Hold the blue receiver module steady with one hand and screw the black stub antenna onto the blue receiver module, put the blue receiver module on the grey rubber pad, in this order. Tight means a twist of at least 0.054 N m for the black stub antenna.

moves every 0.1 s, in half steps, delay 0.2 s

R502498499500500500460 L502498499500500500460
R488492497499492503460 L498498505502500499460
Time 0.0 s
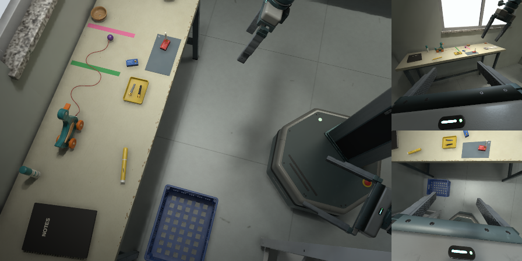C572 R542707388466593484529526592128e595665475 L584707283419524553552489585128e716725251

R466484494499482507460 L489496514503498496460
R442474490499470512469 L480496523504498494460
R426468489499462516500 L474494528505496491460
R416464487497456517500 L471494532506496490460
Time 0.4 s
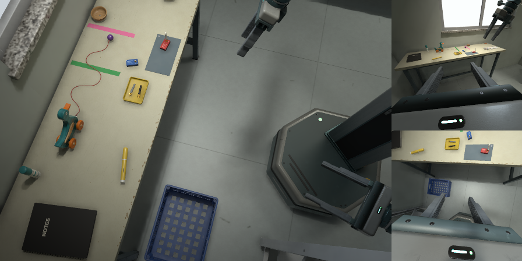C572 R537705387465592481520527594057e594664475 L582707285419525553552487585057e713726253

R413462486498456519500 L468492535506494490468
R415460485498456519500e479468503 L469494537506496488500
R416460487498456519500e476462501 L467492538506496488500
R416462487496456520500e475460499 L467492538507496488500
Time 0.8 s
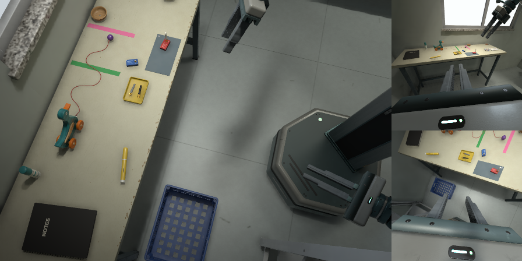C572 R521699385463588470489528595057e591658475 L576706292419528552548480585015e705729259

R416462487495456518500e472458498 L465492539508494489500
R418464486497456517500e465456492 L465494539508494489500
R418462486498456519500e461456488 L465492539506494490500
R418460486498456519500e457468481 L467494538506496488500
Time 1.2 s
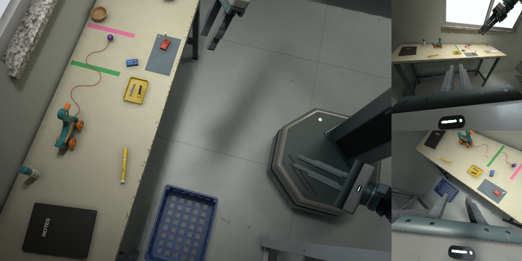C572 R506693383464584458462528588057e586651475 L569705299420531551544473586015e696730267

R421462487496456520500 L468494535506496488500
R421462487495456518500 L470494534506496488500
R421464487497456517500 L470492534506496490500
R421462487498456519500 L472492534506496490500
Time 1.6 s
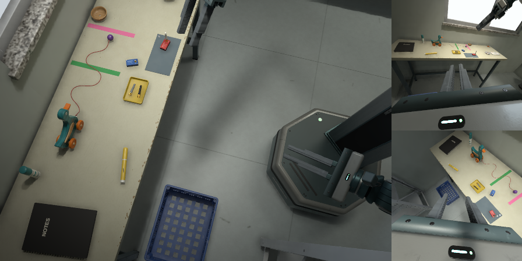C572 R492687381468579448438524575057e579648471 L563704305421535550540468586015e687730274

R422462484498456519500 L474494533506496490500
R422462484498456519500 L474494530505496491500
R422462484498456519500 L476494529505496491500
R422462486498456519500 L477494526505496493500
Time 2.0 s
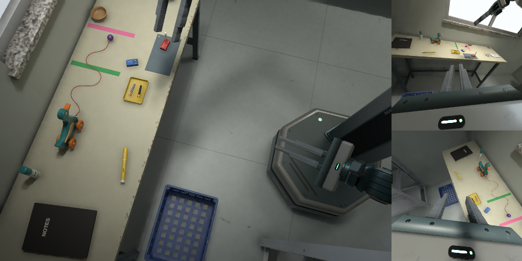C572 R479682380474576440421519558057e568655459 L559704310422538549536463586015e680730280

R422464486498456519500 L479494526505496493500
R425464487498458519500 L483494524504498494500
R430466487500460518500 L484494521504498494500e470492512
R438468490499464516500 L485494519504498494500e473494500
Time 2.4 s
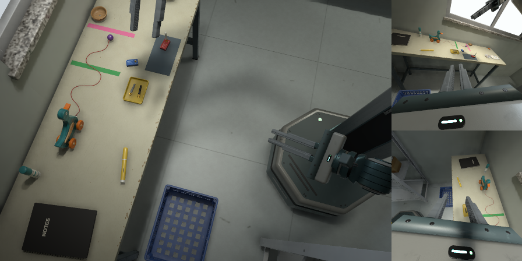C572 R464676377485572433406510532057e555655443 L554703316422540549532459585015e675728285

R445472491500468513500 L486496518e474494492
R453476494502474513500 L488496517503498496500e477494493
R462480494501478511500 L489494514503498496500e479494501
R474484497502484508500 L492494511503498496500e483494506
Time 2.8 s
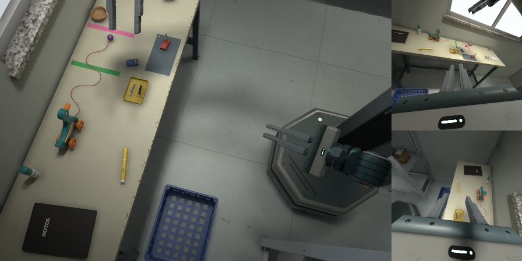C572 R455672376492571430401504515057e543646426 L552703318423541549530457585015e671727285

Le487496506
hold
hold
L503498501
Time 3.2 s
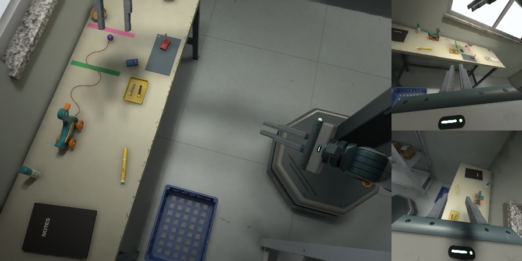C572 R451670376495571429400500508057e539637418 L550702320423542548529455585015e669727286

hold
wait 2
L504498498
R510494497 L506496499
hold
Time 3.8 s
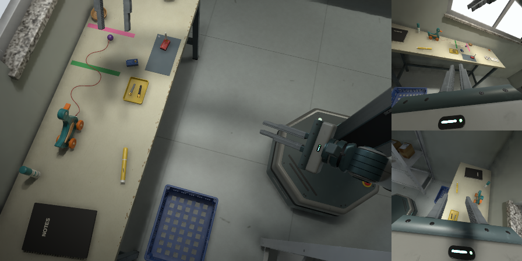C572 R451670376494571430400500508057e539637419 L550702320423542548529455585015e669727286

hold
R508496498 L504498498
hold
hold
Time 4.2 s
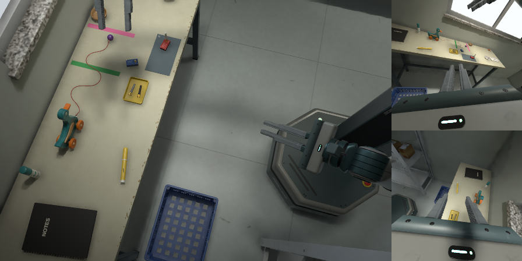C572 R451670376494571430400500508057e539638419 L551702320423542548529455585015e669727286

hold
L504500498
R506504499e497502493 L504504498e497506499
R506512499e497510493 L504512500e497514499
R504522500e497520493 L503522501e496524500
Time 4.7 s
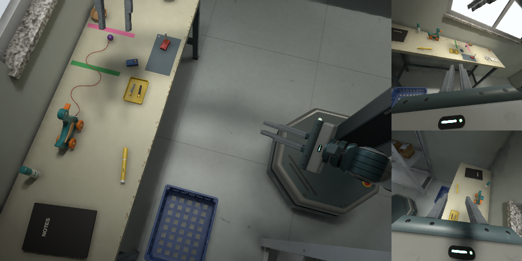C572 R451670376494571430400500508057e539639420 L551702320423542548529455585015e669727286

R504530500e497530493 L503532501e496534500
R504540500e497540493 L502542499e496544500
R505548497e497548493 L502550499e498550501
R505558497e498552492 L502558499e502554499
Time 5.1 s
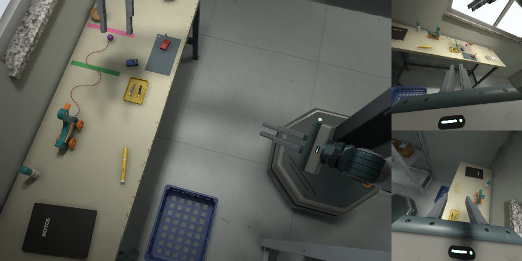C572 R451677376494571430400500508057e539644420 L551709320423542548529455585015e669732286

R505562497e499554494 L504562498e504554500
R506558499e497552495 L504558498e502554499
R506554499e497552495 L504556498e500554500
R504552500e497550493 L503552501e497554499
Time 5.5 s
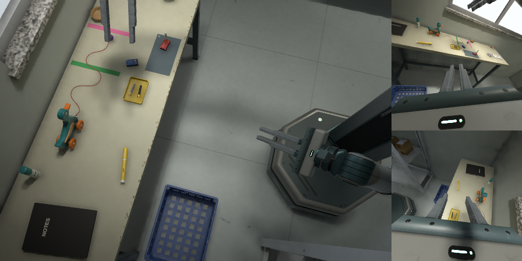C572 R451687376494571430400500508057e539654420 L551719320423542548529455585015e670742286

R504552500e497550493 L503554501e497554499
R504552498e497550493 L502552499e497554499
R505548497e497548493 L502550499e496552500
R505550497e497550493 L502550499e498552501
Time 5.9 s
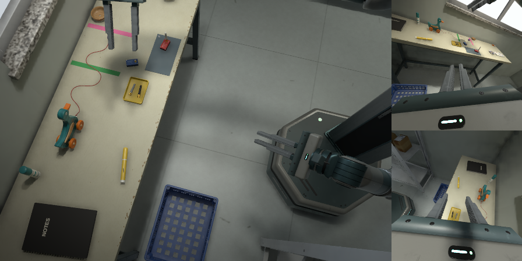C572 R451695376494571430400500508057e539663420 L551728320423542548529455585015e670751286

R506548499e497548493 L502550499e498550501
R506548499e497546493 L504550498e498550501
R504546500e497546493 L504548498e497550499
R504546498e497546493 L504548500e496550500
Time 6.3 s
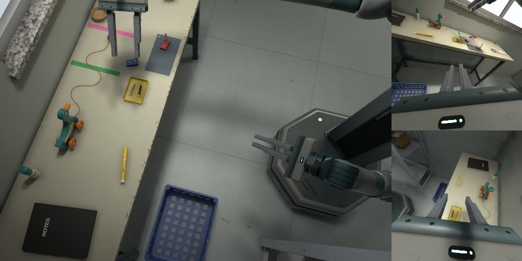C572 R451704376494571430400500508057e539672420 L551736320423542548529455585015e670760286

R504546498e497546495 L503546501e496552500
R505548497e497548495 L502550499e496552500
R506548499e497550495 L502550499e496552500
R504552500e497550495 L502552499e498552501
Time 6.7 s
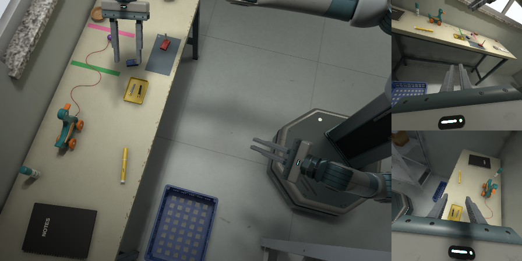C572 R451713376494571430400500508057e539681419 L551745320423542548529455585015e670768286

R504550500e497548493 L502550499e498552501
R504548500e497548493 L502548499e496552500
R505548497e497548493 L502550499e497552499
R505548497e497550495 L503550501e497552499
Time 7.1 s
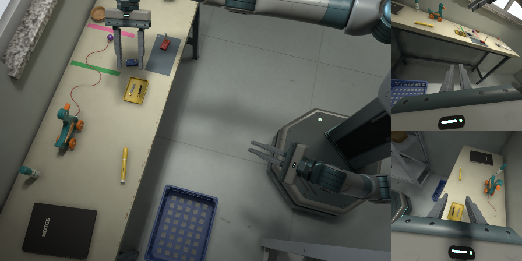C572 R451723376494571430400500508057e539690419 L551755320423542548529455585015e670777286

R505550497e497550495 L503550501e498552501
R504548500e497548495 L504550498e498552501
R504550500e497548495 L504550498e498552501
R504550500e497548495 L502552499e499552498
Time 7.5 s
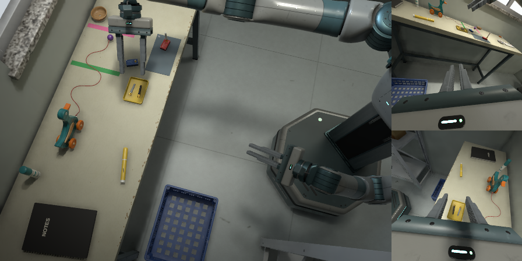C572 R451732376494571430400500508057e539699419 L551764320423542548529455585015e670786286

R504550500e497548495 L502550499e497552499
R504548500e497548495 L502550499e497552499
R504548498e497548493 L502548499e497552499
R504546498e497548493 L503548501e498552501
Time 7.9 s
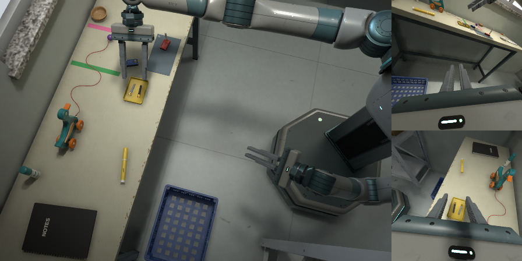C572 R451741376494571430400500508057e539707420 L551773320423542548529455585015e670795286

R504544498e497546493 L503544501e494550501
R504536498e497542493 L502538499e489550501
R504526500e497532495 L502528499e491540500
R504516500e497520495 L502518499e494526501
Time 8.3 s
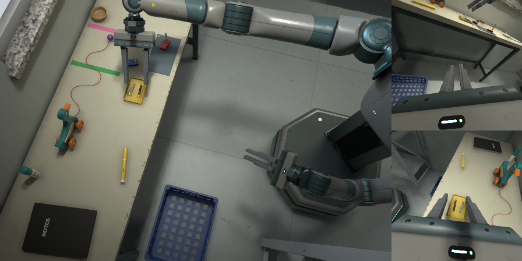C572 R451748376494571430400500508057e539716419 L551780320423542548529455585015e669804286

hold
hold
hold
R505502496500500500460
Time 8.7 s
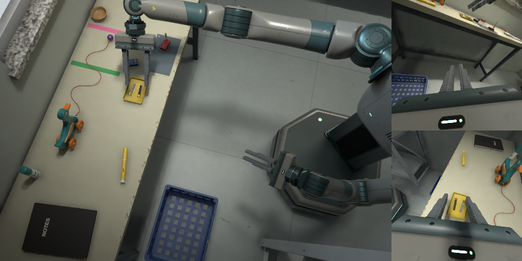C572 R451750376494571430400500508057e539718419 L551782320423542548529455585015e669807286

R501514484500504500460
R499526470500506500466
R496534464500508500500
R497534466498508501500
R500534478
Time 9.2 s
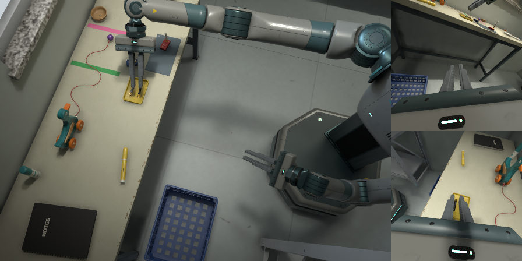C572 R451754372493571430401500511015e540722419 L551782320423542548529455585015e669807286

R501530488
hold
R504508498
hold
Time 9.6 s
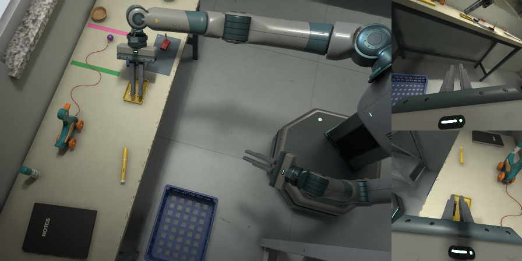C572 R450759369491570430401500513015e540726419 L551782320423542548529455585015e669807286

hold
hold
hold
hold
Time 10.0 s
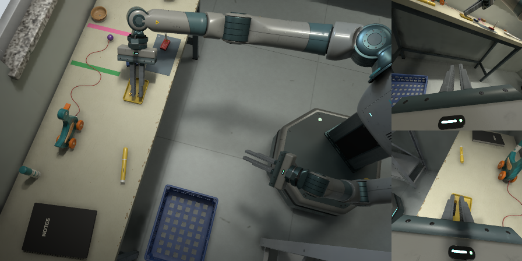C572 R450760369491570430401500513015e541727419 L551782320423542548529455585015e669807286

hold
R502496499
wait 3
R502502499503500501500
R502506499
R504510498
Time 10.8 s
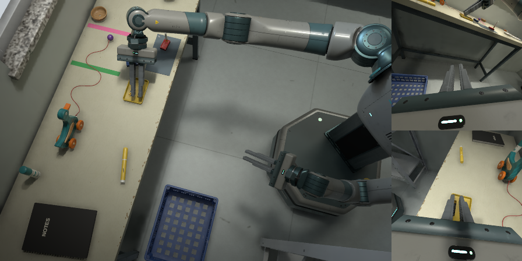C572 R450760369491571430401500513015e540726419 L551782320423542548529455585015e669807286

R504512500
R504512500
R503510501
R502506499
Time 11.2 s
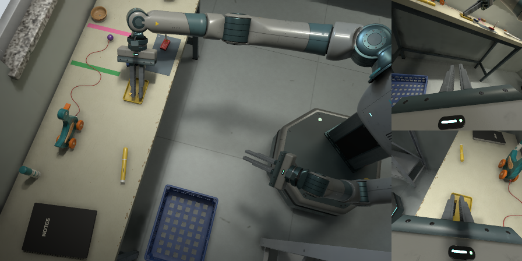C572 R450762369491571430401500513015e541727419 L551782320423542548529455585015e669807286

R502506499
R502508499
hold
hold
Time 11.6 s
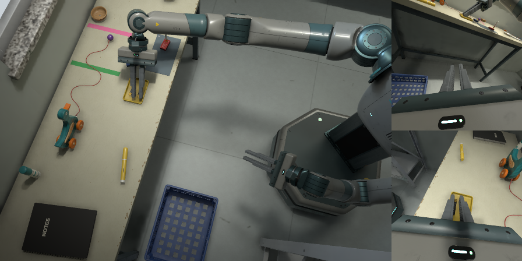C572 R450762369490571430401500513015e541728419 L551782320423542548529455585015e669807286

R504500498500500500485
R504496498
R504496498503500501500
hold
hold
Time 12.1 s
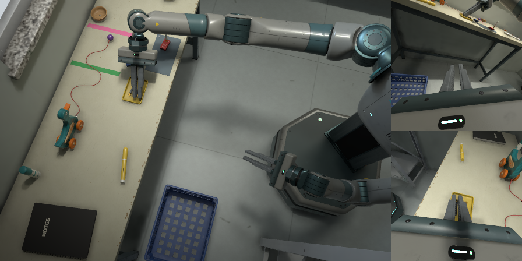C572 R450762369491571430401500513008e541728419 L551782320423542548529455585015e669807286

hold
hold
R504456500498502501500 L492488497e485496478
R505424497497504499500 L482478495502498499500e470490461
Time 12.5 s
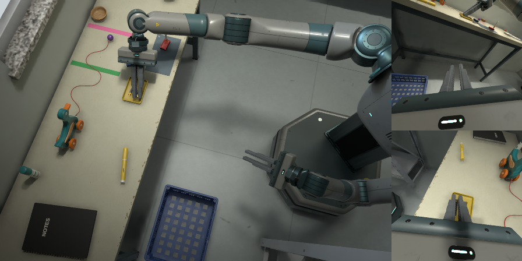C572 R450762369490571431401499513008e541728419 L551782320423542548529455585015e669807286

R510416489495514494500 L471468494e455484462
R517438476489526487500 L466464494504498498500e448482476
R523464469485536483500 L462462494e444478471
R526482466482540480500 L460458495502498499500e441476460
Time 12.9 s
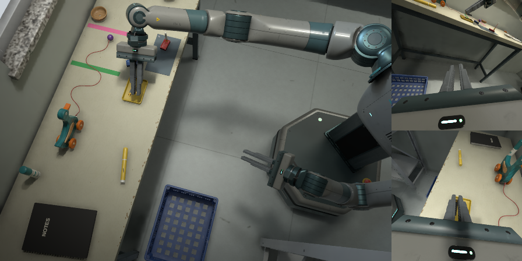C572 R451751368487570430402503520008e541726422 L546778319423542548528454584015e663805281

R527490465482540480500 L459458493502496499500e441472464
R527494465482540480500 L459456493504496498500e441472479
R526494466482540480500 L458456491e444472494
R524494466482540480500 L459456493504498498500e443470496
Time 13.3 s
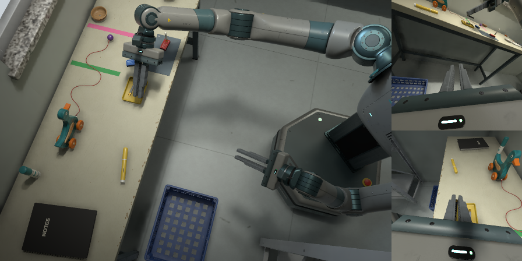C572 R454749363479566428409514540008e547735430 L540773318423542548526453584015e653801275

R526494466483540479500 L459456493e444466480
R526494466483540479500e525536519 L459456493502498499500e445464464
R524494466483542479500 L458456491502496499500e447462468
R524496466483542479500 L458456491504496498500e448462479
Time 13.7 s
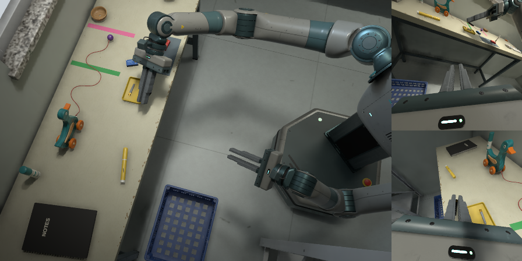C572 R458749357469561428424529558008e552741435 L532765317423542548525451584015e643795273

R525496468482542482500 L459456493e450460475
R525496468482540482500 L459456493504498498500e450456464
R525496468482540482500 L459456493e451456468
R525496468483540479500 L458456491502498499500e453458480
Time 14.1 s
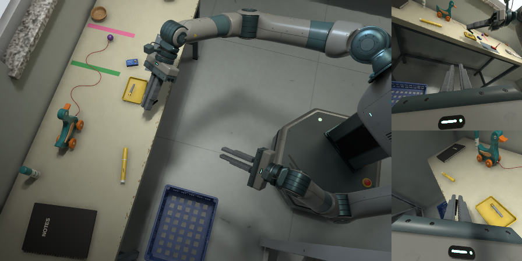C572 R461749351458559431444543571008e556746438 L525758316422542547523450583015e635789268

R525498468483542479500 L459456493504496498500e454456478
R525498468483542479500 L459456493e456450468
R525498468483542479500 L459456493e457450472
R525496468483540479500 L460456490502498499500e460452482
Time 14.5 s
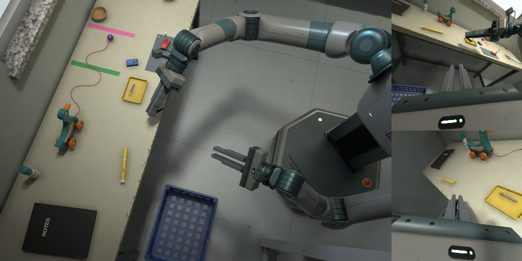C572 R465749346449558436468556577008e557750437 L517751315422542546521448583015e627781263

R526496470484542481500 L461456492504496498500e461452479
R526498472484542481500 L462458494e462448472
R526498472484542481500 L462464494e465452477
R526498470483542479500 L461470497502498499500e469458491
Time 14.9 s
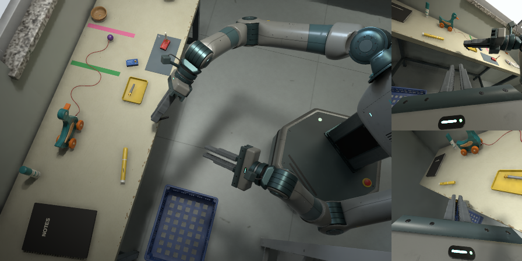C572 R469749341441559444494566575008e557754432 L510744314422543546519447582015e620772259

R527498469483542479500 L460478504e473466504
R527498469484542481500 L462486509e477466498
R528500471486542480500 L464498513e481468489
R528498471484540481500 L468504513e485474492
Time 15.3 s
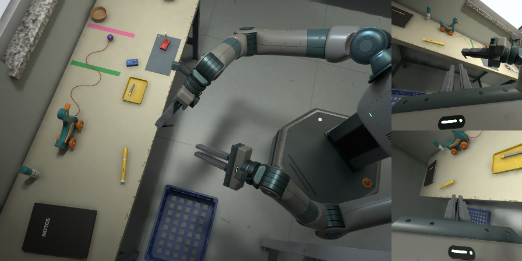C572 R473749336436561454520572566008e555759422 L503740314422543546518446582015e615766258

R526498472484540481500 L471510514e488484503
R525500474487538482500e486506438 L476510514e490490511
R523500478488534484500e481490456 L478510515e490490507
R521498479489528486500e481480474 L481508511e491486500
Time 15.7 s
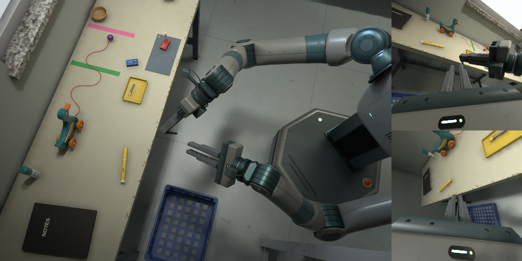C572 R477749331433565465545574550008e553761411 L496742317422543545518446582015e612762258

R518498482492524488500e482478482 L483508510e492484493
R517498485493518490500e486482485 L486506509e492484493
R511498490495512494500e490488489 L492504506e495488494
hold
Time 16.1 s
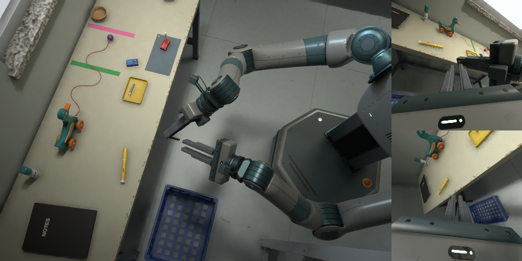C572 R480750328432568471556573539008e550758407 L493743319422543545518446582015e611760257

L500498500
hold
hold
hold
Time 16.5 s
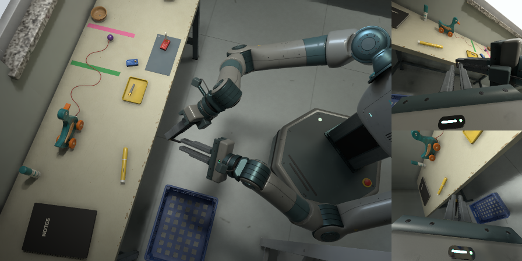C572 R481750327433569472559572535008e549757406 L492744319422543545518446582015e610759257

hold
R502498499
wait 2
R513492494502504499500e491486495
R523488487501506497500e484472494
R528482484501506497500e482468495
R528484484e486472498
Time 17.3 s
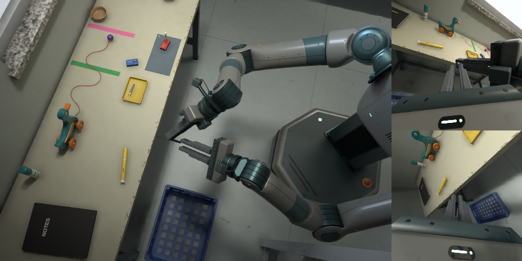C572 R482749326433569474561572534008e548756406 L492744319422543545518446582015e610759257

R520488490e490482498
hold
hold
hold
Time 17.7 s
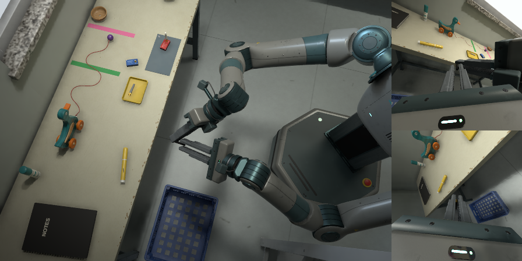C572 R485748324433570475562571534008e546752406 L492744319422543545518446582015e610759257

hold
L503496501502500499485
hold
hold
hold
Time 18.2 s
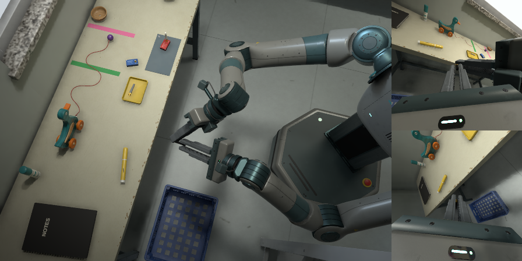C572 R485747324433570475562571534008e546752406 L492744319422543546518445582006e610759257

L504498498501500502500
hold
hold
hold
R502496499500500500540
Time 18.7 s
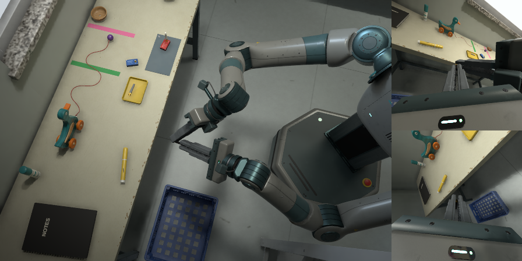C572 R485747324433570475561571534008e546752406 L492744319422542546518445582006e611759257

hold
hold
hold
R502496504 L503496501
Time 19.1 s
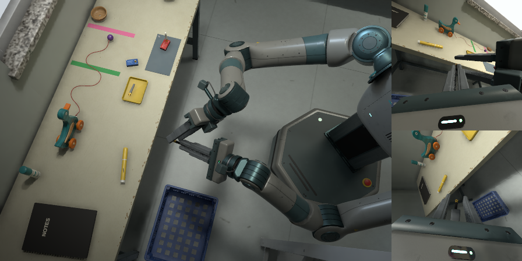C572 R485747324433570475561571534048e546752406 L492744319422542546518445582006e611759257

R497488530e498474541
R489480561503500501500e500460573
R479476586510496506500e504454591
R473480595520490508500 L504502503
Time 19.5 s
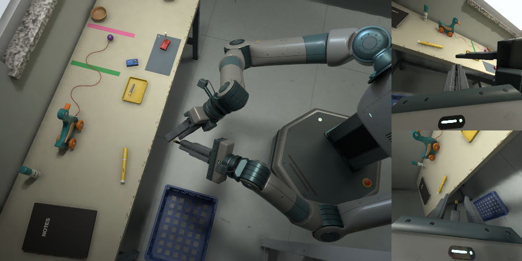C572 R484745330433570475561571535048e546749412 L492744319422542546518445582006e611759257

R465484592528486513500 L511530514503502507500
R462488587532484516500 L518560529507504514500
R464490582536482518500 L526590545512504521500
R464492582536482518500 L530602554513506523500
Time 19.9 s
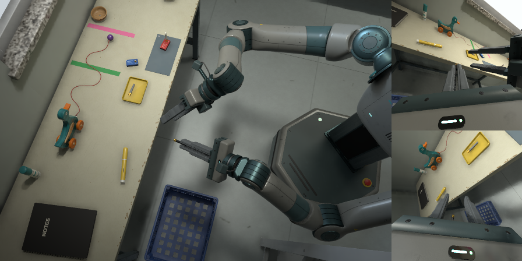C572 R478743346429568481552569550048e548742426 L494750322421538548521444580006e613764258

R464492582536482518500 L537610558515506522500
R464492582536484518500 L540610556514508520500
R464490582536484518500 L549612556513508514500
R463488580536482518500 L558608556511508504500
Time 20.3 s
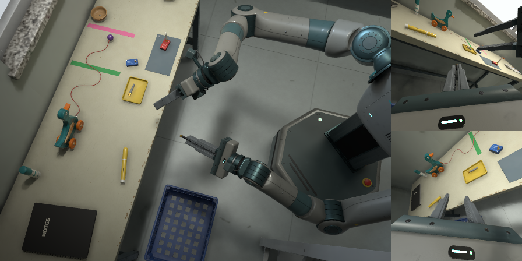C572 R472743358425564486541562567048e552737438 L499767331419525553530441575006e626780263

R463490580536482518500 L572604558506508488500e556548520
R463490580536482518500 L584596555503508474500e547538520
R465492579536482518500 L590584548498508463500e538530519
R465494579536482518500 L593574542496506455500e527520518
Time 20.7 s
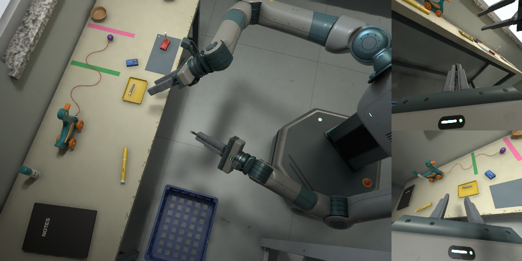C572 R465742372419559491527550582048e557731448 L510785341422526557531437571006e637790267

R465500579536482518500 L592564538493506452500
R463508580536484518500 L593560537493506452500
R465516579536484518500 L592560535493508452500
R466522576536484518500 L592558535493508452500
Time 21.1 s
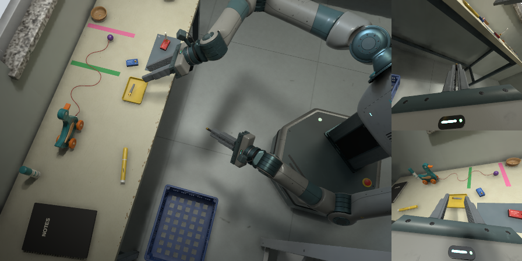C572 R458742387414551495512531594048e563725458 L527798348435549559515433572006e641793270

R468526571533484517500 L589554533494506454500
R471528565530484517500 L584550533494506456500
R475526559527486514500 L576544528494506461500
R478524551524488513500 L567538523494506465500
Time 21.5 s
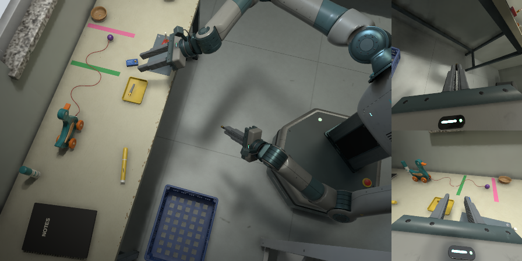C572 R453747398410544495502515599048e569721465 L540807353450564558501433574006e642794273

R481520543520490510500 L558532519495504471500
R485518534515492508500 L547526515498502477500
R491508522510496506500 L529516510499502485500
hold
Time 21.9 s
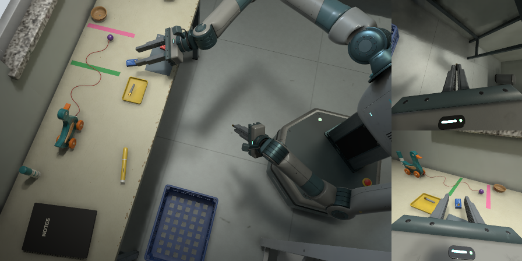C572 R449751406408539495495502600048e573719468 L550813357464573558491436576006e641794275

R502498504503500501500 L505500502
hold
hold
hold
hold
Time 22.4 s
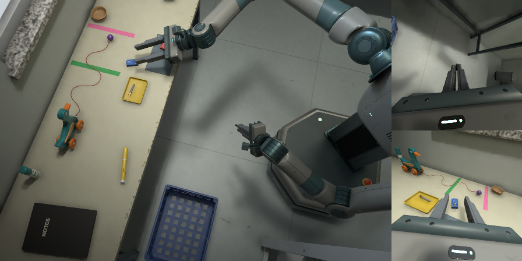C572 R448752408408538495494499600048e573719469 L552814357467575558489436576006e641794276

hold
L502496499
hold
hold
R502496499
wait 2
R495514498498500501492
R488530493498502501500e492546484
R485540492e494584474
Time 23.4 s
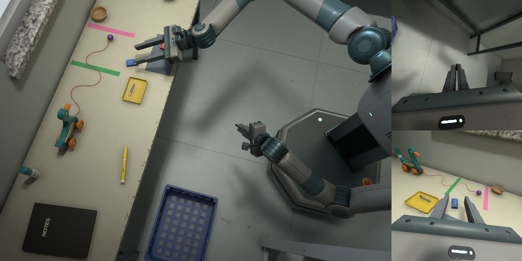C572 R448752408407538495494500600040e573719469 L552814357467575558489436576006e641794276

R486540494e502614468
R490534498e510622466
R493530503e514616464
R496520506e513586472
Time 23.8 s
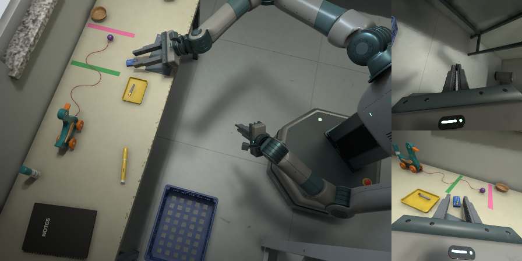C572 R445759406408538495494500600040e573734464 L552814357467575558489436576006e641794276

R500510504501502502500e507550481
hold
hold
R504498498
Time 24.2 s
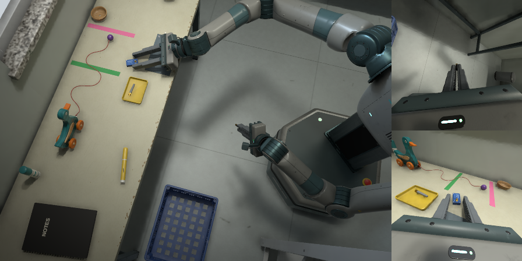C572 R444762407407537496495500600040e574745461 L552814357467575558489436576006e641794276

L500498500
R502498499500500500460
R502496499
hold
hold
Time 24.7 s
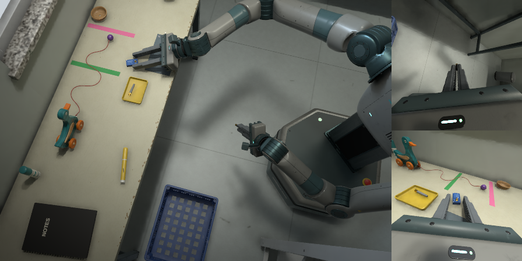C572 R444762407407537496495500600025e574745461 L551814357467575558489436576006e641794276

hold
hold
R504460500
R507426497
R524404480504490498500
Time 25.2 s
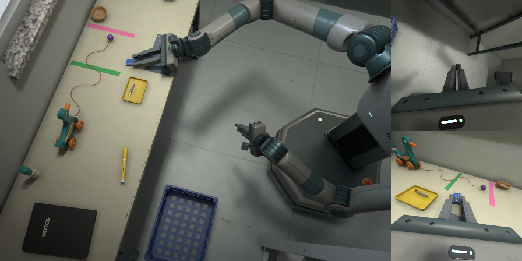C572 R444759407407537496496500600024e574744461 L551814357467575558489436576006e641794276

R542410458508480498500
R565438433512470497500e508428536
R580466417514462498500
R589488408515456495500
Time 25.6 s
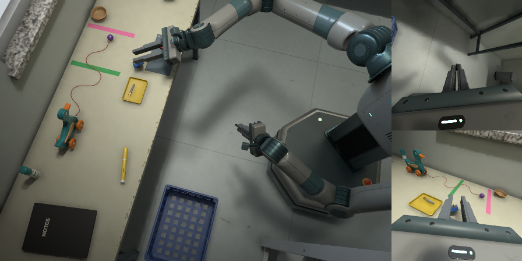C572 R450747401408538489487496599018e574734465 L551814358467575558489436576006e641794276

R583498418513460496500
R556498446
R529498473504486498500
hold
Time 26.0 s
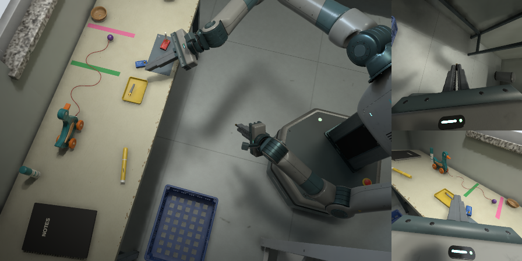C572 R463746387413542473465489593000e576725470 L552814357467575558489436576006e641794276

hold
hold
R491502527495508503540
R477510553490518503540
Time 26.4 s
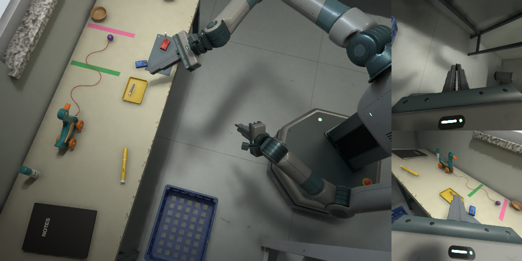C572 R464746387414542471464489593000e576724471 L551814357467575558489436576006e641794276

R468514571486524502537
R467516574486524502500
R468520567488522503500
R472526558490518503500e508530498
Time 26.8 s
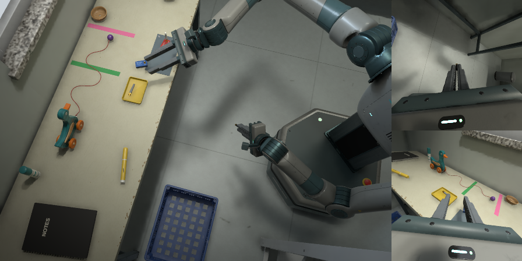C572 R459748397411540478474495597042e579724472 L551814358467575558489436576006e641794276

R479536539492514502500e505540493
R485542520e501542488
R490544507
R491540500
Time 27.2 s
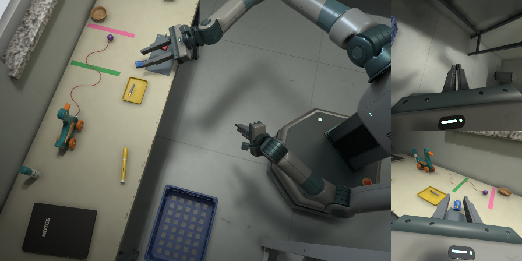C572 R454755404409538484483500599042e580730471 L551814357467575558489436576006e641794276

R495534498
R497528499
R499516498
hold
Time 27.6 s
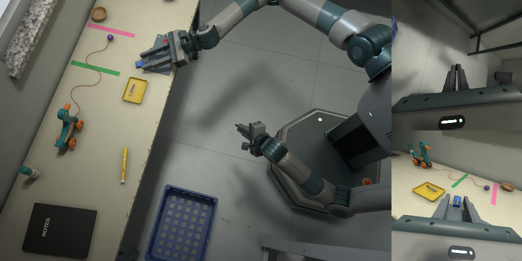C572 R453761404409538484483500599042e580736469 L551814357467575558489436576006e641794276

R502500499
hold
hold
R499500503
R495502504500502500500
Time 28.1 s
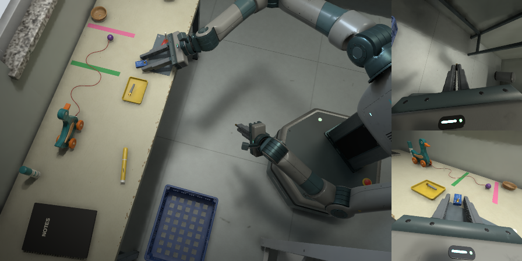C572 R453762404409538484483500599042e580737469 L551814357467575558489436576006e641794276

R495506504
R499506503
hold
hold
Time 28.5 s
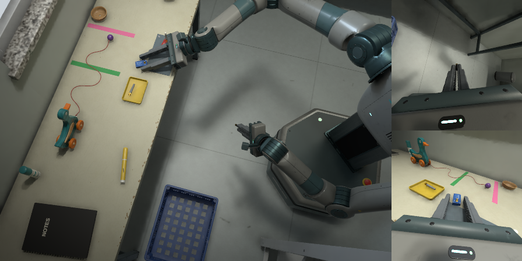C572 R452763405408537485484500599043e580738468 L552814357467575558489436576006e641794276

R502500499500500500460
R502496499500500500460
R502494499500500500460
R504494498
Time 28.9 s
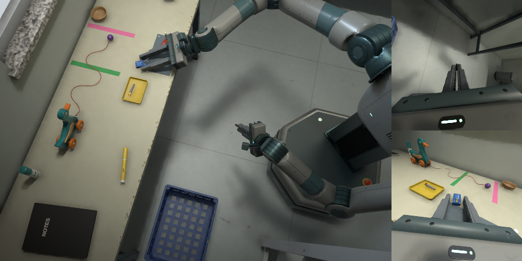C572 R452763405408537485484501599024e580738468 L551814358467575558489436576006e641794276

hold
hold
hold
hold
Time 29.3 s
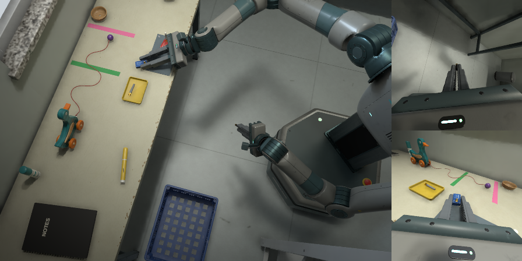C572 R452762405408537485484501599024e580738468 L551814357467575558489436576006e641794276

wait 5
R503466501
R505436497e488454508
R520410482504492500500e491428518
R536410460508482498500e493410521
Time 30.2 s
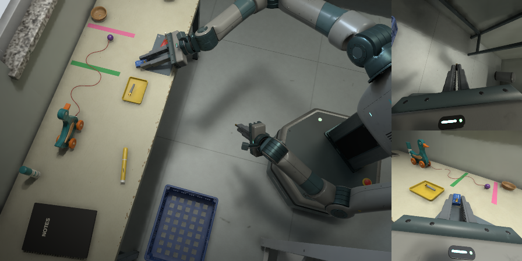C572 R452758405408537485484501599024e579735469 L551814358467575558489436576006e641794276

R559434434512470497500e501406526
R576462414513460496500
R586484403516454497500
R591494399516452497500
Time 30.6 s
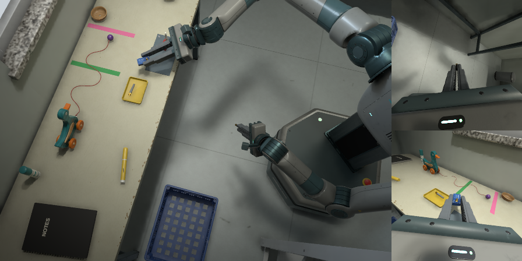C572 R460747396412539475471495595024e579720473 L552814357467575558489436576006e641794276

R594498399516452497500
R595502401516452497500
R594512410518452496500
R596522418518452496500
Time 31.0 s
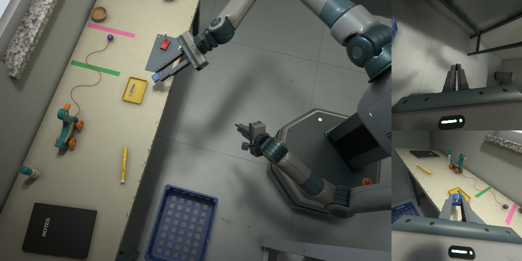C572 R476747377424545454443486581024e580711475 L551814357467575558489436576006e641794276

R595538430518454496500
R596552441520454495500
R596572454520454495500
R595588467522454494500
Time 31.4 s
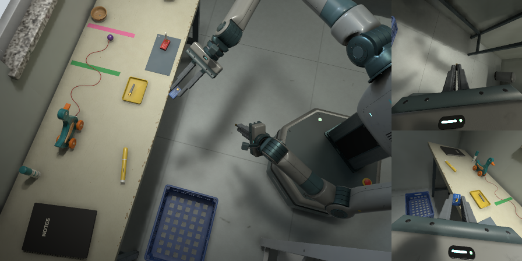C572 R492754365439553441423480561024e580709475 L551814357467575558489436576006e641794276

R592604483522456494500
R589616495522458496500
R585622506521462497500
R583624511521462497500
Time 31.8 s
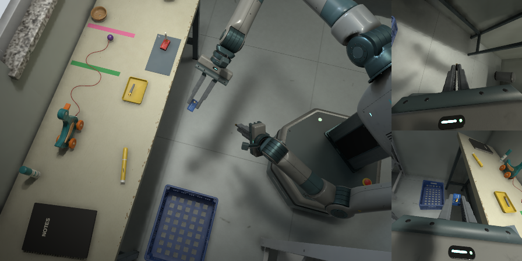C572 R505769362454561435411476540024e580709475 L551814357467575558489436576006e641794276

R582624514520464495500
R580626515520464495500
R580628515521464497500
R578626516521464497500
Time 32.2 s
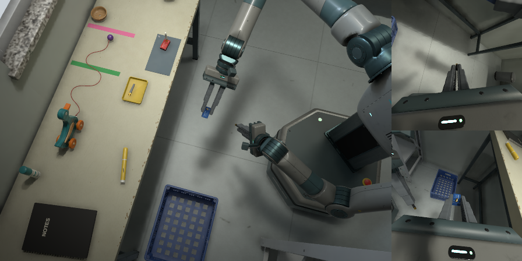C572 R520794364472571435404475514024e581714475 L551814357467575558489436576006e641794276

R578624516522464496500
R578624516522464496500
R576618515521466497500
R571610515519468498500
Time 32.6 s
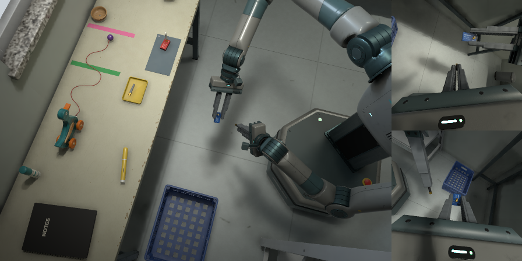C572 R533815367487579440403477491024e582726474 L551814357467575558489436576006e641794276

R566592508516472497500
R558568501514476498500
R546526489510484497500
R533492480506492499500
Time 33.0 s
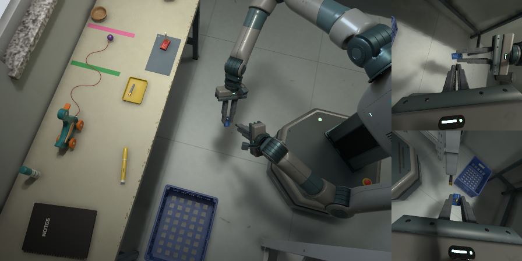C572 R542829368497583445405480475024e583737471 L551814357467575558489436576006e641794276

R520480482
hold
R504492494
hold
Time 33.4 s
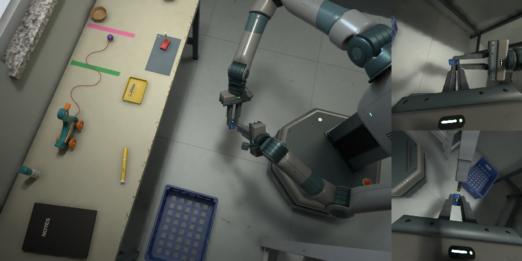C572 R546829365499585447406481471024e583738470 L552814357467575558489436576006e641794276

R502496499
hold
L500502504
L498508510
L496512515
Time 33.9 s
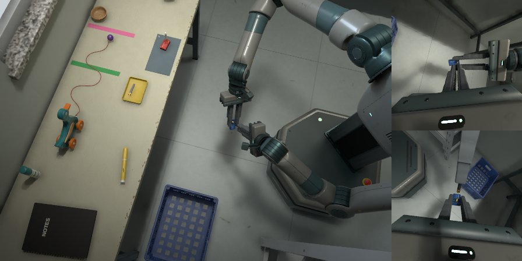C572 R546828365499585447406481471024e582738470 L551814358467575558489436576006e641794276

L495512513
L495510509
hold
hold
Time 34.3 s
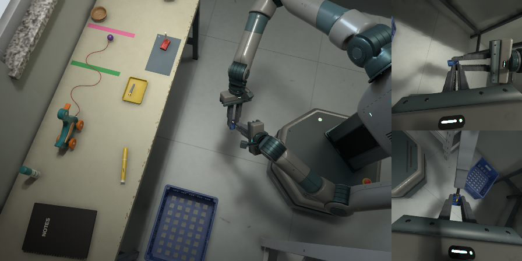C572 R546828365499585447406481471024e582738470 L550817360467575558489436576006e640794278

hold
L500502504e495494498
L497506508497504504500e486488485
L496508506489524519500e472476460
L497506504478548537500
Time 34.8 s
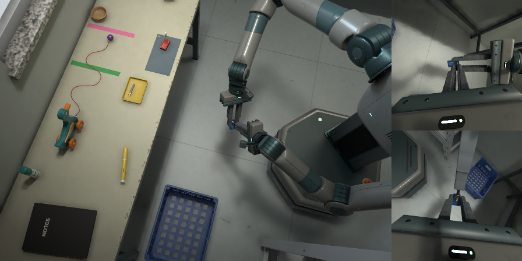C572 R546828365499585447406481471024e582738470 L550817361467575558490436576006e640793277

L500502500471566551500
L502500499469574555500
L504498498467574556500
L502498499465574557500
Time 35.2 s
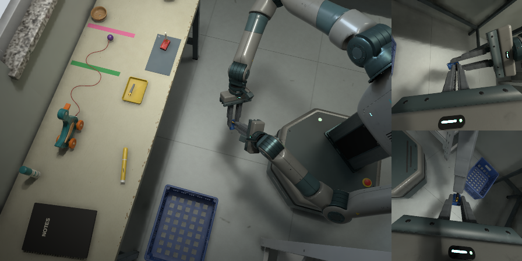C572 R546828365499585447406481471024e583738470 L549818361467574558531450581006e634788268

L502498499466574559500
L502498499466576559500
L502500499466576559500
L502500499465576557500
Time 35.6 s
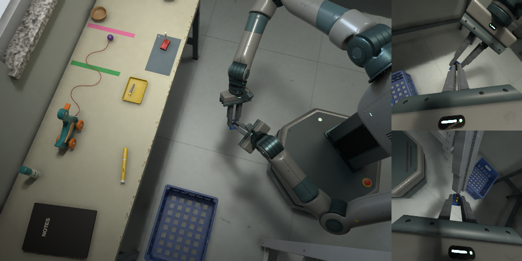C572 R546828365499585447406481471024e583738470 L549818362467574558571479568006e628781260

L502500499465574557500
L502500499466570554500
L503496496476550538500
L504492494
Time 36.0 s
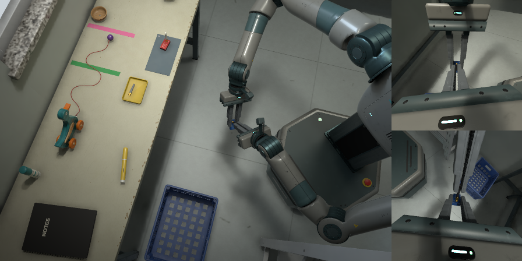C572 R546829365499585447406481471024e583738470 L549819362467574558594518530006e621772254

hold
L501492493499502503500
hold
hold
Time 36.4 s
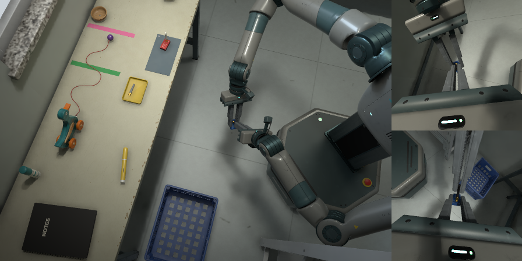C572 R547828365499585447406481471024e583738471 L550818362467575558594532513006e620770252

L500496491
hold
Le506510504
L501494493e522532518
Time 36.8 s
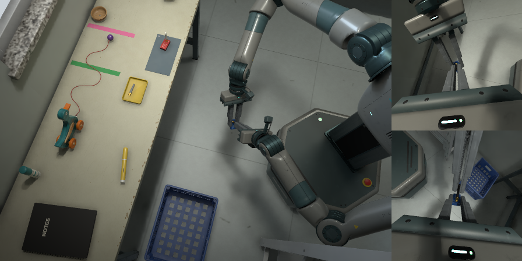C572 R547828365499585447406481471024e582738470 L550818362467575557594532513006e620770252

Le536556534
L504496500e545566547
Le548566554
Le549564561
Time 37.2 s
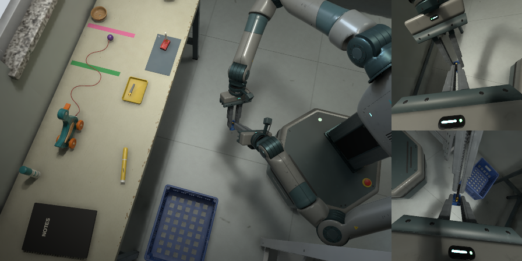C572 R546828364499585447406481471024e582738470 L549818360467575558594532513006e625777256

R500502504 Le549560565
Le548556568
L502496495e545550571
Le538538561
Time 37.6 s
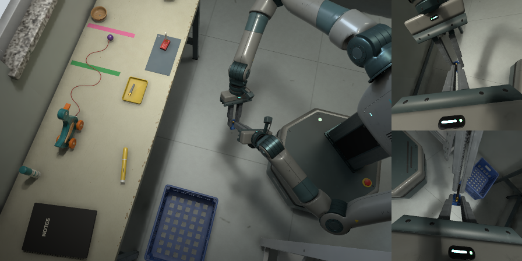C572 R547828365499585447406481471024e582738470 L550818361467575558594532513006e633787267

hold
hold
hold
hold
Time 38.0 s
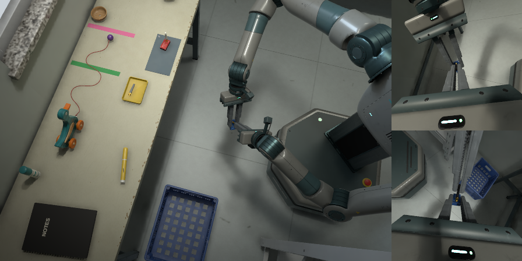C572 R547828364499585447406481471024e582738470 L550818361467575558594532513006e638792274

hold
Le485486478
Le471472454
Le461460437
Le455452433
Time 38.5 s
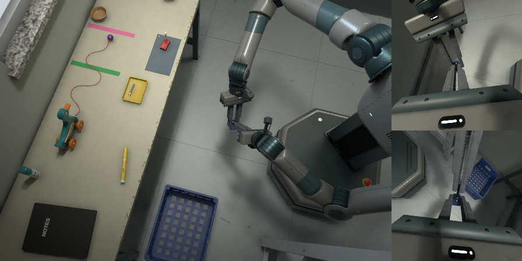C572 R547828364499585447406481471024e582738470 L550818361467575558594532513006e636790271

Le452446437
Le451442439
Le451436444
Le451434448
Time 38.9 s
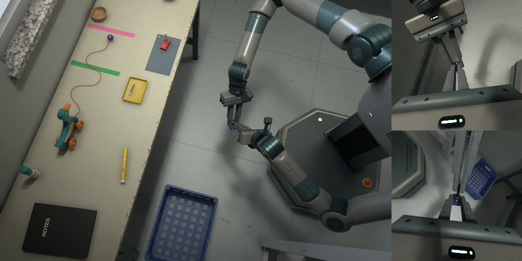C572 R547828364499585447406481471024e583738470 L550818361467574558594532513006e629782261

R501506506504502500500 L503504501502502499500e463448465
R502518513508502498500 L501518506505502497500e482476486
R501536521514502498500 L501538515512502497500
R502554528520504495500 L499556521517502494500
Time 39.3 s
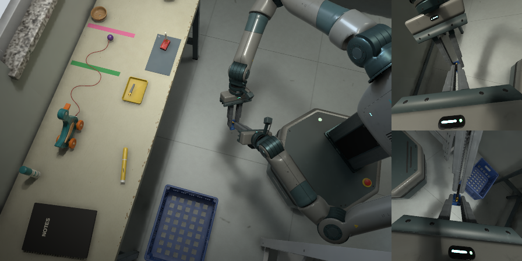C572 R547829365499585447406481471024e583739470 L550819361467574559594532513006e623774254

R504568536526506494500 L501574526523504493500
R504580540530506492500 L501586530527506491500
R506586544531506492500 L500592533530506492500
R504586545531506492500 L501592535530506492500
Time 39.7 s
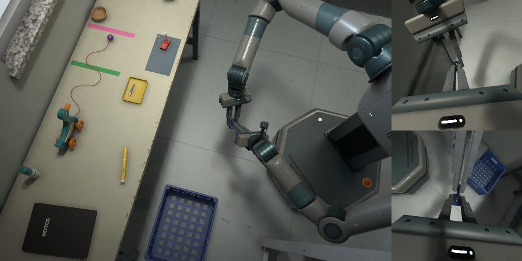C572 R547840371501592460405489472024e583745467 L549831366472567569596526514006e626779258

R504576540528506493500 L500584531528504493500e518532569
R503562534524506495500 L499568525522504494500e511524570
R504542522516504497500 L500546518508516516500
L503524510491536551500
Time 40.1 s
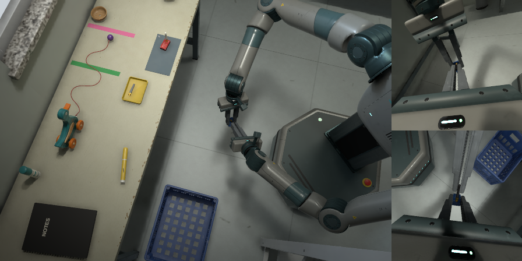C572 R547853377505596474404497473024e582754462 L549844371477556580597520514006e630785268

L502508504479552581500
L502502499473562597500
L502500499472566602500
L500498500471566605500
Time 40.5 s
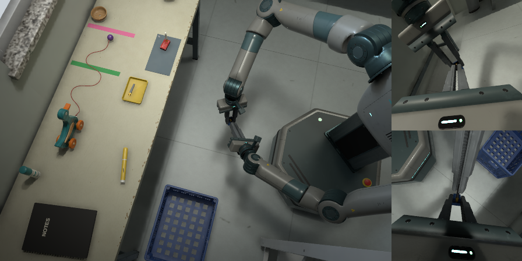C572 R548857379505598479403500475024e582756461 L549849372479552582583554487006e631787272

L500498500471566605500
L500498500470566603500
L502498499477552582500
L502498499486532549500
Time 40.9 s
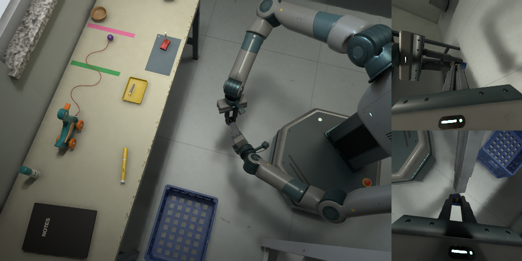C572 R548857379505598479403500475024e582756461 L549849372479553582536583456006e631787272

hold
hold
L500500500499500503500
hold
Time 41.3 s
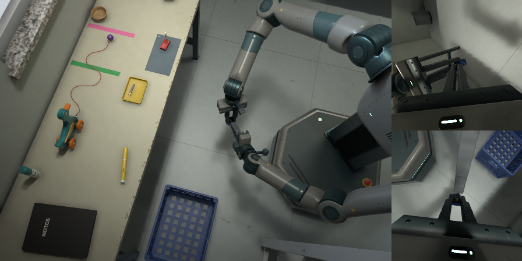C572 R548857379505598479403500475024e582756461 L549849372479553582502584446006e631787272

hold
L500498500500500500515
R502496499 L502498499500500500507
hold
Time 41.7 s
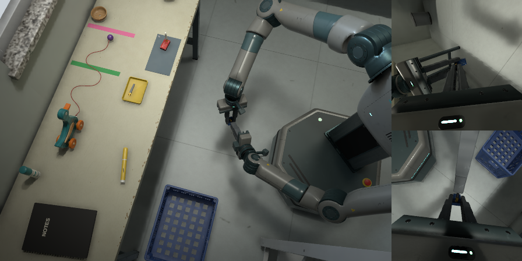C572 R548857379505598479403500475024e582756460 L549849372479553582501584446006e631787272

hold
R502498499 L502498499499496498500
R508500498500498504500 L508500498502490490500
R512502497498498505500 L514500498507478477500
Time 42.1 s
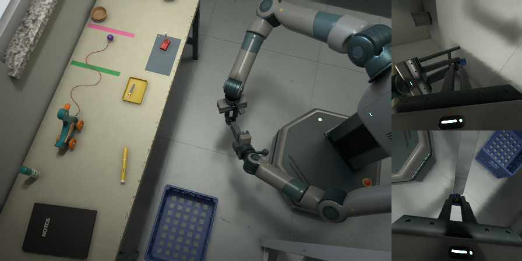C572 R548857379505598479403500475024e582756461 L549849372479553582502584446013e631787272

R511500495498498505500 L514500498516460446500
R506498495 L510498497525442417500
R504496494 L504500498531432398500
R504494494 L502498499534428390500
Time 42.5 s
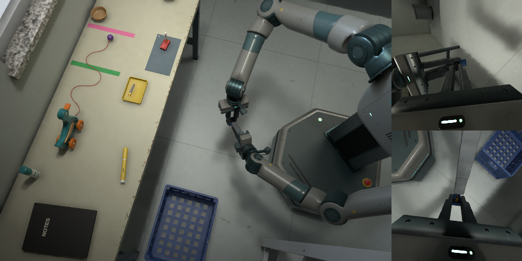C572 R549857378503598478404497474024e583756461 L551849372476553581534583456013e633788270

R505492491 L503498501535426388500
R505492491 L503496501535426388500
R505492491 L502498499535426388500
R505492493 L502498499535426388500e506504508
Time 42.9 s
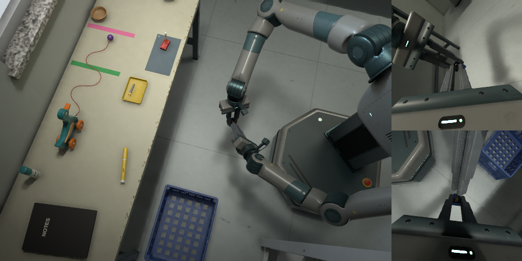C572 R550857377503598478404497474024e583756461 L551849372476553581589545497013e633788270

R504494494 L502498499535426388500
R502494495 L503496501535426388500
L502496499535426388500
L500496500535426388500
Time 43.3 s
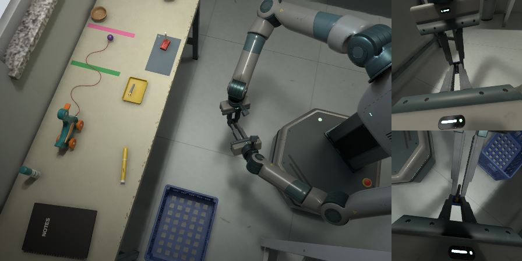C572 R550856376503598478404497474024e583757460 L551849372476553581593487536013e634789271

L502498499534426386500
L502498499534426386500
L502498499535426388500
L500498500535426388500
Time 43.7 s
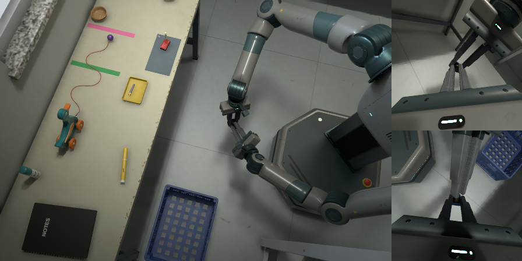C572 R550856376503598478404497474024e583757460 L551849372476553581542430558013e634789271

L500498500535426388500e507508510
L502498499534426386500
L502498499534426386500
L503496501535426388500
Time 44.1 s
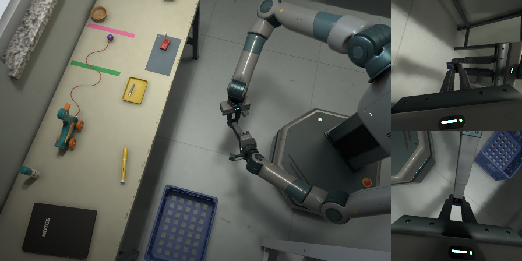C572 R550856376503598478404497474024e583757460 L551849372476553581464417543013e635790272

L500496500533426389500
L502498499533426389500
L502498499534426386500
L503498501534426386500
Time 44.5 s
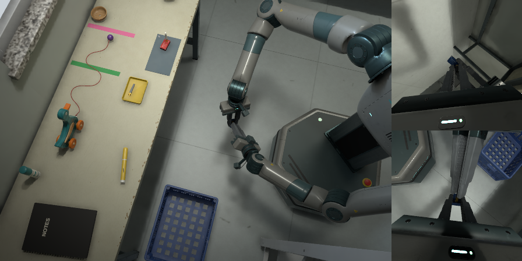C572 R550856376503598478404497474024e583757460 L551849372476553581410457501013e636791273

L502498499535426388500
L503498501535426388500
L502498499535426388500e511508519
L500496500532430396500
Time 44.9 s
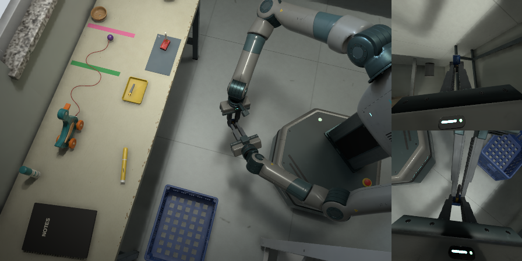C572 R550856376503598478404497474024e583757460 L551850372476553581417532454013e638792274

L502496499523452427500
hold
hold
L500498500501498497500
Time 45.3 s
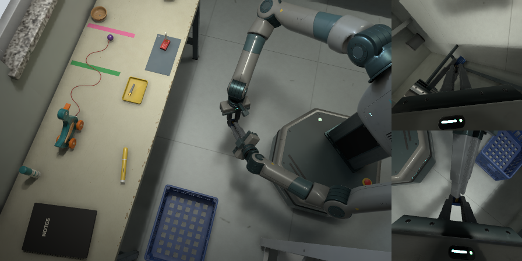C572 R550856376503598478404497474024e583757460 L551849372476553581457569442013e639793276

hold
hold
L502498499
hold
hold
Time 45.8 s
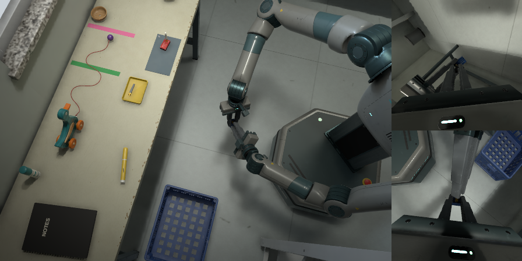C572 R550856376503598478404497474024e583757460 L551849372476553581460571442013e639793276

hold
L503498501500500500487
hold
R502498499 L502498499
hold
L502498499497506508500
L502498499488526539500
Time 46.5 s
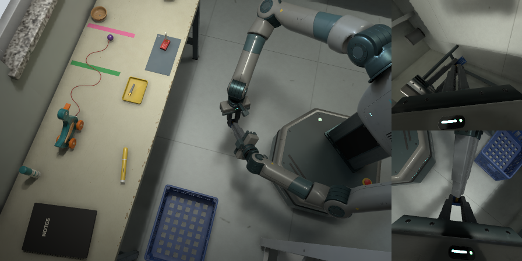C572 R550856376503598478404497474024e583757460 L551849372476553581460571442007e639793276

L502496499477548573500
L500496500471562596500
L501496502468568604500
L503498501467570607500
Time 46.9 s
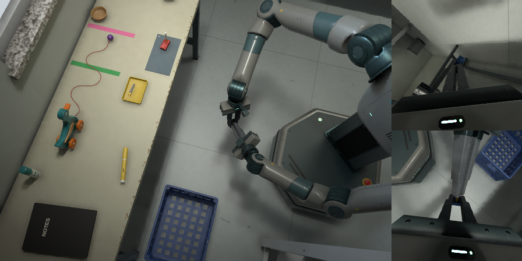C572 R550856376503597478404497474024e583757460 L551849372476553581428546448007e639792275

L503498501466572610500
L502498499466572610500
L502498499466572610500
L502498499465572608500
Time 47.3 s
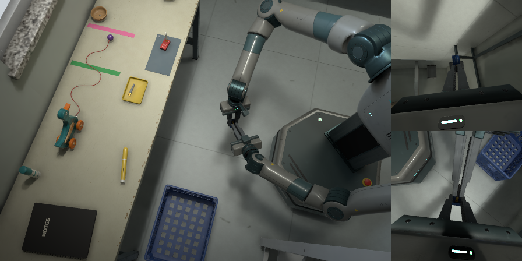C572 R550856376503597478404497474024e583757460 L551849372476553581403483482007e637791274

L503498501465572608500
L503498501466572610500
L503498501466572610500
L502498499468572609500
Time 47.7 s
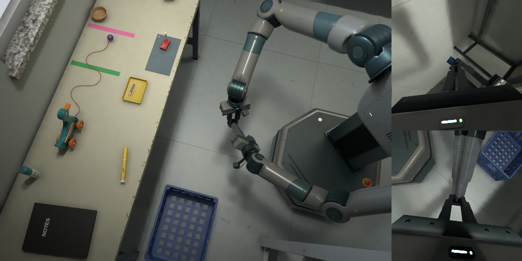C572 R550856376503597478404497474024e583757460 L551849372476553581435429527007e636790272

L502498499467572607500
L502498499467570607500
L503498501466570610500
L503498501466572610500
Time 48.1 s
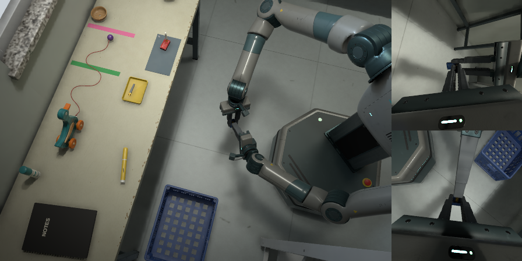C572 R550856376503597478404497474024e583757460 L551849372476553581505417556007e635789271

L503498501466572610500
L502498499465572608500
L502498499465572608500
L502498499465572608500
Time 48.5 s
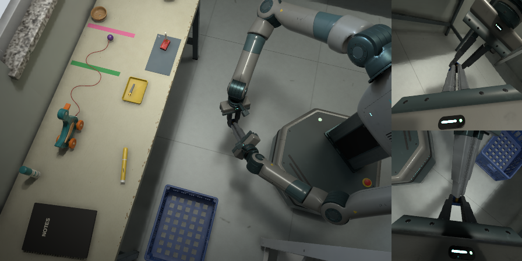C572 R550856376503597478404497474024e583757460 L551849372475553581572454552007e634789271

L502498499465572608500
L502498499466572610500
L502498499466572610500
L502498499466572610500
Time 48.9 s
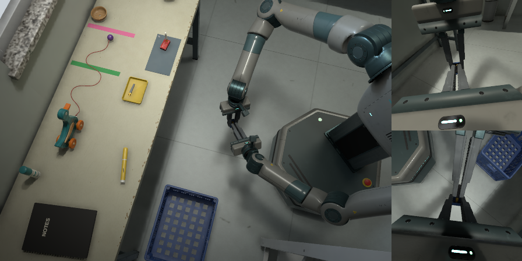C572 R550856376503597478404497474024e583757460 L551849372476553581597518517007e634788270

L502498499465570608500
L502498499465570608500
L502498499465572608500
L502498499466572610500
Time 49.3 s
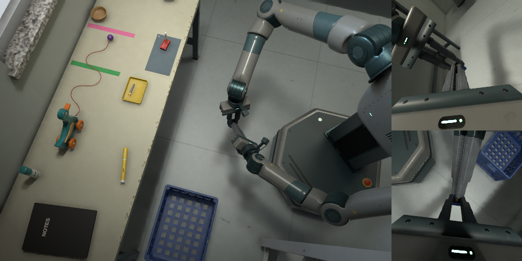C572 R550856376503597478404497474024e583757460 L551849372476553581564572473007e633788270

L502498499469566602500
L502498499478546570500
hold
hold
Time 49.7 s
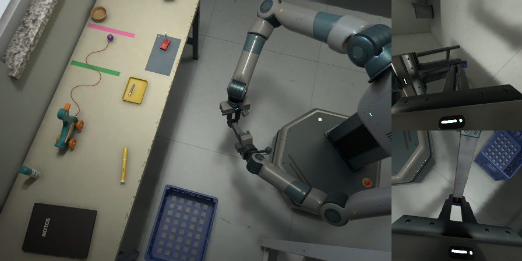C572 R550856376503597478404497474024e583757460 L551849372476553581498584445007e633788270

L502498499497502504500
hold
hold
L502498499500500500514
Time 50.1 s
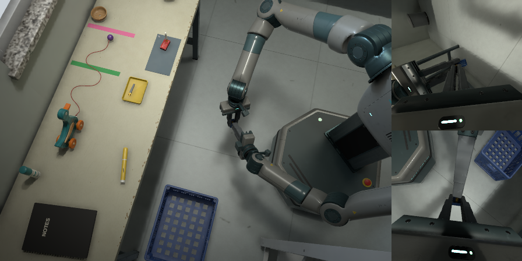C572 R550856376503597478404497474024e583757460 L551849372476553581495583444007e633788270

L500498500500500500507
hold
hold
hold
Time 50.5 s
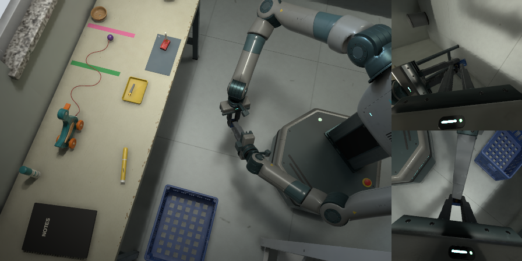C572 R550856376503598478404497474024e583757460 L551850372476553581495583444014e633788270

L502498499507486479500
L502498499517462443500
L503498501527444414500
L503496501531434398500
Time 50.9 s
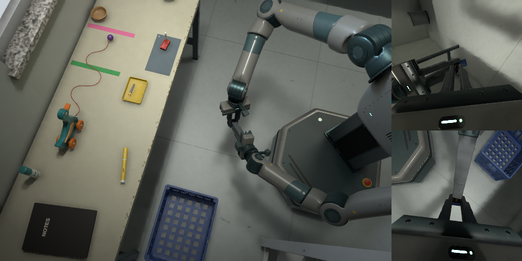C572 R550856376503598478404497474024e583757460 L551850372476553581509585448014e633788270

L502496499533430393500e503504507
L502496499532428391500
L502498499533428393500
L503498501535428392500
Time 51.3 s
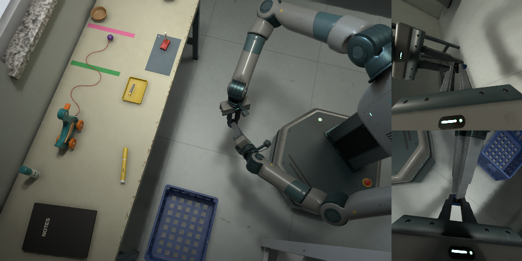C572 R550856376503598478404497474024e583757460 L551849372476553581573565479014e633788270

L502498499535428392500
L502498499534428390500
L502496499533430393500
L502496499533430393500
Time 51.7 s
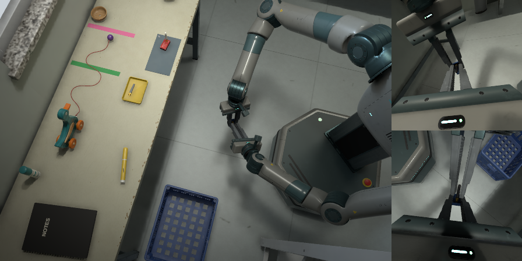C572 R550856376503598478404497474024e583757460 L551850372476553581597508524014e634789270

L502498499535428392500
L502498499534428390500
L502498499534428390500
L501496502532430391500
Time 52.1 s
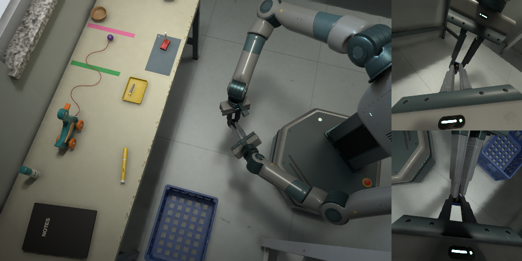C572 R550856376503598478404497474024e583757460 L551850372476553581564446555014e635789271

L501498502533430393500
L500498500533428393500
L502498499533428393500
L502498499532428391500
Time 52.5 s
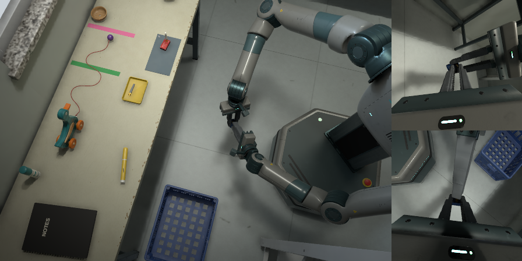C572 R550856376503598478404497474024e583757460 L551849372476553581494416553014e635789272

L502498499534428390500
L502498499534428390500
L502498499535428392500e509508514
L503496501533430393500
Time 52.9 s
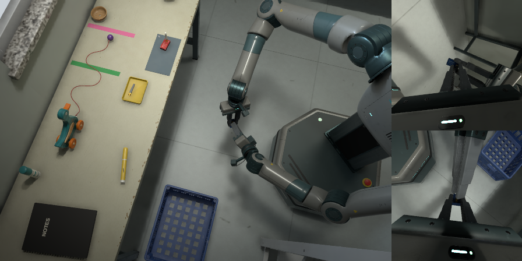C572 R550856376503598478404497474024e583757460 L551850372476553581426435520014e635790272

L502496499533430393500
L502496499532430391500
L502498499534428390500
L503498501534428390500
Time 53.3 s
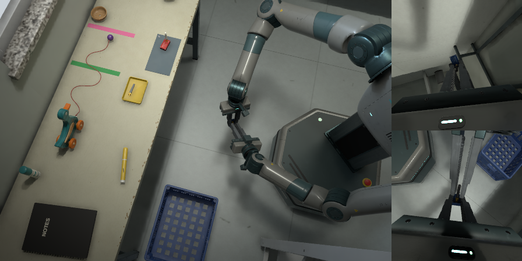C572 R550856376503598478404497474024e583757460 L551849372476553581403493476014e637791274

L503498501535428392500
L500496500533430393500
L500498500525444415500
L503498501515466448500
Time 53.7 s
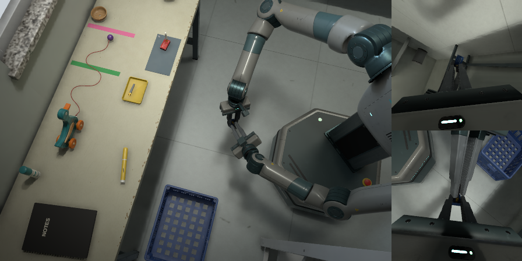C572 R550856376503598478404497474024e583757460 L551849372476553581437555445014e638792275

hold
hold
hold
hold
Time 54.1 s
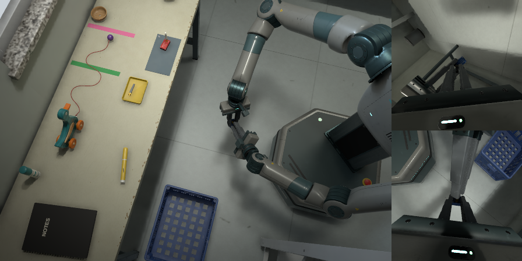C572 R550856376503598478404497474024e583757460 L551849372476553581460570441014e639792276

L500498500500500500486
hold
hold
hold
L502496499497506508500
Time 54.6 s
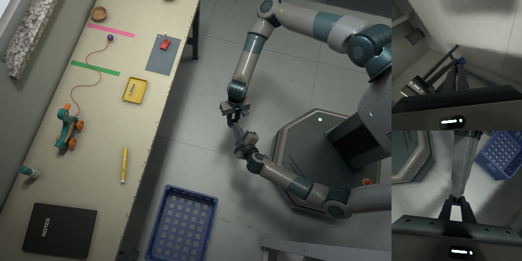C572 R550856376503597478404497474024e583757460 L551850372476553581460571442007e639792276

L502496499488526539500
L502496499477548573500
L502498499471562596500
L500498500468568604500
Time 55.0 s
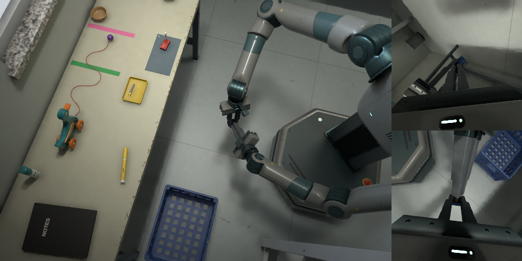C572 R550856376503597478404497474024e583757460 L551849372476553581434552446007e638792275

L500498500467570607500
L500496500466572610500
L503496501466572610500
L503498501466572610500
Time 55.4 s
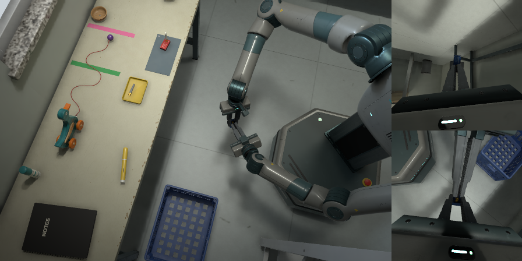C572 R550856376503597478404497474024e583757460 L551850372476553581404499472007e637791274

L503498501466572610500
L502498499466572610500
L502498499465572608500
L502498499467572607500
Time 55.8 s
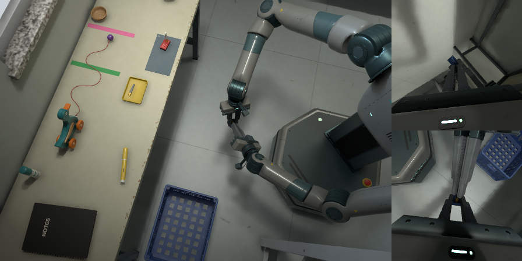C572 R550856376503597478404497474024e583757460 L551850372476553581423439517007e636790272

L503498501467572607500
L503498501468572609500
L503498501466572610500
L504498498466572610500
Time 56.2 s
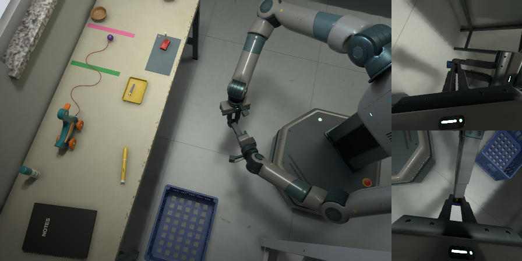C572 R550856376503597478404497474024e583757460 L551850372476553581487415551007e635789272

L504498498466572610500
L504498498467572607500
L502498499465572608500
L502498499465572608500
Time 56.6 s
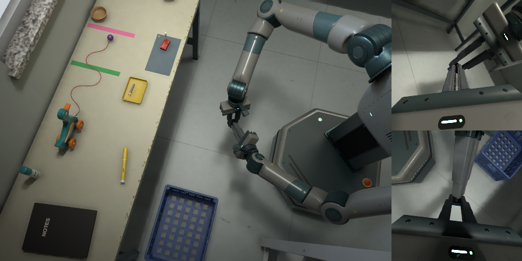C572 R550856376503597478404497474024e583757460 L551849372476553581566448554007e634789271

L502498499466572610500
L502498499466572610500
L502498499466572610500
L502498499465572608500
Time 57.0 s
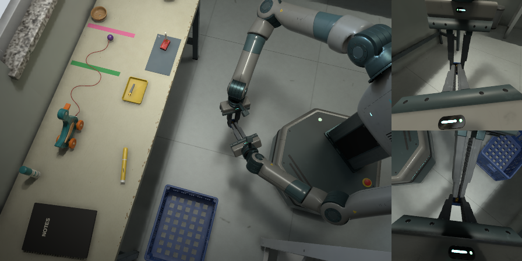C572 R550856376503597478404497474024e583757460 L551849372476553581596502527007e634788270

L502498499465570608500
L502498499465570608500
L502498499466572610500
L502498499465572608500
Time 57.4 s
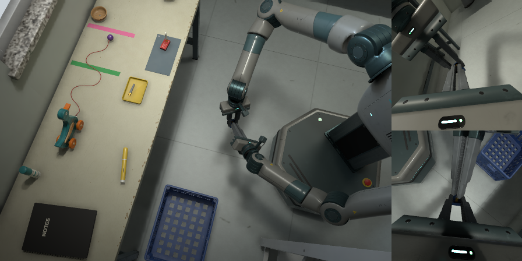C572 R550856376503597478404497474024e583757460 L551849372475553581571567478007e633788270

L502498499465572608500
L502498499468566600500
L502498499478546570500
hold
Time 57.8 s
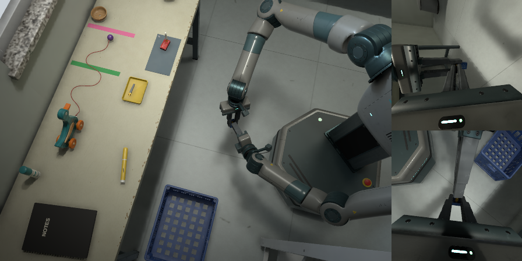C572 R550856376503597478404497474024e583757460 L551849372476553581513585449007e633788270

L502498499495508513500
hold
hold
L502498499500500500515
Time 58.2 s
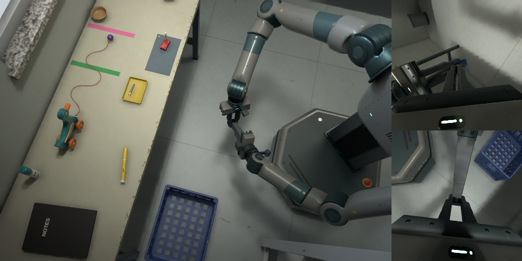C572 R550856376503597478404497474024e583757460 L551850372476553581494583444007e633788270

L502498499500500500507
hold
L500498500507486477500
L500498500517464443500
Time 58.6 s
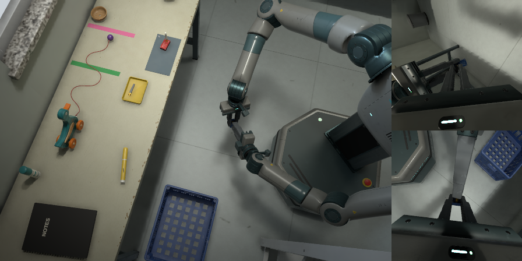C572 R550856376503598478404497474024e583757460 L551850372476553581494583444014e633788270

L500496500525444415500
L502496499531432398500
L502496499533430393500e504506505
L502498499535428392500
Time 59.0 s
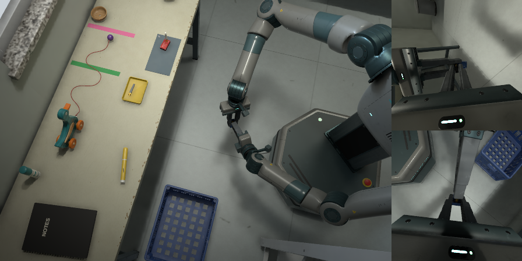C572 R550856376503598478404497474024e583757460 L551849372476553581542581459014e633787270

L503498501535428392500
L503498501534428390500
L502498499534428390500
L502498499532430391500
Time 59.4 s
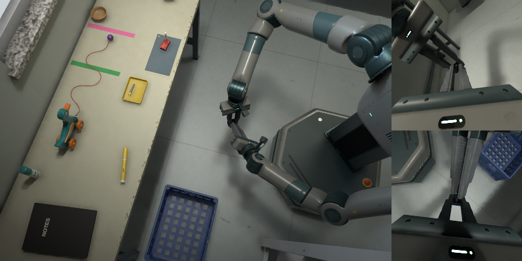C572 R550856376503598478404497474024e583757460 L551850372476553581594532507014e634789270

L502498499533430393500
L502496499533428393500
L502496499534428390500
L502496499534428390500
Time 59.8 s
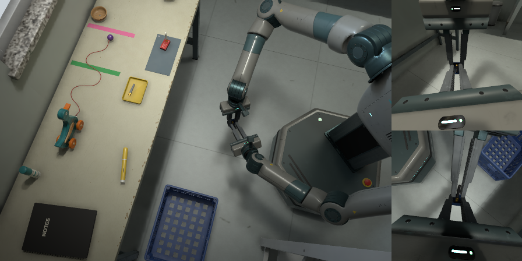C572 R550856376503598478404497474024e583757460 L551850372476553581587475542014e634789271

L501498502534428390500
L501498502533428393500
L502498499533428393500
L502496499535428392500
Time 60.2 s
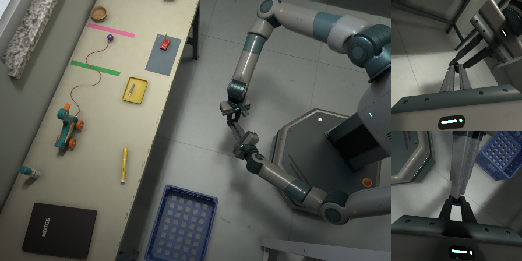C572 R550856376503598478404497474024e583757460 L551850372476553581522422558014e634789271

L502498499534428390500e506504513
L502498499534430390500
L502498499532430391500
L502498499532428391500
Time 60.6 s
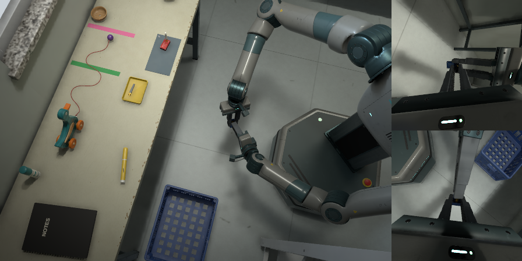C572 R550856376503598478404497474024e583757460 L551850372476553581448422535014e635790272

L503498501532428391500
L503498501535428392500
L500496500535428392500
L500496500535428392500
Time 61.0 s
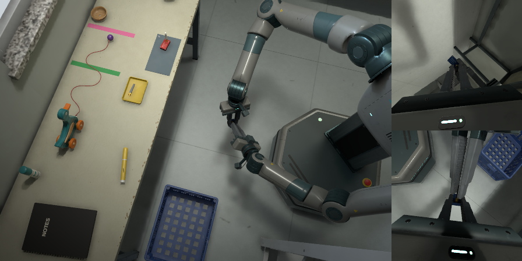C572 R550856376503598478404497474024e583757460 L551850372476553581408461498014e636790273

L500496500534430390500
L502498499534430390500
L502498499532430391500
L503498501532430391500
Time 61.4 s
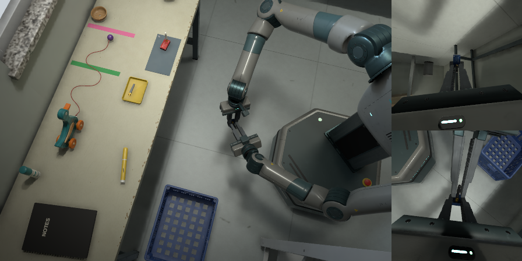C572 R550856376503598478404497474024e583757460 L551849372476553581414527457014e637791274

L503496501525442415500
L502498499517464447500
L502498499
hold
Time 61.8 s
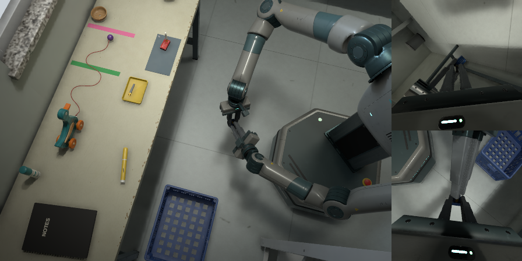C572 R550856376503598478404497474024e583757460 L551850372476553581459570442014e638792275

hold
hold
L502498499500502500486
hold
hold
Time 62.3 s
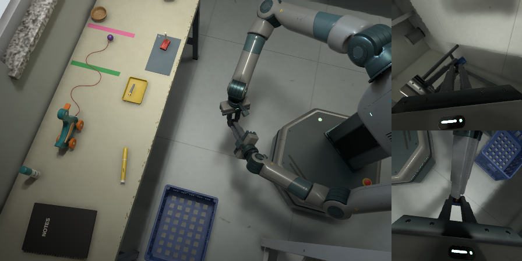C572 R550856376503598478404497474024e583757460 L551850372476553581461571442007e638792275

hold
L502498499495504509500
L502498499486524540500
L502498499477548573500
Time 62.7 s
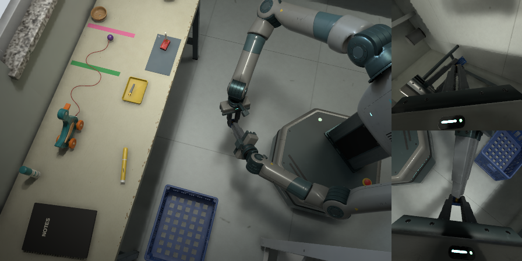C572 R550856376503597478404497474024e583757460 L551850372476553581460571442007e638792275

L502498499471564596500
L500496500469568606500
L500496500466570610500
L502496499466570610500
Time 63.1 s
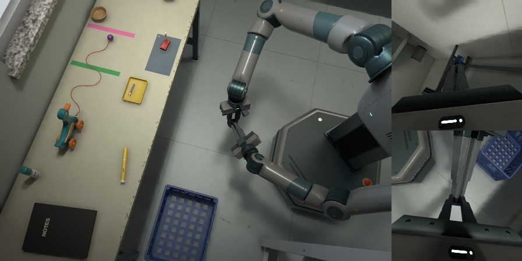C572 R550856376503597478404497474024e583757460 L551850372476553581417532455007e637791274

L502498499466572610500
L503498501465572608500
L503498501465572608500
L502498499466572610500
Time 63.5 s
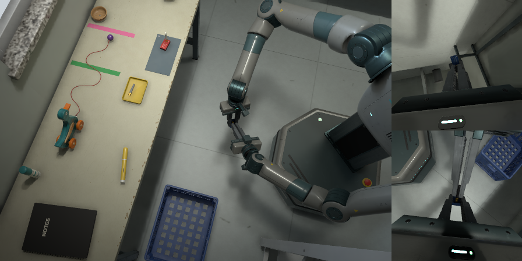C572 R550856376503597478404497474024e583757460 L551850372476553581409459499007e636790273

L502498499468572609500
L503498501468572609500
L503498501466570610500
L502498499466570610500
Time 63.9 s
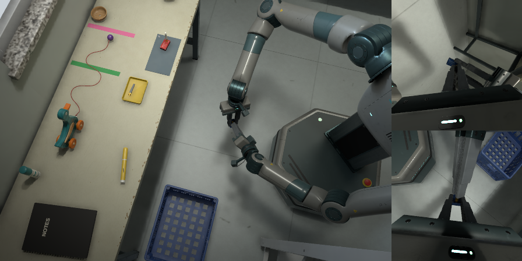C572 R550856376503598478404497474024e583757460 L551850372476553581459419541007e635789272

L502498499466572610500
L502498499465572608500
L503498501465572608500
L503498501465572608500
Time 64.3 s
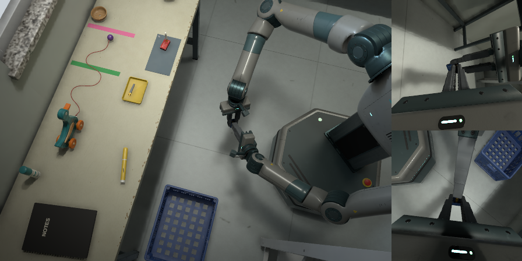C572 R550856376503597478404497474024e583757460 L551850372475553581524422558007e634789271

L502498499466572610500
L502498499466572610500
L502498499466572610500
L502498499465572608500
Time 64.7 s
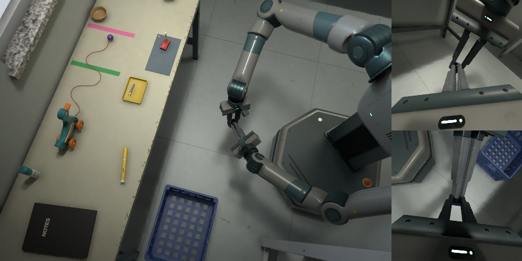C572 R550856376503597478404497474024e583757460 L551849372475553581584469545007e634788271

L502498499465572608500
L503498501466572610500
L503498501466572610500
L503498501466572610500
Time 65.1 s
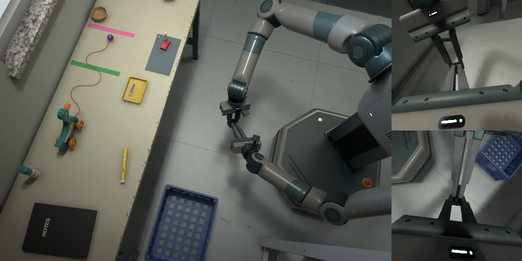C572 R550856376503598478404497474024e583757460 L551850372476553581591542500007e633788270

L502498499466572610500
L502498499466572610500
L502498499466572610500
L502498499469566602500
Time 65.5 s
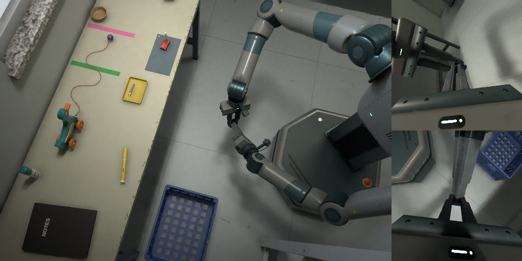C572 R550856376503598478404497474024e583757460 L551850372475553581540582459007e633788270

L503498501478546570500
hold
hold
hold
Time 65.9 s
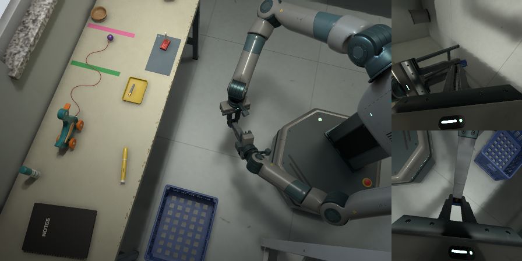C572 R550856376503598478404497474024e583757460 L551850372475553581496583445007e633788270

L502498499498502501500
hold
hold
hold
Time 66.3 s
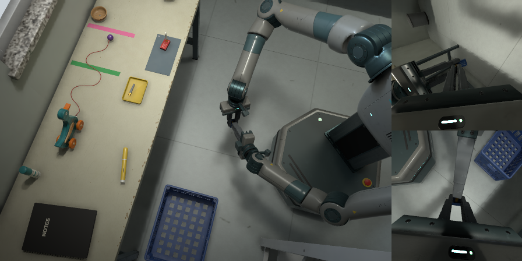C572 R550856376503597478404497474024e583757460 L551850372476553581494583444007e633788270

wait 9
L502498499500500500519
hold
hold
hold
R495506513
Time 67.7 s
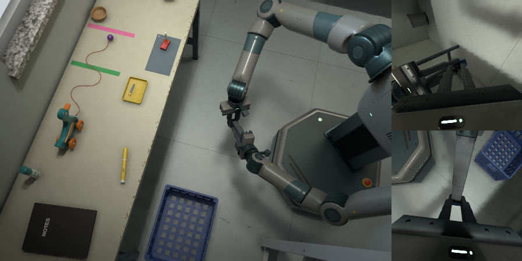C572 R550856376503598478404497474024e583757460 L551850372476553581495583444026e633788270

R485524543498500501500
R471516551495506503500
R456472528486516509500
R443420492479526512500
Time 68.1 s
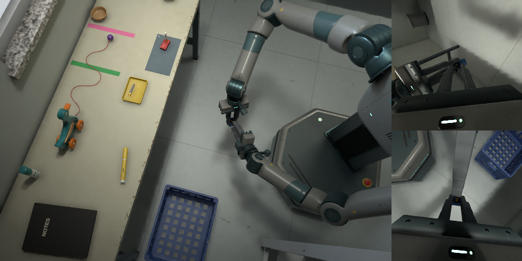C572 R547859382502597476403496475024e584755462 L551850372476553581495583444026e633788270

R440388462474532515500
R442374448471532514500
R442372444471532514500
R442370444473532513500
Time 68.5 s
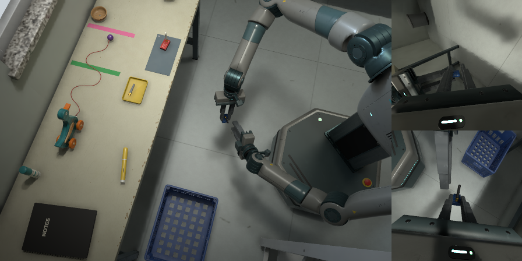C572 R536841376489592463401486494024e584746468 L551850372476553581494583444026e633788270

R442370444474532515500
R443370445472532516500e494466510
R443370445472532516500
R443370445471532514500
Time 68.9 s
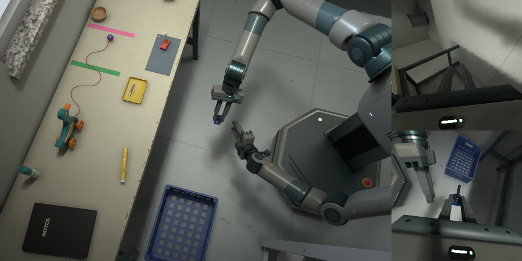C572 R526819367473584453404478516024e583739470 L551850372476553581495583444026e633788270

R443370445471532514500
R441368446472532516500
R442368448472532516500
R442366448472532516500
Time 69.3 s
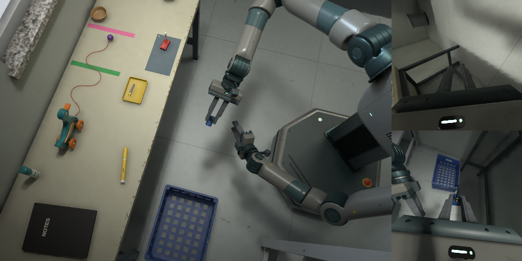C572 R517800359460575448409475535024e582739470 L551850372476553581495583444026e633788270

R443368450472534516500
R440368453472534516500e478562449
R439368461472536516500e471560441
R435372476472536516500
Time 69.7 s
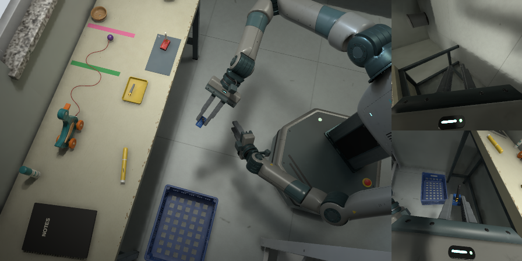C572 R507778351443562446420475555024e579747464 L551850372476553581495583444026e633788270

R434382496471538514500
R433396526471538514500
R432414557473540513500
R432434588477540511500
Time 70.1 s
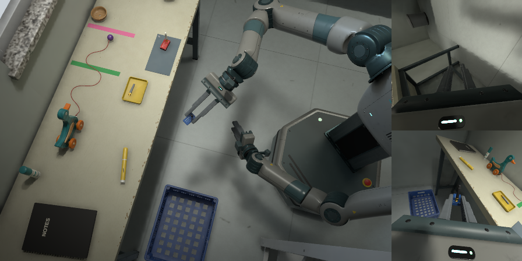C572 R494756350426547452439481577024e575755455 L551850372476553581495583444026e633787270

R437460613479538508500e535506527
R443478625483536506500e546502540
R451492628487532504500e551502542
R458498625488528503500e550506536
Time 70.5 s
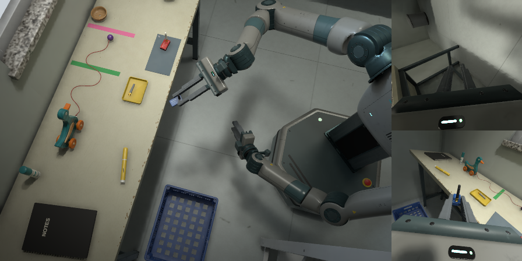C572 R484750366416539462455489589024e581756459 L551850372476553581495583444026e633788270

R462500618490526503500e550512529
R464502610490524503500e544512521
R467502602491522504500e537514513
R471504592493520503500
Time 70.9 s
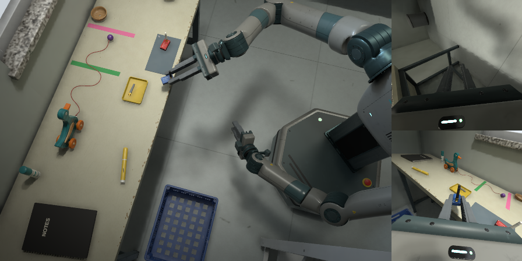C572 R477750387411536473469495595024e589757464 L551850372476553581494583444026e633788270

R475504585492518502500
R477510573494516501500
R485522556496512500500
R491536536498510501500
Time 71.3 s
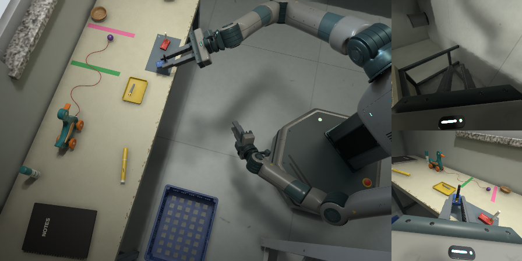C572 R472752402408534481479499598024e594760466 L551850372476553581495583444026e633788270

R495542518e520528490
R499540507
R501536502
R504526500
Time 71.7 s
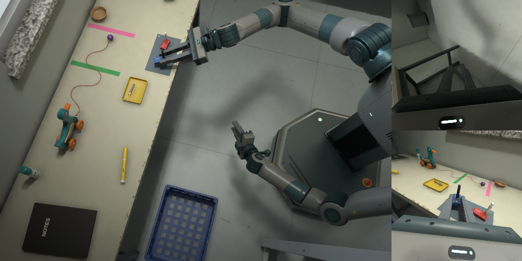C572 R470759406407533485484500599024e598764464 L551850372476553581494583444026e633787270

hold
R504504498
hold
hold
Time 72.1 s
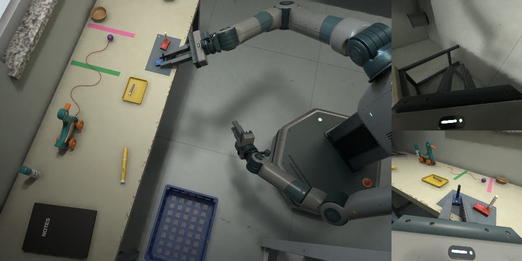C572 R471762407407533485484500599024e599766464 L551850372476553581494583444026e633787270

R502498499500500500516
hold
hold
hold
R512494501
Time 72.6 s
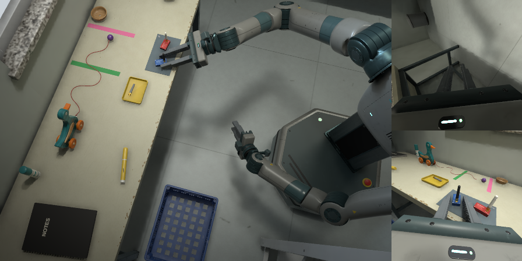C572 R471762407407533485484500599040e599766463 L551850372476553581494583444026e633787270

R530482503
R552466502
R570446493
R574436482e516486519
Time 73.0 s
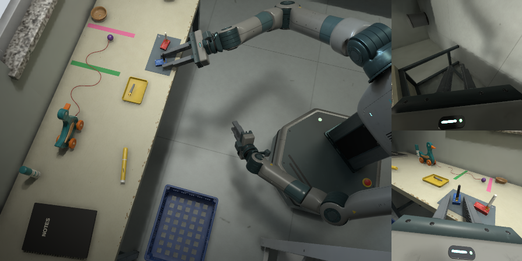C572 R476759407407533485484500599040e601766465 L551850372476553581495583444026e633787270

R566434471e499482516
R555436467
R544446468
R534458475
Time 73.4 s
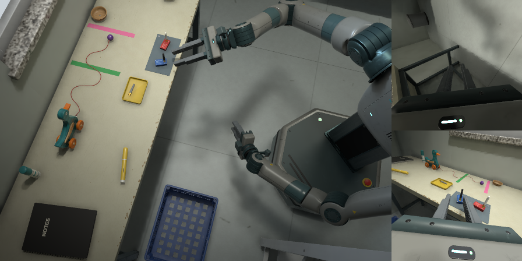C572 R486749402407533485484500599040e603764467 L551850372476553581495583444026e633788270

R521474483
hold
hold
hold
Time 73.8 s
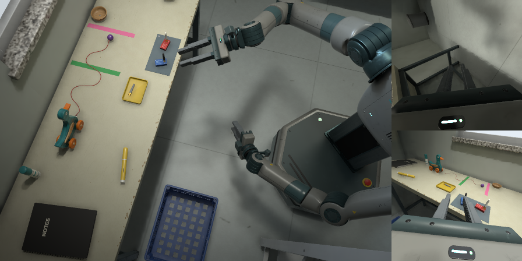C572 R490745400407533485484500599040e600762467 L551850372476553581495583444026e633788270

hold
hold
hold
hold
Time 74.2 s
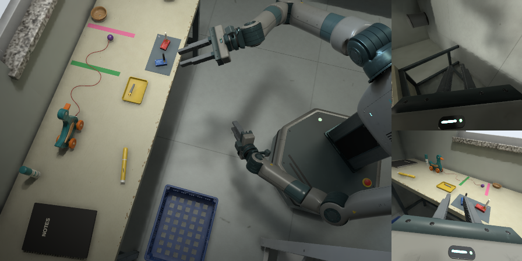C572 R490745400407533485484500599040e600762467 L551850372476553581494583444026e633788270

hold
hold
hold
hold
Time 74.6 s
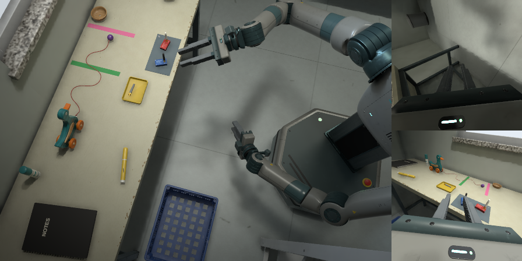C572 R490745400407533485484500599040e600762467 L551850372476553581494583444026e633788270

done
